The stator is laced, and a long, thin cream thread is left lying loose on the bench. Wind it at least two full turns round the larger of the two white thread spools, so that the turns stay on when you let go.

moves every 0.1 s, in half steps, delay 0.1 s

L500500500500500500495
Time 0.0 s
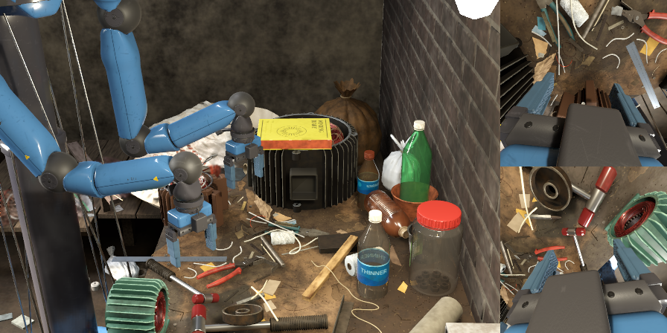C526 R456725587500600500425500434094e379674605 L485725683500600500425500434094e410691687

R502498499499498498500 L506500494501500497500
R507494496496494493494 L517502485504498495484
R513490490493490488500 L534506471508498490500
R518486487490486483494 L552508458511498484470
R522482482488484479500 L565508448512496481500
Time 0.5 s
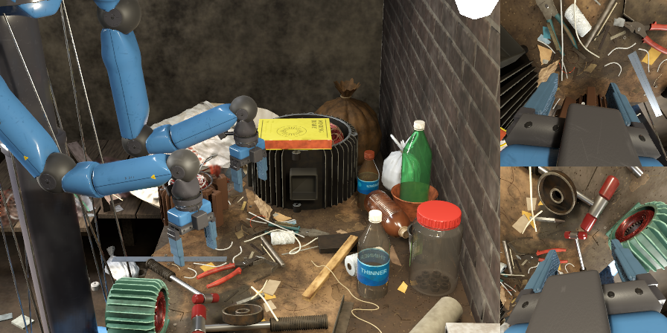C526 R458723586507600496429502430083e378675605 L491726678506600505425507434074e412691687

R527480482487480478495 L571508440516496479483
R528480481486480476500 L575508438516496476500
R527478482485480474494 L576510437515494477491
R527476482485480474500 L574508433506494487500
R527478482485480474494 L571506431496496500494
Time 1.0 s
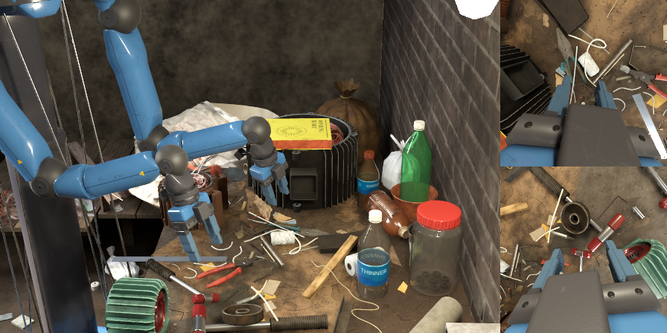C526 R465717581530594486444506417071e372678606 L511729661524595519432530433042e423690681

R529478483485478474500 L568506430488494512500
R528476484485478474495 L567506428482494520495
R528476484486480476500 L562506431478494522500
R528476484486480476496 L556504437480494521500
R526474485485480474500 L542502450484496516500
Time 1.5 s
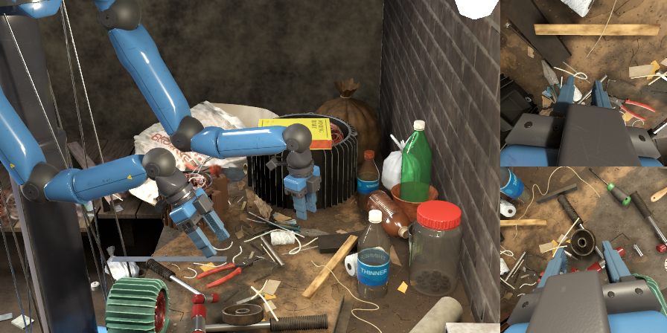C526 R473711576555582482463504407056e366681606 L529731641508599507433511426030e448680670

R524474486485480474500 L528498465488498512500
R524476486485480474500 L517498481492498507500
R526474485485478474497 L506498494497498502497
R524474486485478474500
R524474486486480476500
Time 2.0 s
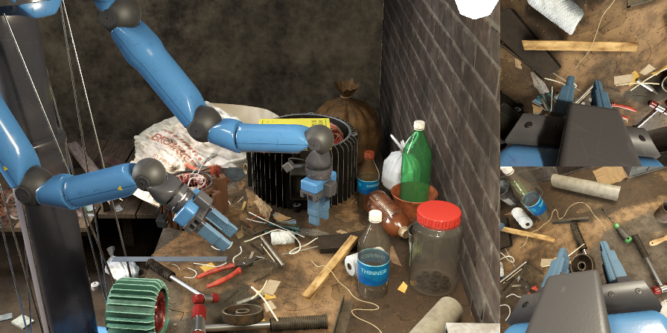C526 R481704571576563485483496401053e362683605 L534731635500600500435500424030e461671665

R525476488486480476500 L500500500
R525474488485478474496
R523474489485478474500
R522472487485480474500
R522474487485480474500
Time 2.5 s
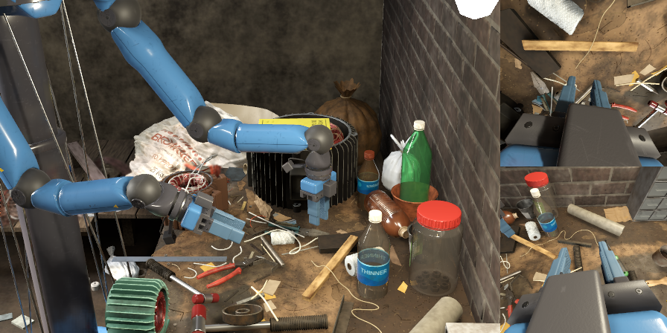C526 R488696567592539495502482402049e362683602 L535731635500600500435500424027e461672665

R522474487486480476497
R522474490486480476500
R518476492487480478500
R514480492490484483500
R510486494493490488500
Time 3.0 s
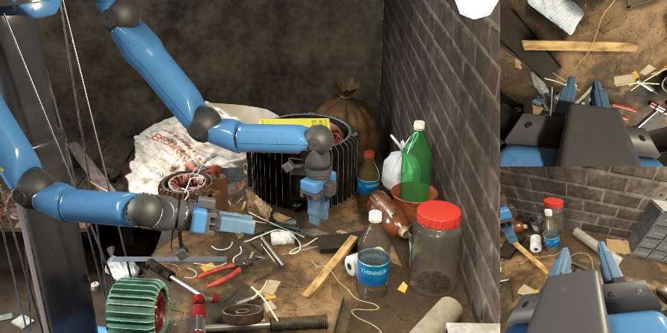C526 R493690564598521507514469406046e365681597 L535731635500600500435500424027e461672665

R506492499495494491500
hold
hold
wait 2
L500500500
R500510500e500510500 L500508500e502510499
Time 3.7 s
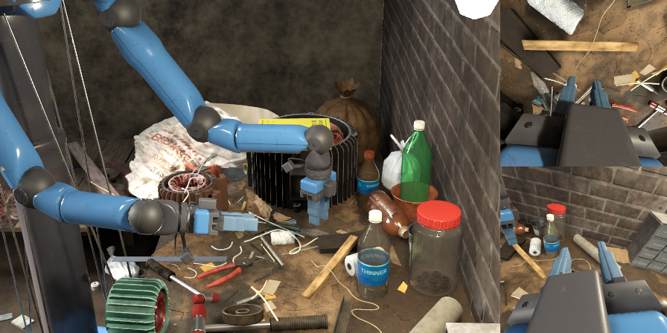C526 R495689564598516511516466407046e366679595 L534731635500600500435500424027e461672665

R500524500e500526500 L500524500e502526499
R500538500e500538500 L500540500e500538500
R500548500e500542500 L500550500e500540500
R500552500e500540500 L500550500e500540500
R500544500e500540500 L500540500e500540500
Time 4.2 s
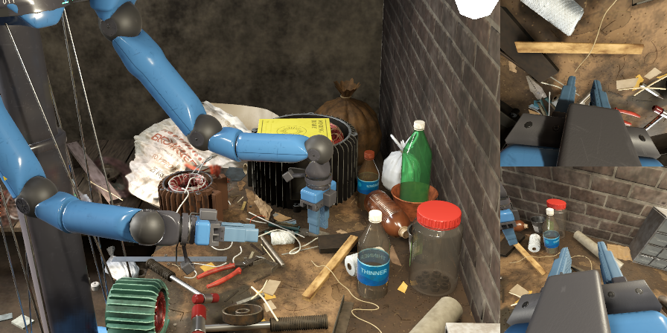C526 R495697564598516510516466407046e367687595 L534739635500600500435500424027e461679665

R498536501e500540500 L500536500e500540500
R498536501e500540500 L498538501e500540500
R498538501e500540500 L498538501e500540500
R500532500e500540500 L500532500e500540500
R500518500e500534500 L500520500e500532500
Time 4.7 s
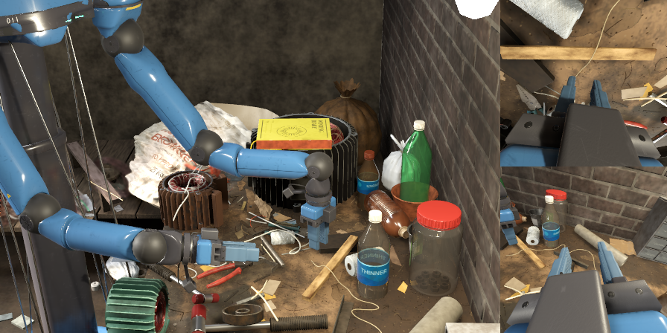C526 R494709564598516511516466407046e366698595 L534751635500600500435500424027e461690665

hold
hold
hold
hold
L500500500
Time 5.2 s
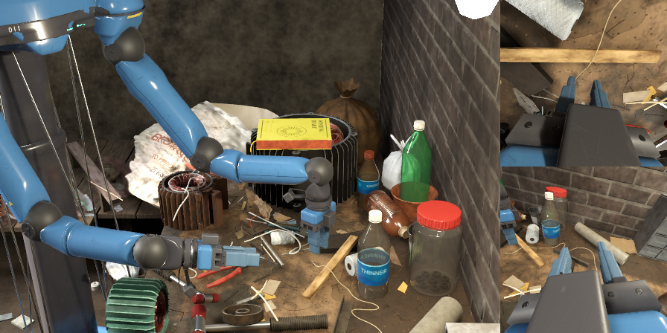C526 R494711564598516511516466407046e366702595 L534753635500600500435500424027e461694665

L500506500500500500497
L500516500
L500528500
L500542500
R500500500 L500550500500500500496
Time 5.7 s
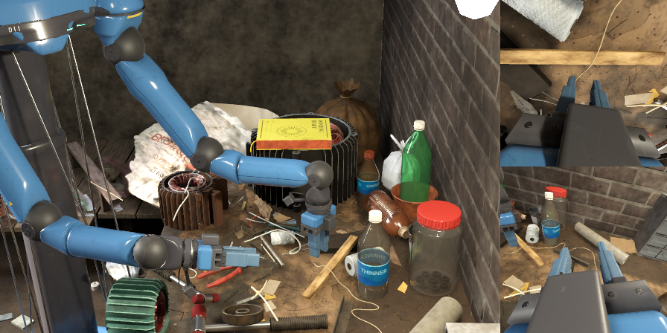C526 R495711564598516511516466407046e366702595 L535757635500600500435500424024e461694665

L502548499
L502540499
L500528500
L498518501
hold
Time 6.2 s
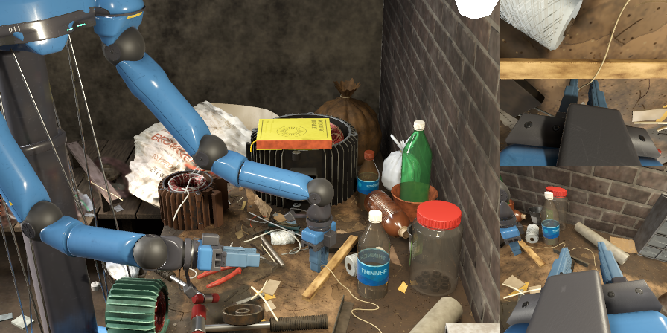C526 R495711564598516510516466407046e367702595 L535769634500600500435500424020e463692664

hold
hold
L500502500500500500480
hold
hold
hold
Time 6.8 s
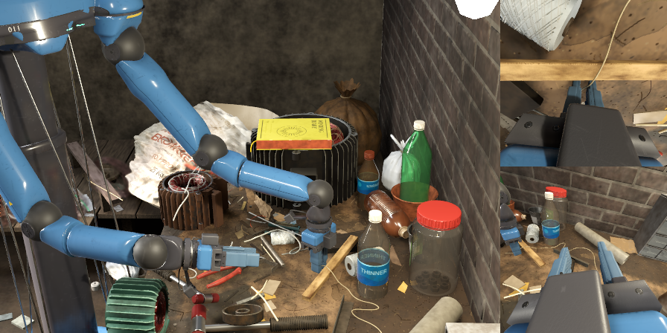C526 R494711564598516511516466407046e367702595 L535770634500600500435500424001e463692664

hold
R500500500
L501500502
L501488502
L500470500
L498448492498498501500
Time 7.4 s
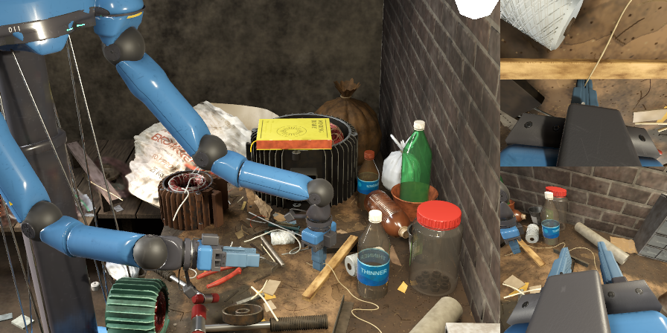C526 R495711564598516511516466407046e366702595 L535768635500600500435500424001e463692665

L493434481497494502500
L487436454494484501500
L482446430490474503500
L479450417489470504500
L477452414488470503500
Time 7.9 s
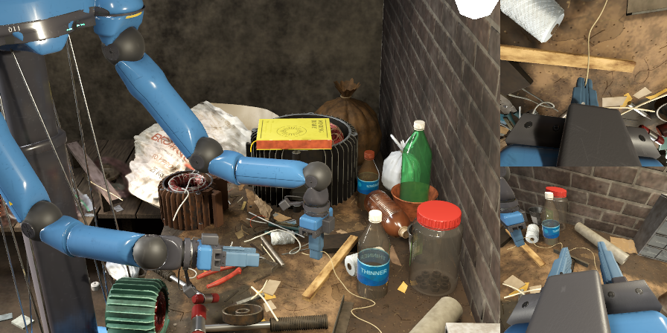C526 R494711564598516510516466407046e366702595 L531752623499600494447494416001e461693662

L478452415488470503500
L478452415486468504500
L478452415486468504500
L478452415487470505500
L481450416486470504500
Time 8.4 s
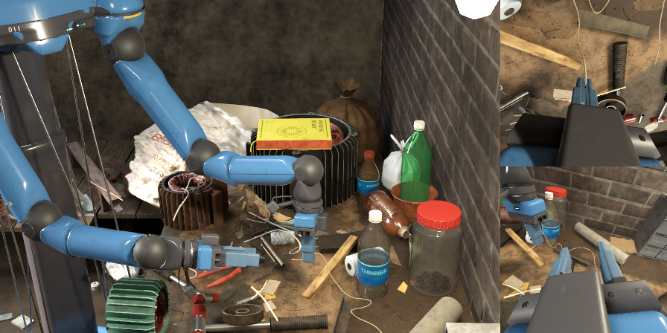C526 R494711564598516511516466407046e366702595 L525739599499598482474482405001e459691655

L479452417488470503500
L479452417488470503500
R500502500 L479452417486470504500
R510510501 L480456423489472504500
R523520503 L484460433490476503500
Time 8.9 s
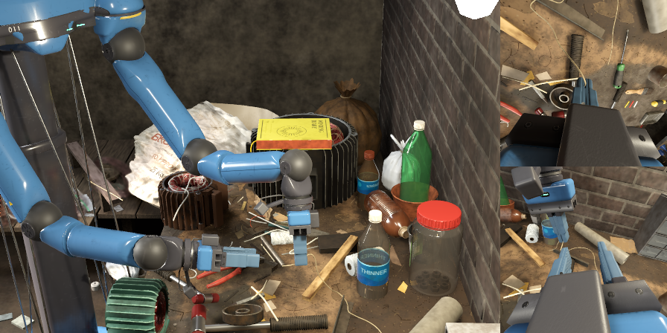C526 R495712564598516510516466407046e367702595 L519725576503595470503470405001e458686645

R528526504 L489472451492482502500
R526526505 L493482469494488501500
R516516504 L495492484
L500496496
hold
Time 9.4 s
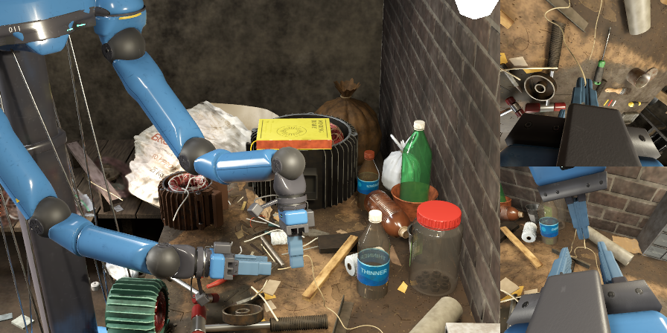C526 R501718564598516511516466407046e372698594 L517720566505594466515466407001e458683640

L498498501500498500500
hold
hold
L501500502
hold
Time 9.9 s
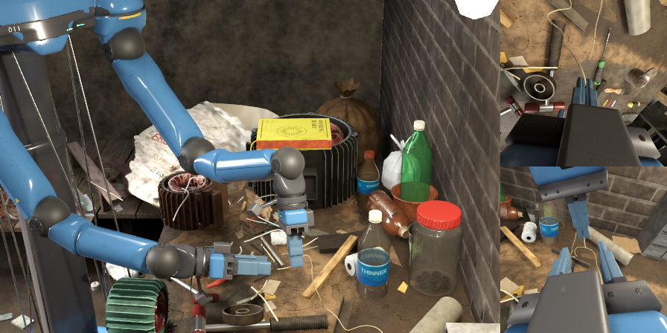C526 R501717564598516511516466407046e372698594 L517720566506594466516466407001e457683640

hold
hold
hold
hold
hold
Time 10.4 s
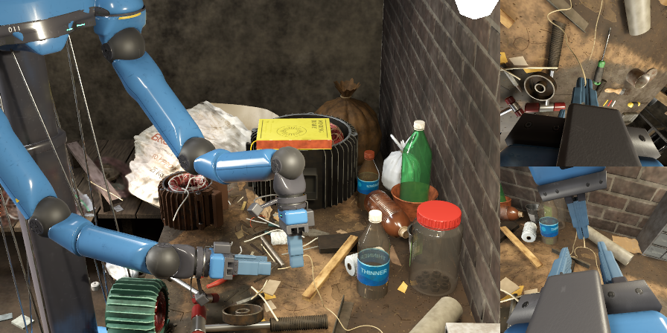C526 R501717564598516511516466407046e372698594 L517720566506594466516466407001e457683640

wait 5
R504500500502498496497
R510502501503496494492
R519504501505494488500
R526506501507492484487
R533506501505494485500
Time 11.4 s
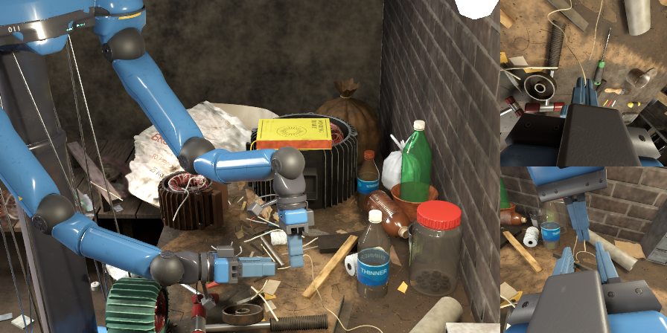C526 R504718564599509515517468407033e375696592 L517720566506594466516466407001e457683640

R537504504503496489497
R532502507501498495500
R524500505
R511500503500500500500
R503498501
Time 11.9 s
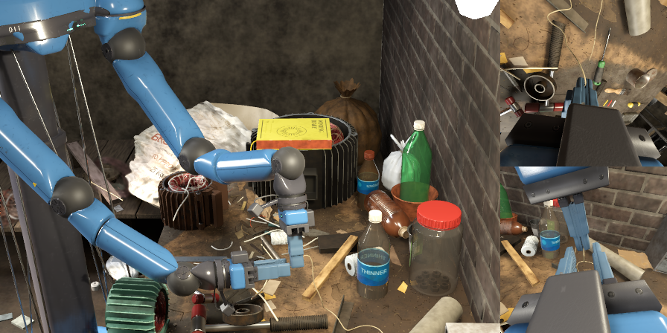C526 R512719565598502517517468407030e390682586 L517720566506594466516466407001e457683640

hold
R500500500500500500470
hold
hold
hold
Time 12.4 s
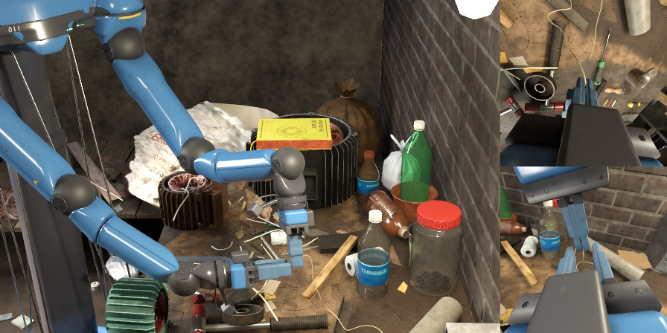C526 R512719565599502517517469407030e391680586 L517720566506594466516466407001e457683640

hold
R498498501
hold
hold
hold
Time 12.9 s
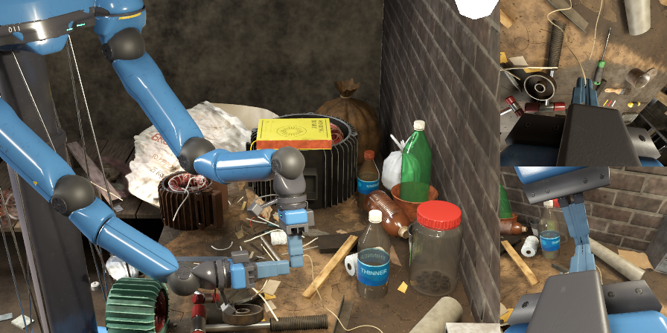C526 R512719565598502517517469407000e391680586 L517720566506594466516466407001e457683640

hold
L500500500500500500519
hold
hold
hold
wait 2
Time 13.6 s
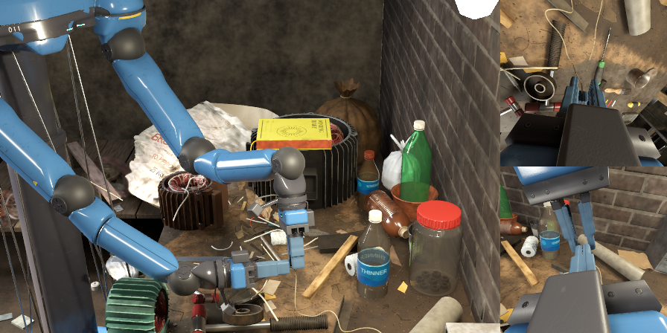C526 R512719565599502517517469407000e391680586 L517720566506594466516466407020e458683640

L500490504499500498507
L499478510
R498492504500498500500 L505478525504498495509
R495478508502496499500 L516492544512494488500
R488458512504494495500 L526512559517490481507
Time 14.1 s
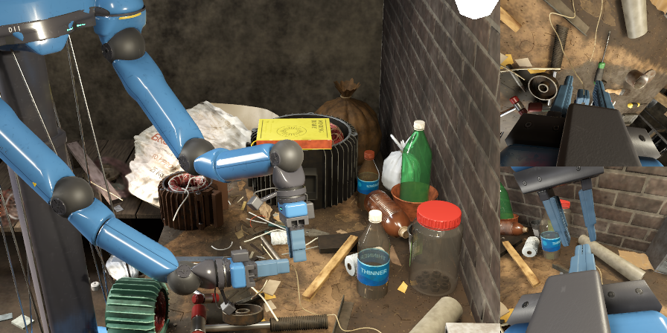C526 R512718566598502518518469407000e390681586 L518716570509594468516467407035e457684641

R480438517506492494500 L533530564519486477500
R475422521508490493500 L536540565520486474507
R472408523511488491500 L537542567520486474500
R471402526510488489500 L537542567520486474507
R471402526510488489500 L537542567520486474500
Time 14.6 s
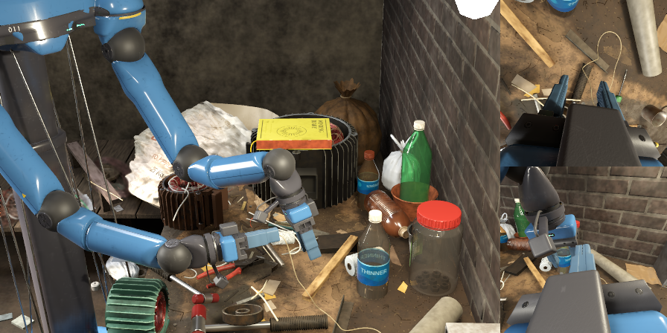C526 R506698571596494527524474406000e379693591 L528726588533594488522480405056e452691647

R471402526511486491500 L537542567521486473500
R470402524511486491500 L535540568521486473500
R472404528511486491500 L535540568520486474504
R476406535511486496500 L535540568520486474500
R486412548512484505500 L535540568521486473503
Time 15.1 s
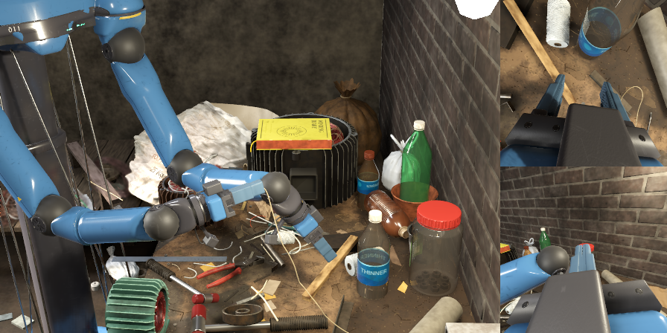C526 R498671579591484537534482408000e375696592 L538737606555583511531491405061e447697653

R495422563514484515500 L537540567521486473500
R502428571515482521500 L535542563519486477500
R503430572516482523500 L534546554514490480500
R503430572516482523500 L532544539511494487500
R501432573516484523500 L523538524506496494500
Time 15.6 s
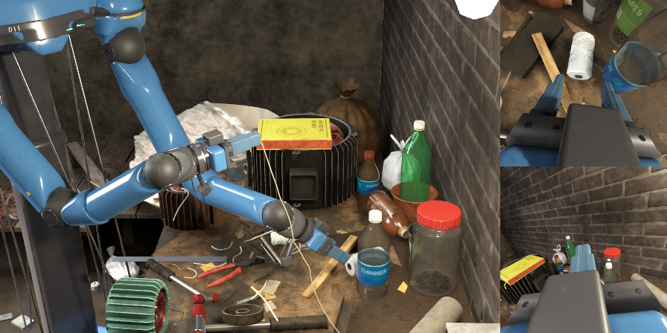C526 R498650597587492549550501413000e380693594 L548749623569566531541500409064e446699655

R501430573516484523500 L513524511
R501430573516482523500
R501432569513482522500 L500500500
R501438564512484521500
R501450553510488517500 L500500500
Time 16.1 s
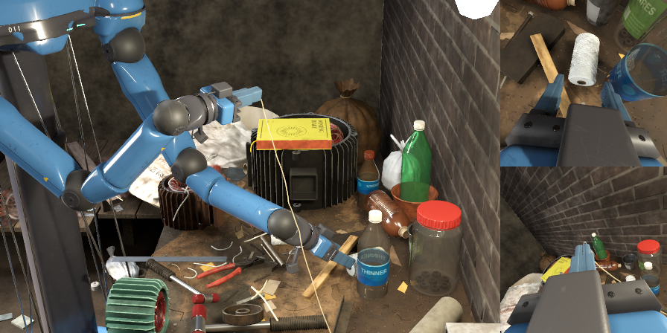C526 R499631616578502562560525424000e393683597 L551753625569564532542500409064e449697655

R501466537507492512500
R499480522504494507500
R498490508
hold
hold
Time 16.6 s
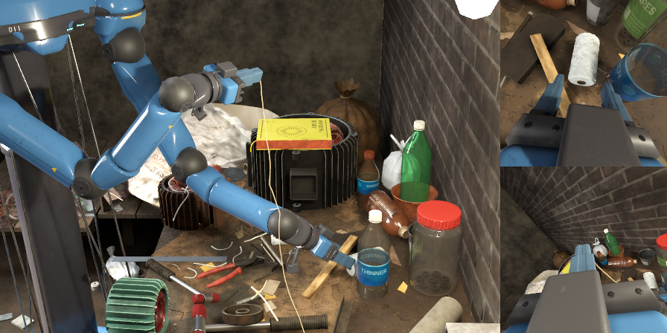C526 R499625624574506567562534429000e399676599 L551754625569565532542500409064e450697655

hold
hold
hold
hold
hold
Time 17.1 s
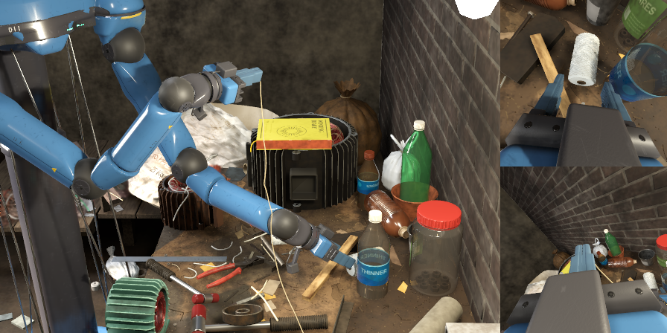C526 R499625624574505567562534429000e399676598 L551754625569565532542500409064e450697655

hold
hold
hold
L510510506
L523520512
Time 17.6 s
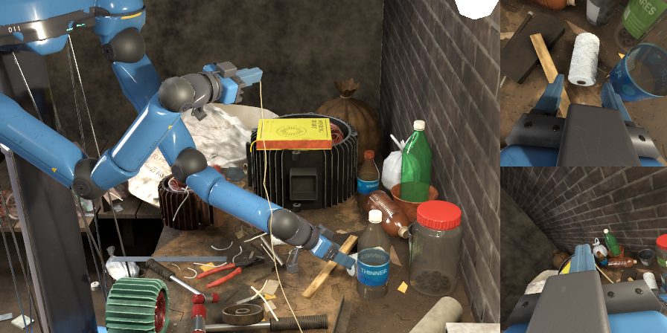C526 R499625624574505567562534429000e399676599 L551754625569565532542500409064e450697655

R500500500 L532528516499500498500
L535532516
L530528515
L522518510
L510510506
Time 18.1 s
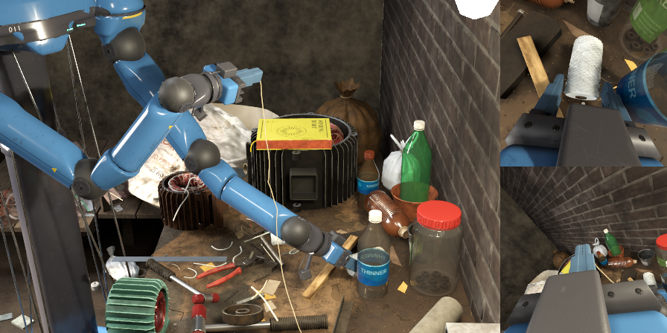C526 R499625623574505567562534429000e399676598 L560762629570564532542500409064e461688651

L503502501
hold
hold
hold
hold
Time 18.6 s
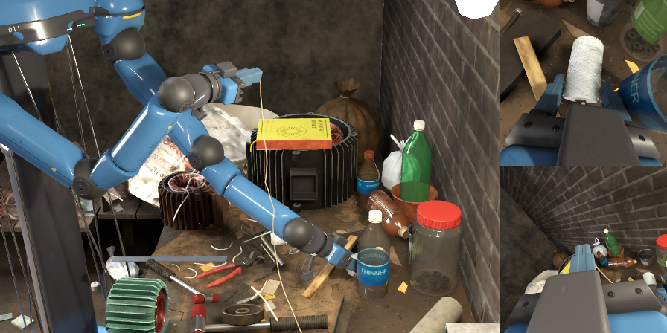C526 R499625623574505567562534429000e399676598 L560762630570564532542500409064e462687651

hold
hold
hold
hold
hold
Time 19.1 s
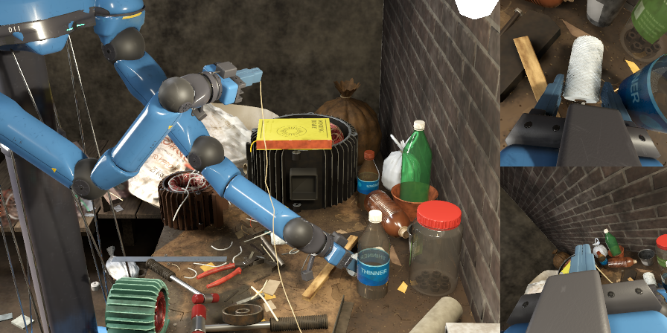C526 R499625623574505567562534429000e399676598 L560763629570564532542500409064e462687651

hold
hold
hold
hold
hold
L500498500500500500460
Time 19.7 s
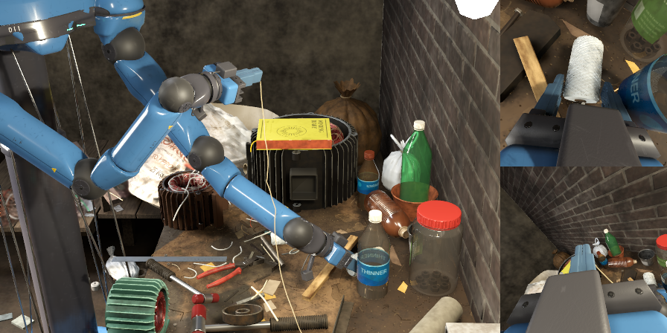C526 R499625623574505567562534429000e399676598 L560763629570564532542500409064e462687651

L500498500500500500460
L498500501500500500460
L498500501500500500460
L500500500500500500490
L500500500500500500490
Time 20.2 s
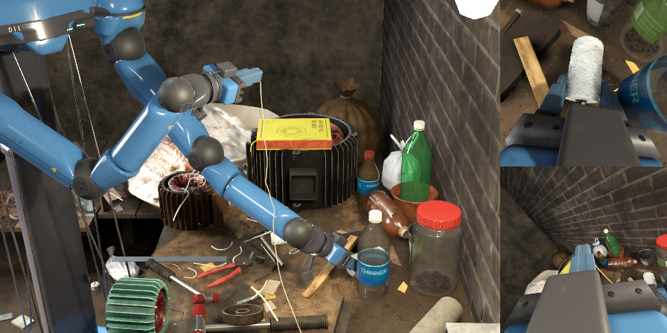C526 R499625623574505567562534429000e399676598 L561762629570564532542500409055e462687651

L495492499500500500490
L487480494
L481460491500502500500
L472438488500504500500
L473426493497508499500
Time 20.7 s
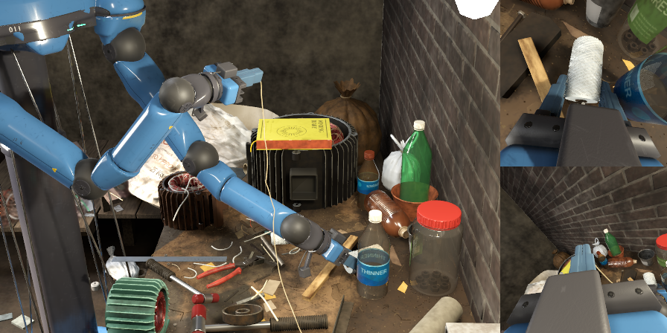C526 R499625623574505567562534429000e399676598 L558758628569565532542500409055e456692653

L492420507491518501500
L510416522487528501500
L522416529487532501500
L524416530487532501500
L523416528484532500500
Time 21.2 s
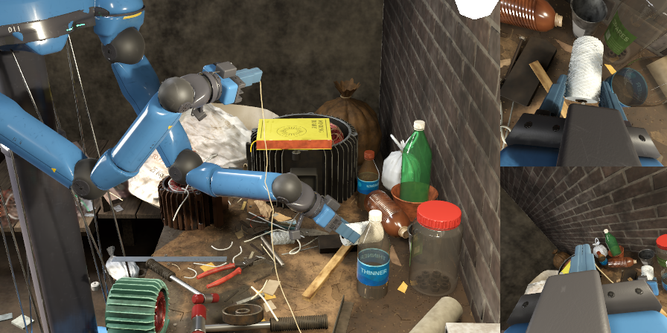C526 R499625623574505567562534429000e399676598 L557737631572568511523492403055e446702665

L521418527485534502500
L519418528485534502500
L519416528486534499500
L516420528487534498500
L512428521491532496500
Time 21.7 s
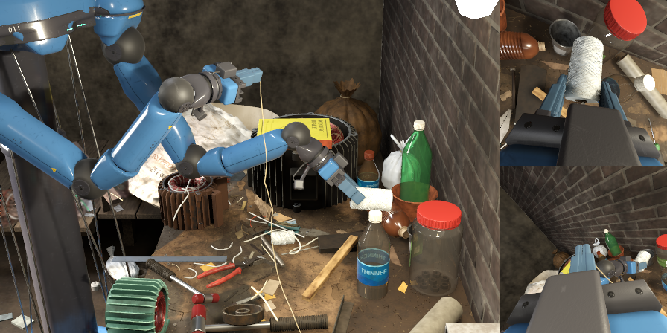C526 R499625623574505567562534429000e399676598 L563714639569569478491478403055e451702674

L501448506495530487500
L492466495500526477500
L487476489505524474500
L486478488504524472500
L484478489504524472500
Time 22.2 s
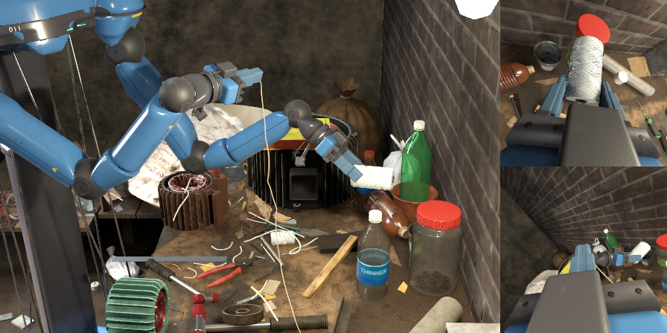C526 R499625624574505567562534429000e399676599 L563701640569558457461479410055e452702679

L484478489504524472500
L486478488504524472500
L484480489504522472500
L483478487504522472500
L483478487505524474500
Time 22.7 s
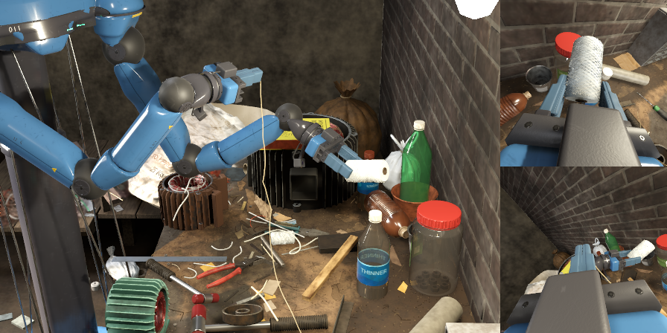C526 R499625624574505567562534429000e399676598 L558695637571541443438497421055e446705681

L481478488505524474500
L482480490504524472500
L482480490504524472500
L481480488504524472500
L481480488504524472500
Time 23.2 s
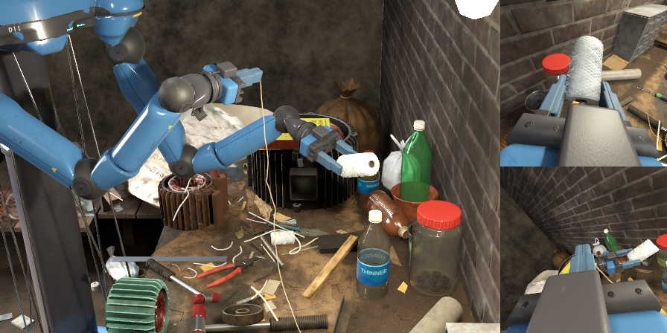C526 R499625624574505567562534429000e399676598 L553689633564525427423521440055e443707684

L481480488504524472500
L480478489504524472500
L480480489507524473500
L480480489507524473500
L480480489504524472500
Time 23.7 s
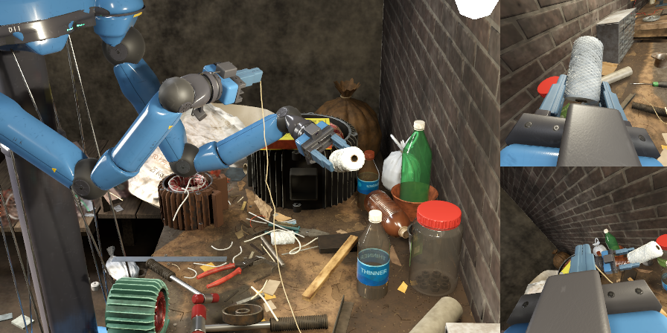C526 R499625623574505567562534429000e399676598 L548684630552515416420542458055e444706685

L480480489503524473500
L480480489504524472500
L478482490505524474500
L478482490505524474500
L479482492504524472500
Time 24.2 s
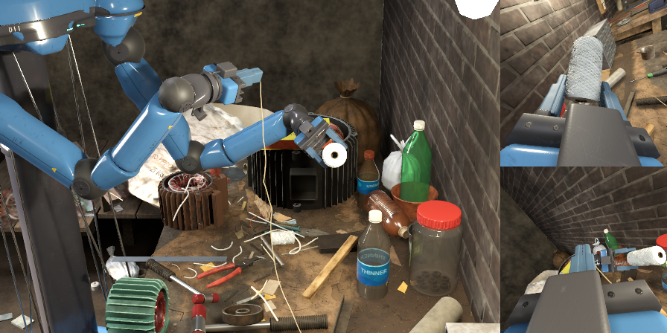C526 R499625623574505567562534429000e399676598 L542679626532507405428566481055e449704685

L481482491504524472500
L480482489505524474500
L478482490505524474500
L477484493504524472500
L477484493504524472500
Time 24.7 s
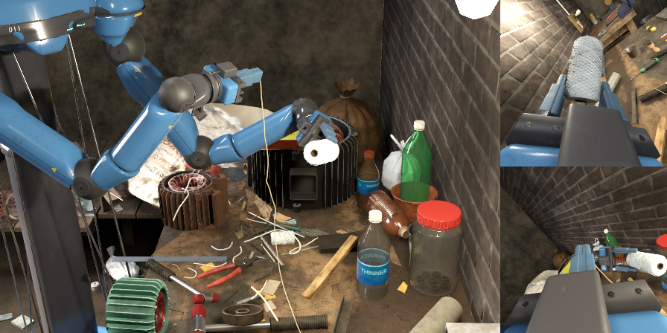C526 R499625623574505567562534429000e399676598 L537675624513506401444583498055e455701685

L479484492505524474500
L479482492505524474500
L476484491505524474500
L473480486504522475500
L462468471503516482500
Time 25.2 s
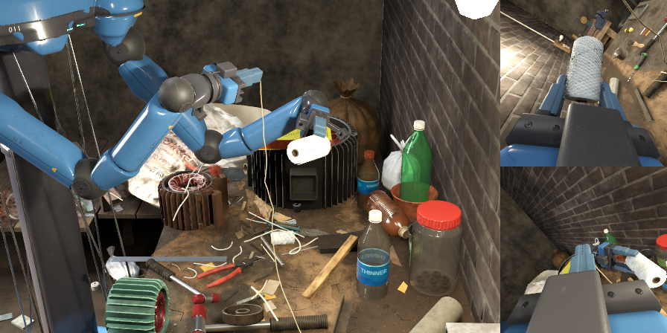C526 R499625624574505567562534429000e399676598 L531671622491510401469594512055e462696684

L452460461501510490500
L459466466
L472478477
L487490489
hold
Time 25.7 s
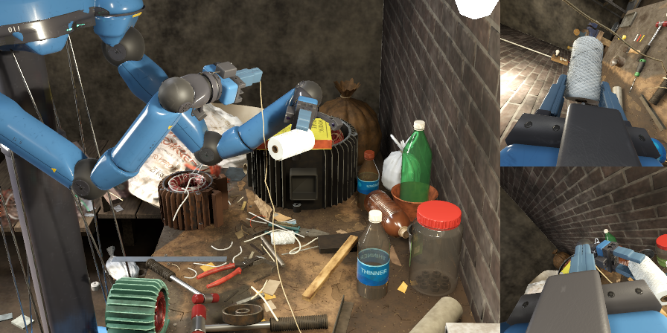C526 R499625623574505567562534429000e399676598 L521663614484513402479596516055e462696680

L501498502
hold
hold
hold
R497498499 L497496499
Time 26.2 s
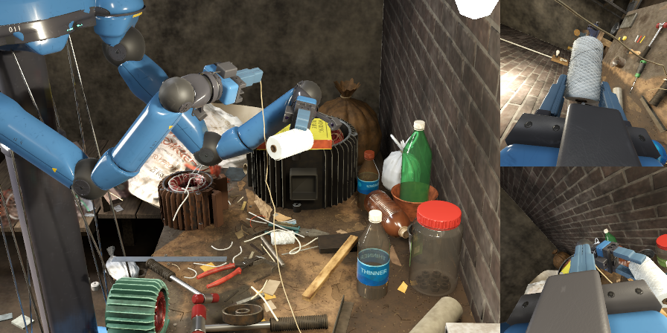C526 R499625624574505567562534429000e399676599 L520663614484512402479596516055e462696680

R497498499
hold
hold
hold
hold
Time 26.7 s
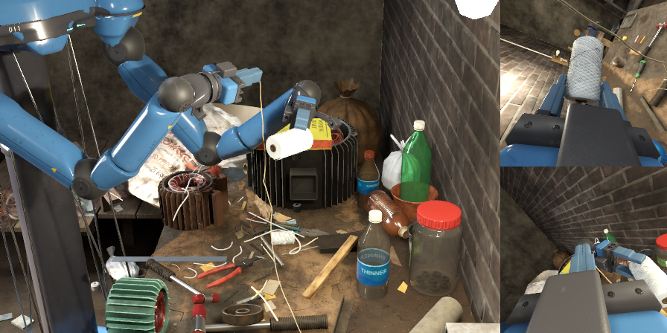C526 R499625623574505567562534429000e399676598 L520662613484512402479596516055e462696680

hold
hold
hold
R519506484 L482490520
R539514468 L465482539
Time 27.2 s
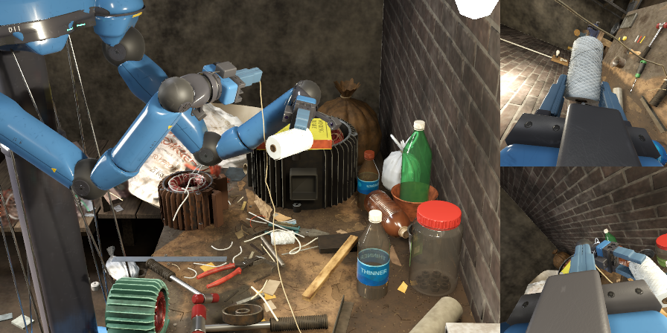C526 R499625623574505567562534429000e399675598 L520662614484512402479596516055e461697681

R547526458 L457474549
R548534455 L453466551
R538540459 L461460544
R528540465 L469456534
R519544473 L477454525
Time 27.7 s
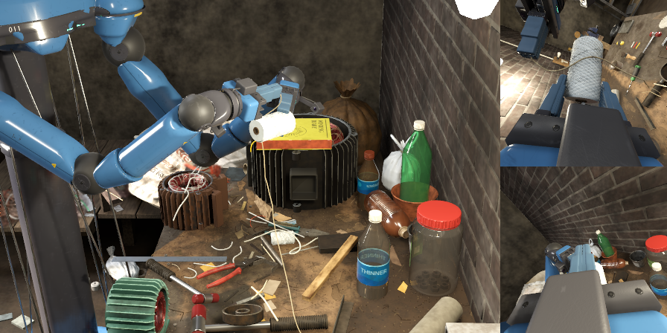C526 R510632613574505567562534429000e401670593 L510655626485512402479596516055e458699685

R513544478 L483454519
R507548484 L489448516
R503554489 L493444511
R499564491 L496434509
R495574491 L501424506
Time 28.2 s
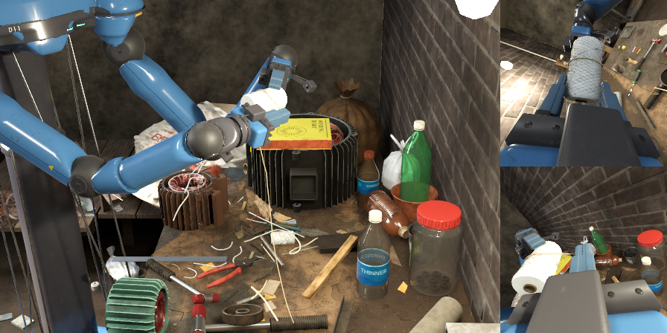C526 R514646607574505567562534429000e400672592 L506641631484513402479596516055e464695688

R488588495 L505410501
R483596498 L509400495
R477598504 L514398489
R469598511 L522400482
R461592521 L529404474
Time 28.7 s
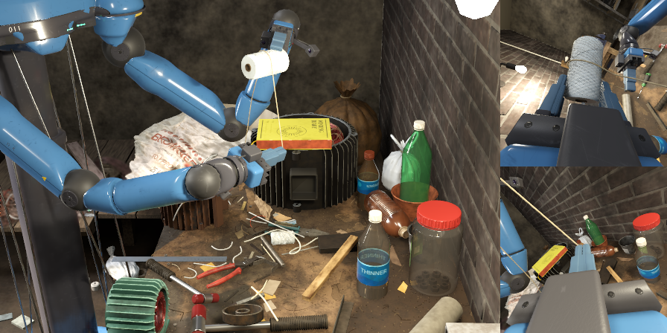C526 R510670606574505567562534429000e393682593 L508617631484513402479596516055e480679688

R454584529 L538412466
R444568542 L549428453
R436550556 L558448440
R433520567 L563478433
R431490573 L565508429
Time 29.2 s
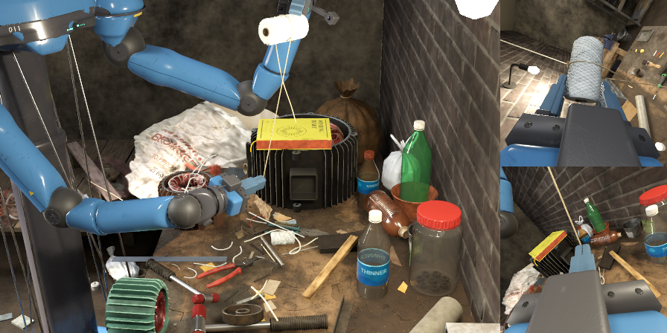C526 R497691616574505567561534429000e377697601 L520596619483513402479596517055e492658680

R436464573 L563536430
R444448566 L558552433
R449434560 L552566439
R455426557 L546576445
R460418551 L540586453
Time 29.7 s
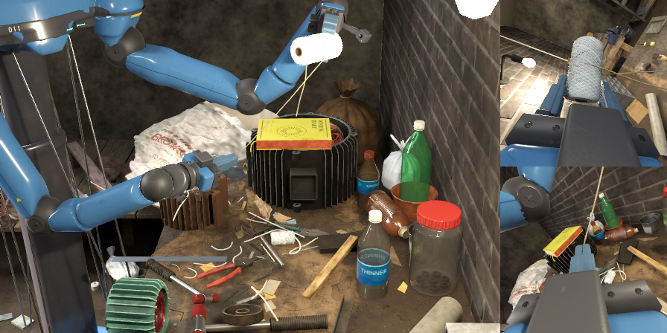C526 R479679637575506566561534428000e362706611 L538607599483512402479596516055e491656668

R467412543 L531590458
R474406534 L525596467
R481402527 L517600474
R492400518 L509602483
R501396509 L500602493
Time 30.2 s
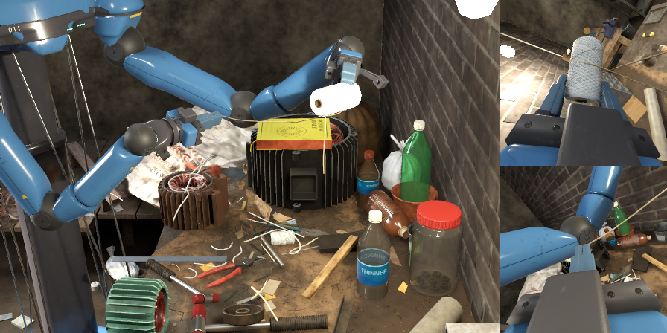C526 R472654646574506567561534429000e371702613 L545633589484512402479596515055e486666665

R506396499 L492600502
R516400491 L483598510
R524404481502500499500 L474594520
R530406473 L465590527
R539412463 L457584537
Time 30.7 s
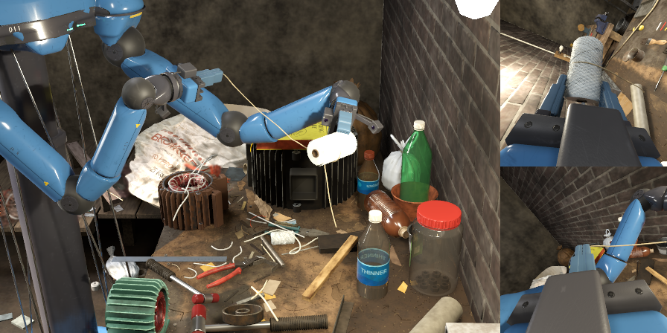C526 R476629645574505567562534429000e387691610 L542658590484512402479596515055e478678668

R545420455 L452578545
R550432447 L447568552
R556442441 L441556558
R562452436 L435544564
R563464430 L431532568
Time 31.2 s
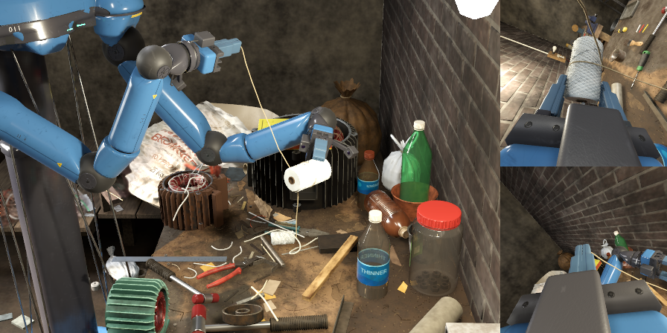C526 R491607630574505567562534429000e404668599 L526680605485512402479596516055e459698678

R566478426 L429518572
R564492427 L431506573
R554504438 L442494562
R542512452 L456488547
R524510474 L477490525
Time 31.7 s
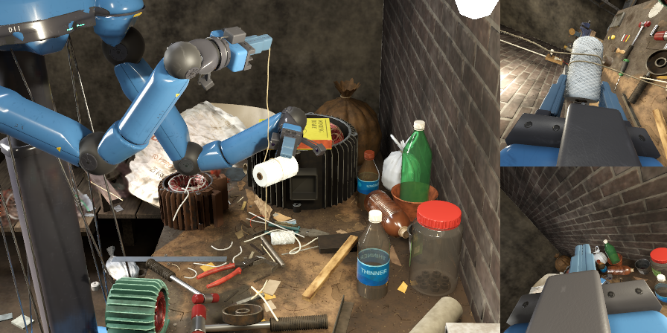C526 R506603612574505567562534429000e408656590 L510684623485512402479596515055e445706685

L493494509
hold
hold
hold
hold
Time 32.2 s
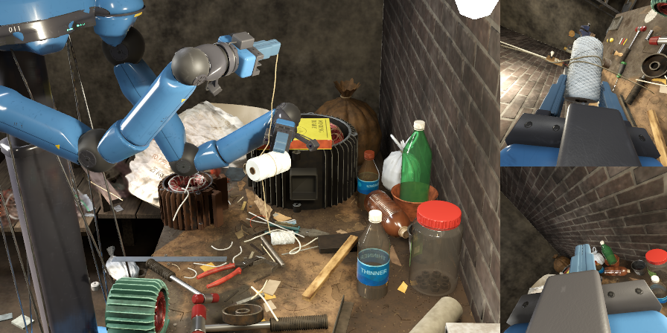C526 R509605609574505567562534429000e408654589 L507682626484512402479596516055e443707686

hold
R501498502
hold
hold
R498500501
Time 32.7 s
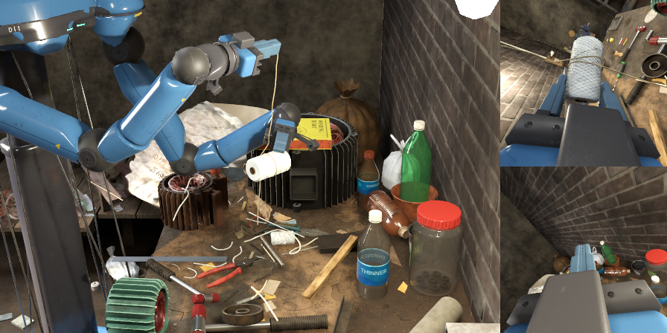C526 R510605609574505567562534429000e408654589 L507682626484512402479596516055e443706686

hold
hold
hold
hold
hold
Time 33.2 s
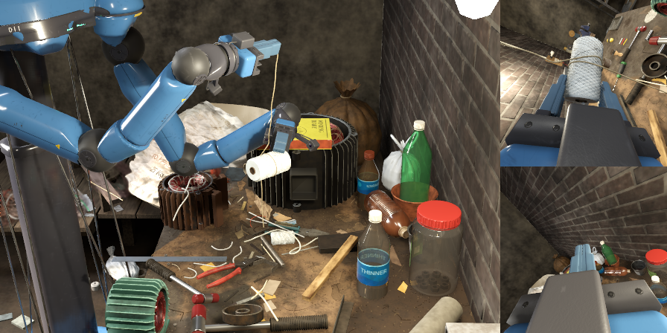C526 R509605609574505567562534429000e408654589 L507682626484512402479596516055e443706686

hold
hold
hold
hold
hold
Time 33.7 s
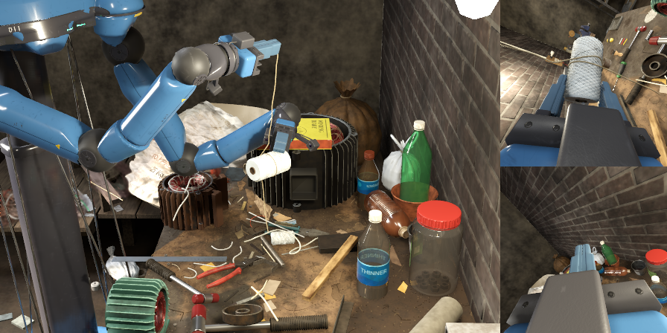C526 R509605609574505567562534429000e408654589 L507682626484512402479596516055e443706686

hold
hold
hold
hold
hold
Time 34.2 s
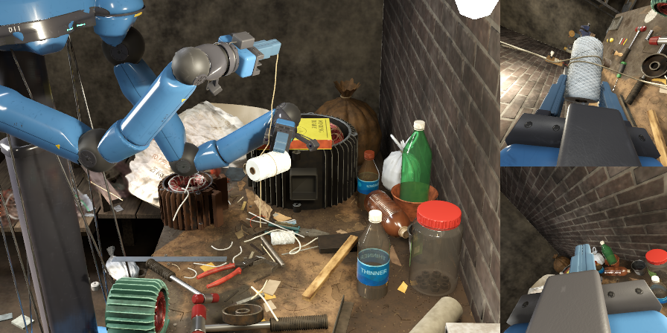C526 R509605609574505567562534429000e408654589 L507682626484512402479596516055e443706686

hold
hold
hold
hold
hold
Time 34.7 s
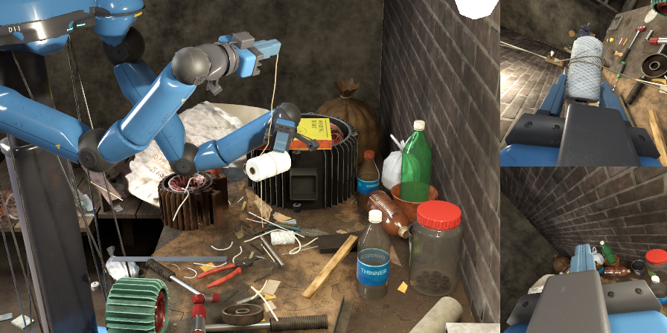C526 R509605609574505567562534429000e408654589 L507682626484512402479596516055e443706686

hold
R517506481 L482490520
R534516459 L463480540
R545534446 L453464553
R550552438 L447446559
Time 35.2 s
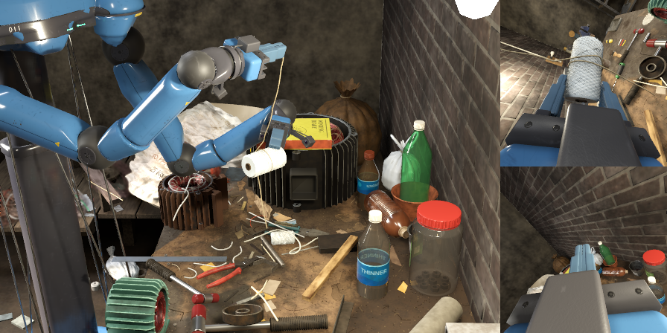C526 R513606605574505567562534429000e409651587 L504681630484512402479596516055e441708687

R547568442 L448430558
R541580448 L457418553
R531590458 L467408543
R521594469 L477402532
R511600480 L488396519
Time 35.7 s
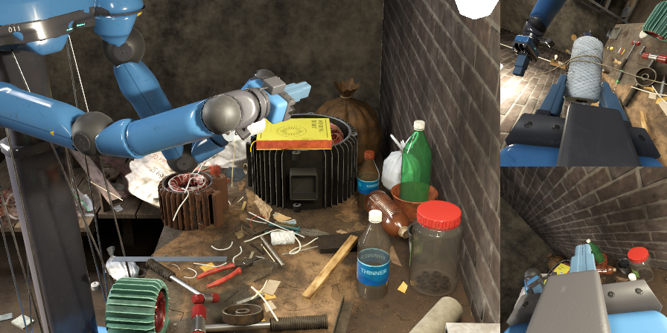C526 R525629590574504567562534429000e410639581 L491658646484513402479596516055e445705694

R499602491 L500394507
R487604505 L512396493
R476598519 L524400481
R464590533 L535408468
R454580544 L545416458
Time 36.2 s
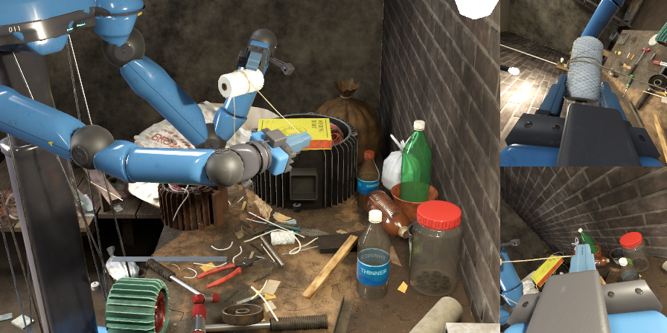C526 R523657591574505567562534429000e404659584 L494631645484513402479596516055e468691696

R444566554 L555430447
R435550564500500500500 L561444438
R431532573 L564464432
R431514576 L569484427
R431492576 L569506424
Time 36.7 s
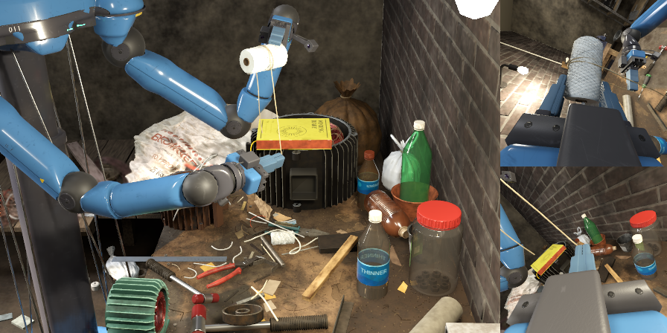C526 R508671605575505566561534428000e391684593 L509616630483513402479596516055e480679687

R434472574 L566528426
R441450569 L560550432
R450430562 L552568442
R463414547 L538584454
R476406535 L526596469
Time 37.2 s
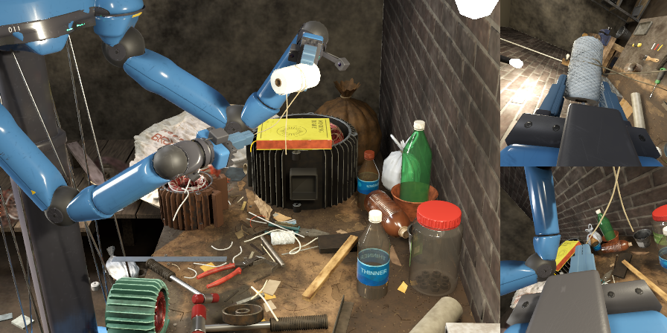C526 R490659626575505566561534428000e380696604 L526627609483512402479596516055e480678675

R495398515 L506604487
R511398498 L489602504
R526408478 L472592523
R540422462 L458576539
R549442450 L448554549
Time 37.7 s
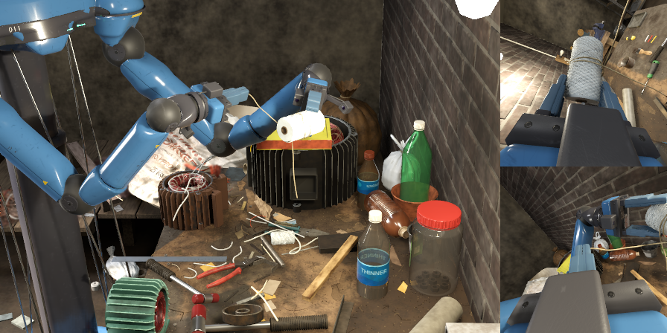C526 R492635627574505567561534429000e390686601 L526652609484512402479596515055e470689677

R553466444 L443532557
R552490442 L444508559
R550510443 L447486556
R541530451 L457466549
R531544461 L467452538
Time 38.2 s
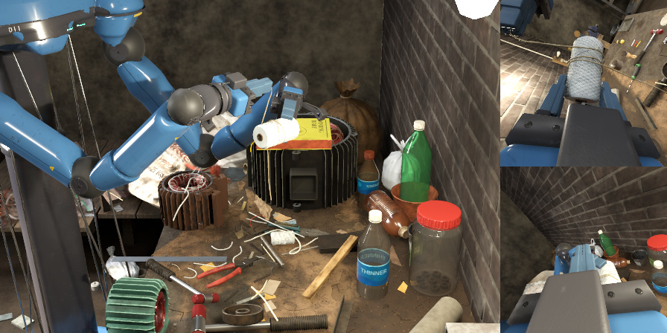C526 R507629610574505567562534429000e401671591 L510658625485512402479596515055e457700686

R518554475 L479444527
R508556486 L490442515
R495552499 L503444501
R487544510 L510452489
R483532515 L514466485
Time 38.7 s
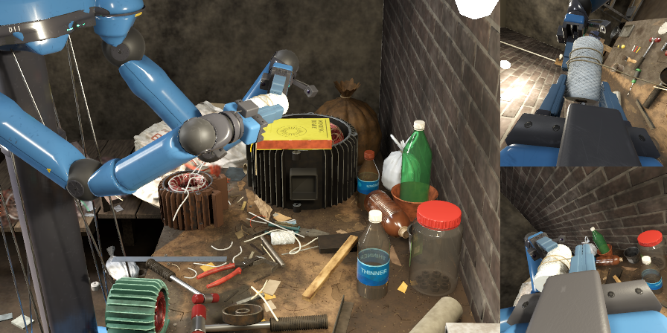C526 R510642606574505567562534429000e398674591 L507645630484513402479596516055e462696687

R485518514 L512478486
R492508510 L508488493
R496504505
R498500501
hold
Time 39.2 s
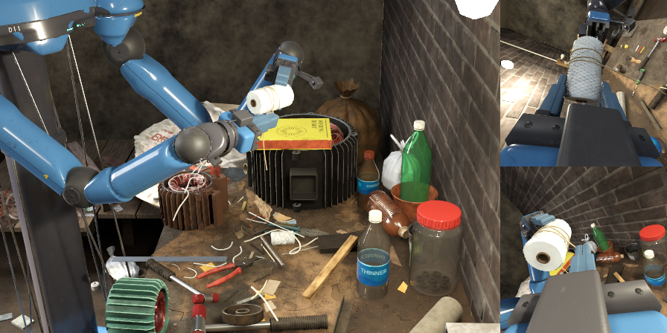C526 R507647609574505567561534429000e395679593 L510640627484513402479596516055e467692686

hold
hold
hold
R499498498
hold
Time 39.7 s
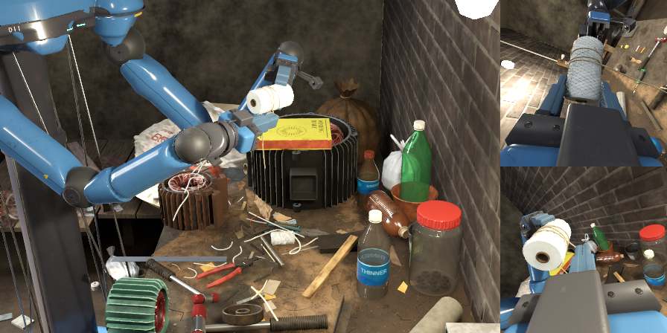C526 R507647608574505567561534429000e395679593 L510640627484512402479596516055e467693686

R500500500
hold
hold
hold
hold
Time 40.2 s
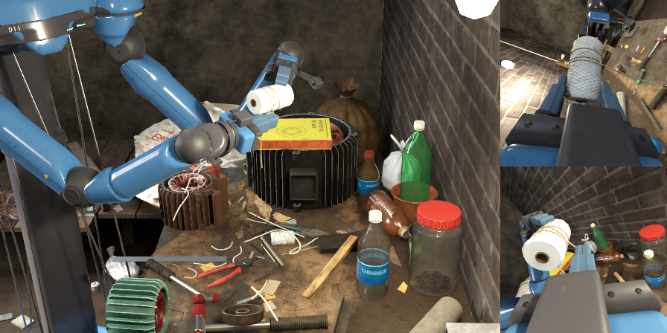C526 R507647608574505567561534429000e395678593 L510640627484512402479596516055e467693686

hold
hold
hold
hold
hold
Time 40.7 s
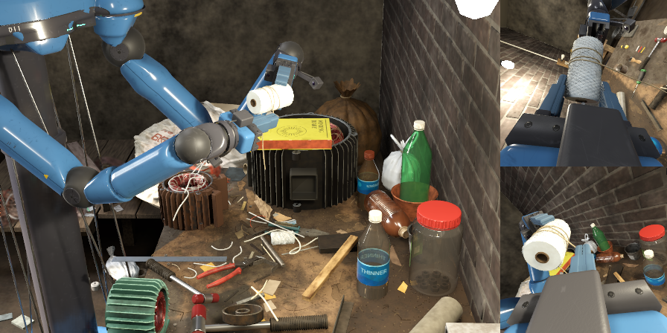C526 R507647608574505567561534429000e395678593 L510640627484512402479596516055e467693686

hold
hold
hold
hold
hold
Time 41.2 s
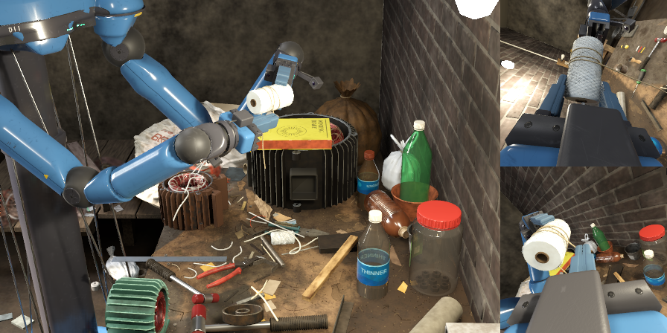C526 R507647608574505567561534429000e395678593 L510640627484512402479596516055e467693686

hold
hold
hold
hold
hold
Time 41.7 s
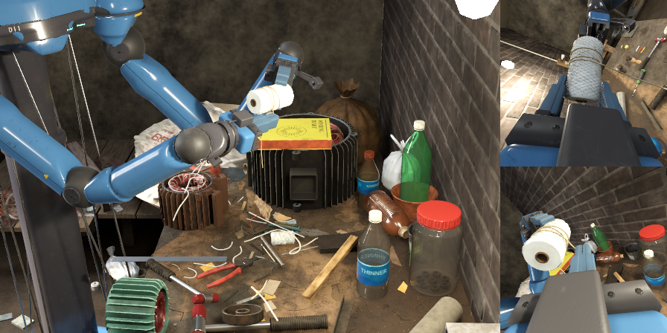C526 R507647608574505567561534429000e395678593 L510640627484512402479596516055e467693686

hold
hold
hold
hold
hold
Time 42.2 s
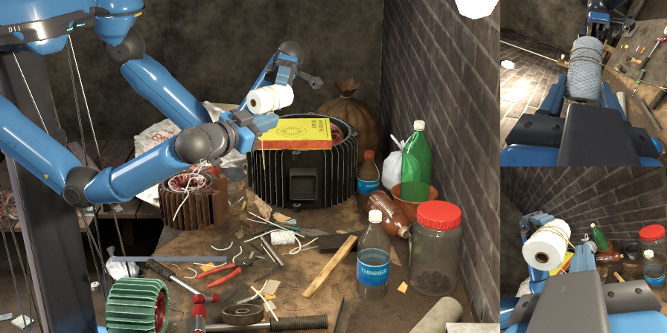C526 R507647608574505567561534429000e395678593 L510640627484512402479596516055e467693686

hold
hold
hold
hold
hold
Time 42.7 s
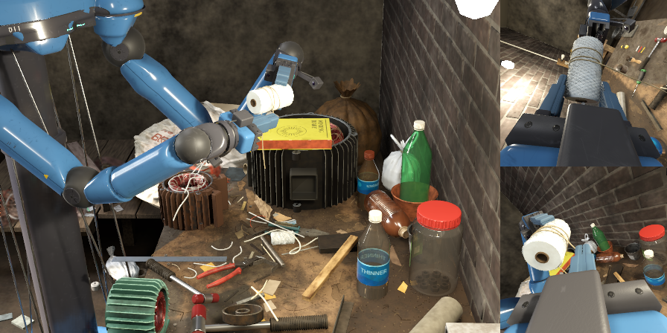C526 R507647608574505567561534429000e395678593 L510640627484512402479596516055e467693686

hold
hold
hold
R500498500500500500513
hold
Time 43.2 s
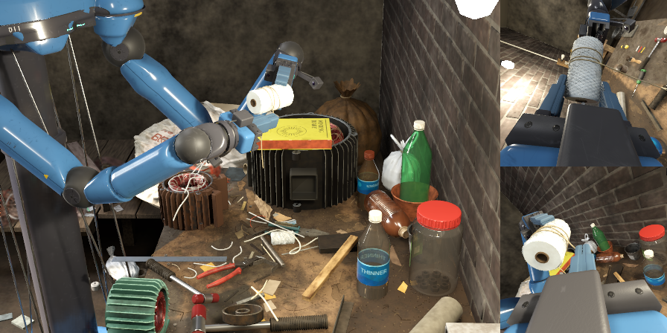C526 R507647608574505567561534429000e395678593 L510640627484512402479596516055e467693686

hold
hold
R497500499500500500503
R491498493
R481494483500500500506
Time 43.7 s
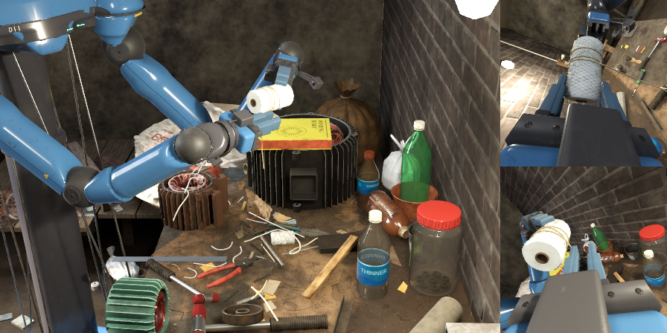C526 R507647608574505567561534429016e395678593 L510640627484512402479596516055e467693686

R462490467 L503508498501500502500
R446486451500500500506 L511524498505498504500
R437484444 L520546498510498508500
R436482443 L530566496512496512500
R446486451 L537584497515496514500
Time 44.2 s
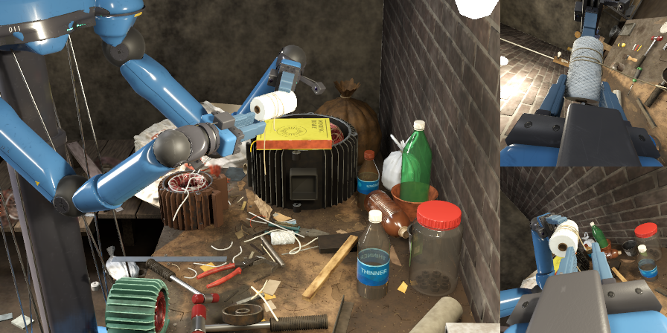C526 R494644597575505566561534429028e388683586 L513647627484517403474594520055e465694685

R461490465 L542596501516496516500
R478494483 L542600505517494518500
R492498495500498500503 L538600510519492517500
R498498501 L534600515520492518500
R500498500500500500500 L533600517519492521500
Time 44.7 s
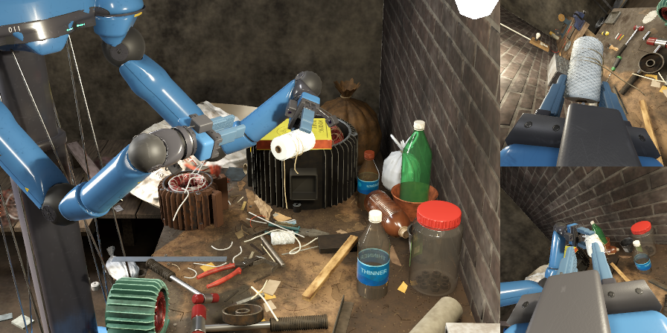C526 R487642590574505567562534429028e386684583 L523672627486529405460586532055e463695685

L532600523519492521500
L532600530520490523500
L530596536521488525500
L528590539522488526500
L525582543522488526500
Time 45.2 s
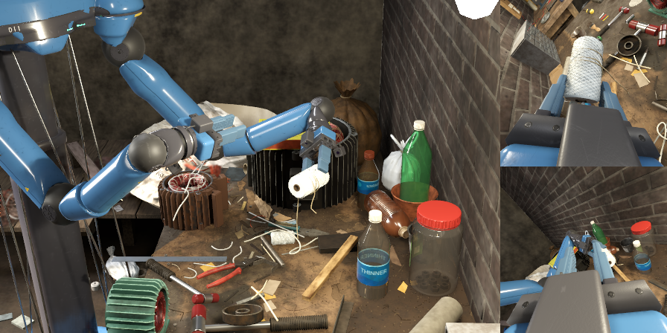C526 R487642590574505567561534429031e386684583 L533700634485544411440568543055e464695687

L523578547522488526500
L518572550521488527500
L513562550519488528500
L511558549519486528500
L509554550518486527500
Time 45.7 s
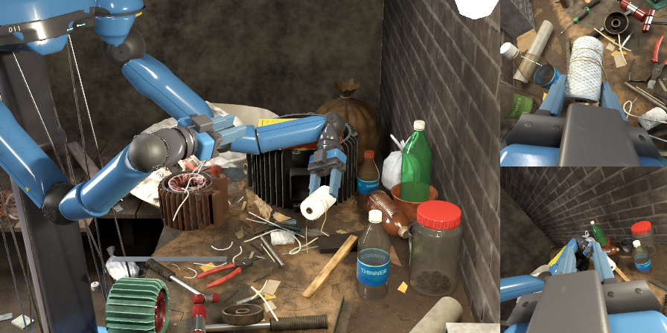C526 R487642590574505567561534429031e386684583 L539721647481556420421540546055e470690690

L496560528515488526500
L478570494514490524500
L466576466512492521500
L457578451510492517500
L456574445506494515500
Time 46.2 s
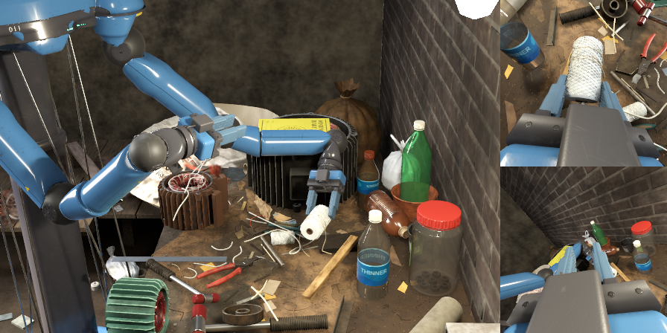C526 R487642590574505567561534429031e386684583 L536740650475563426410513541055e472688690

L459570445505496513500
L465560453506496510500
L475546461503496505500
L484532470
L489522477
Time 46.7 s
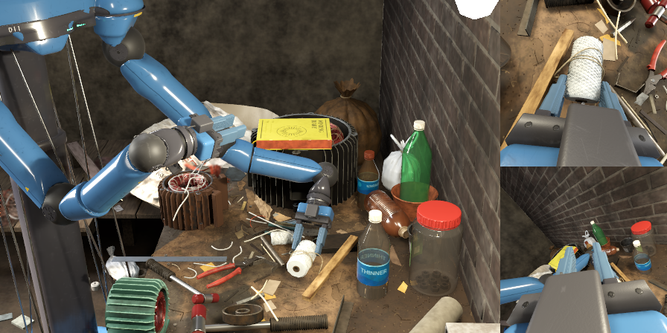C526 R487642590574505567561534429031e386684583 L525759635472564429407500537055e467692682

L493512488
L498504497501500502500
hold
hold
hold
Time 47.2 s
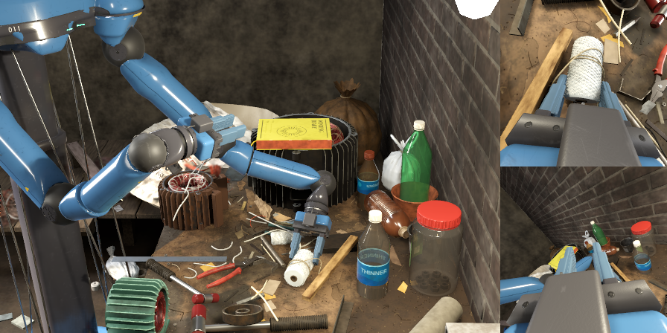C526 R487642590574505567562534429031e386684583 L524762633471564429407500537055e468691682

hold
hold
hold
L500500500500500500517
hold
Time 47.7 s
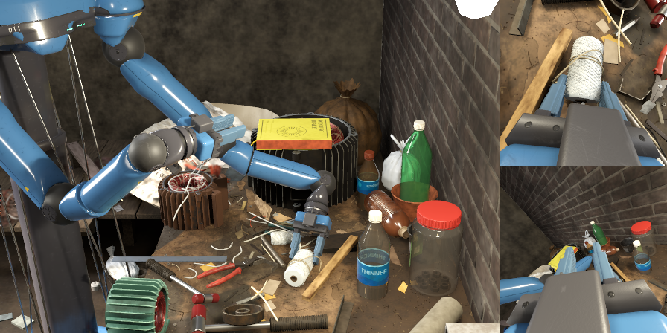C526 R487642590574505567561534429031e386684583 L524762633471564429407500537055e468691682

hold
hold
hold
hold
L500494504
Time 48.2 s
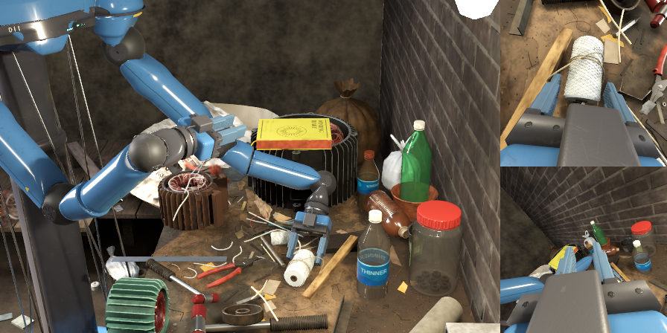C526 R487642590574505567562534429031e386684583 L524762633471564429407500537072e468691682

L503486512
L508474521
L512462532
L514448540
L514434540
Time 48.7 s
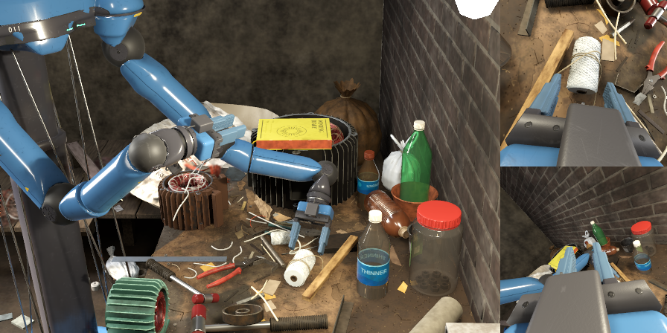C526 R487642590574505567562534429031e386684583 L527753640472564429407500537072e467692685

L512432537
L511438531
L510448524
L507462517
L503478510
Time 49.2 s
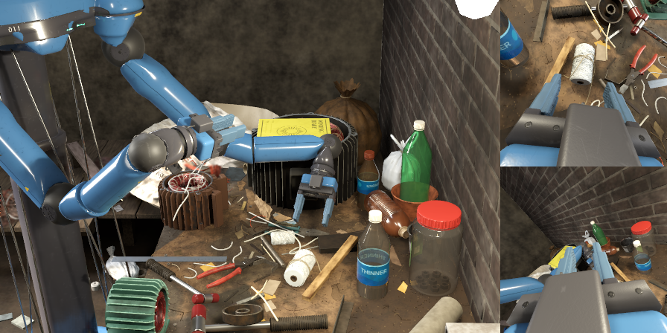C526 R487642590574505567562534429031e386684583 L530738648472564429407500537072e467692688

hold
hold
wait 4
L501500502
hold
L500500500
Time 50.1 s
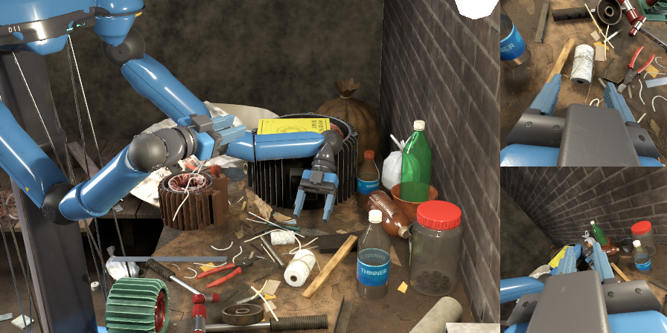C526 R487642590574505567562534429031e386684583 L530737648471564429407500537072e467692688

hold
hold
hold
hold
hold
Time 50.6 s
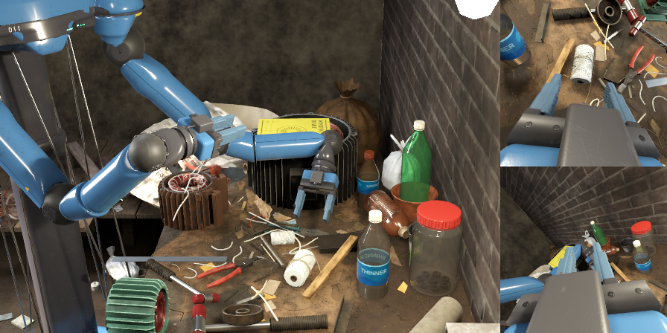C526 R487642590574505567562534429031e386684583 L530737648471564429407500537072e467692688

hold
hold
hold
hold
hold
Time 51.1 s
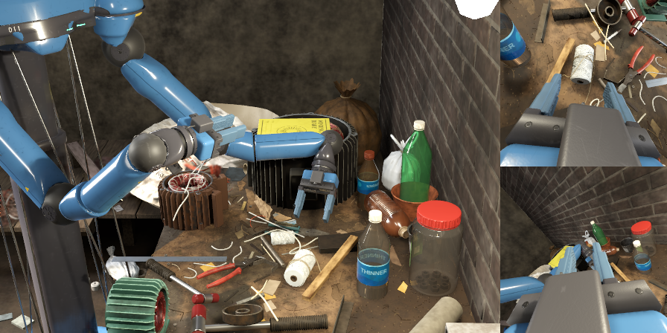C526 R487642590574505567562534429031e386684583 L530737648471564429407500537072e467692688

done
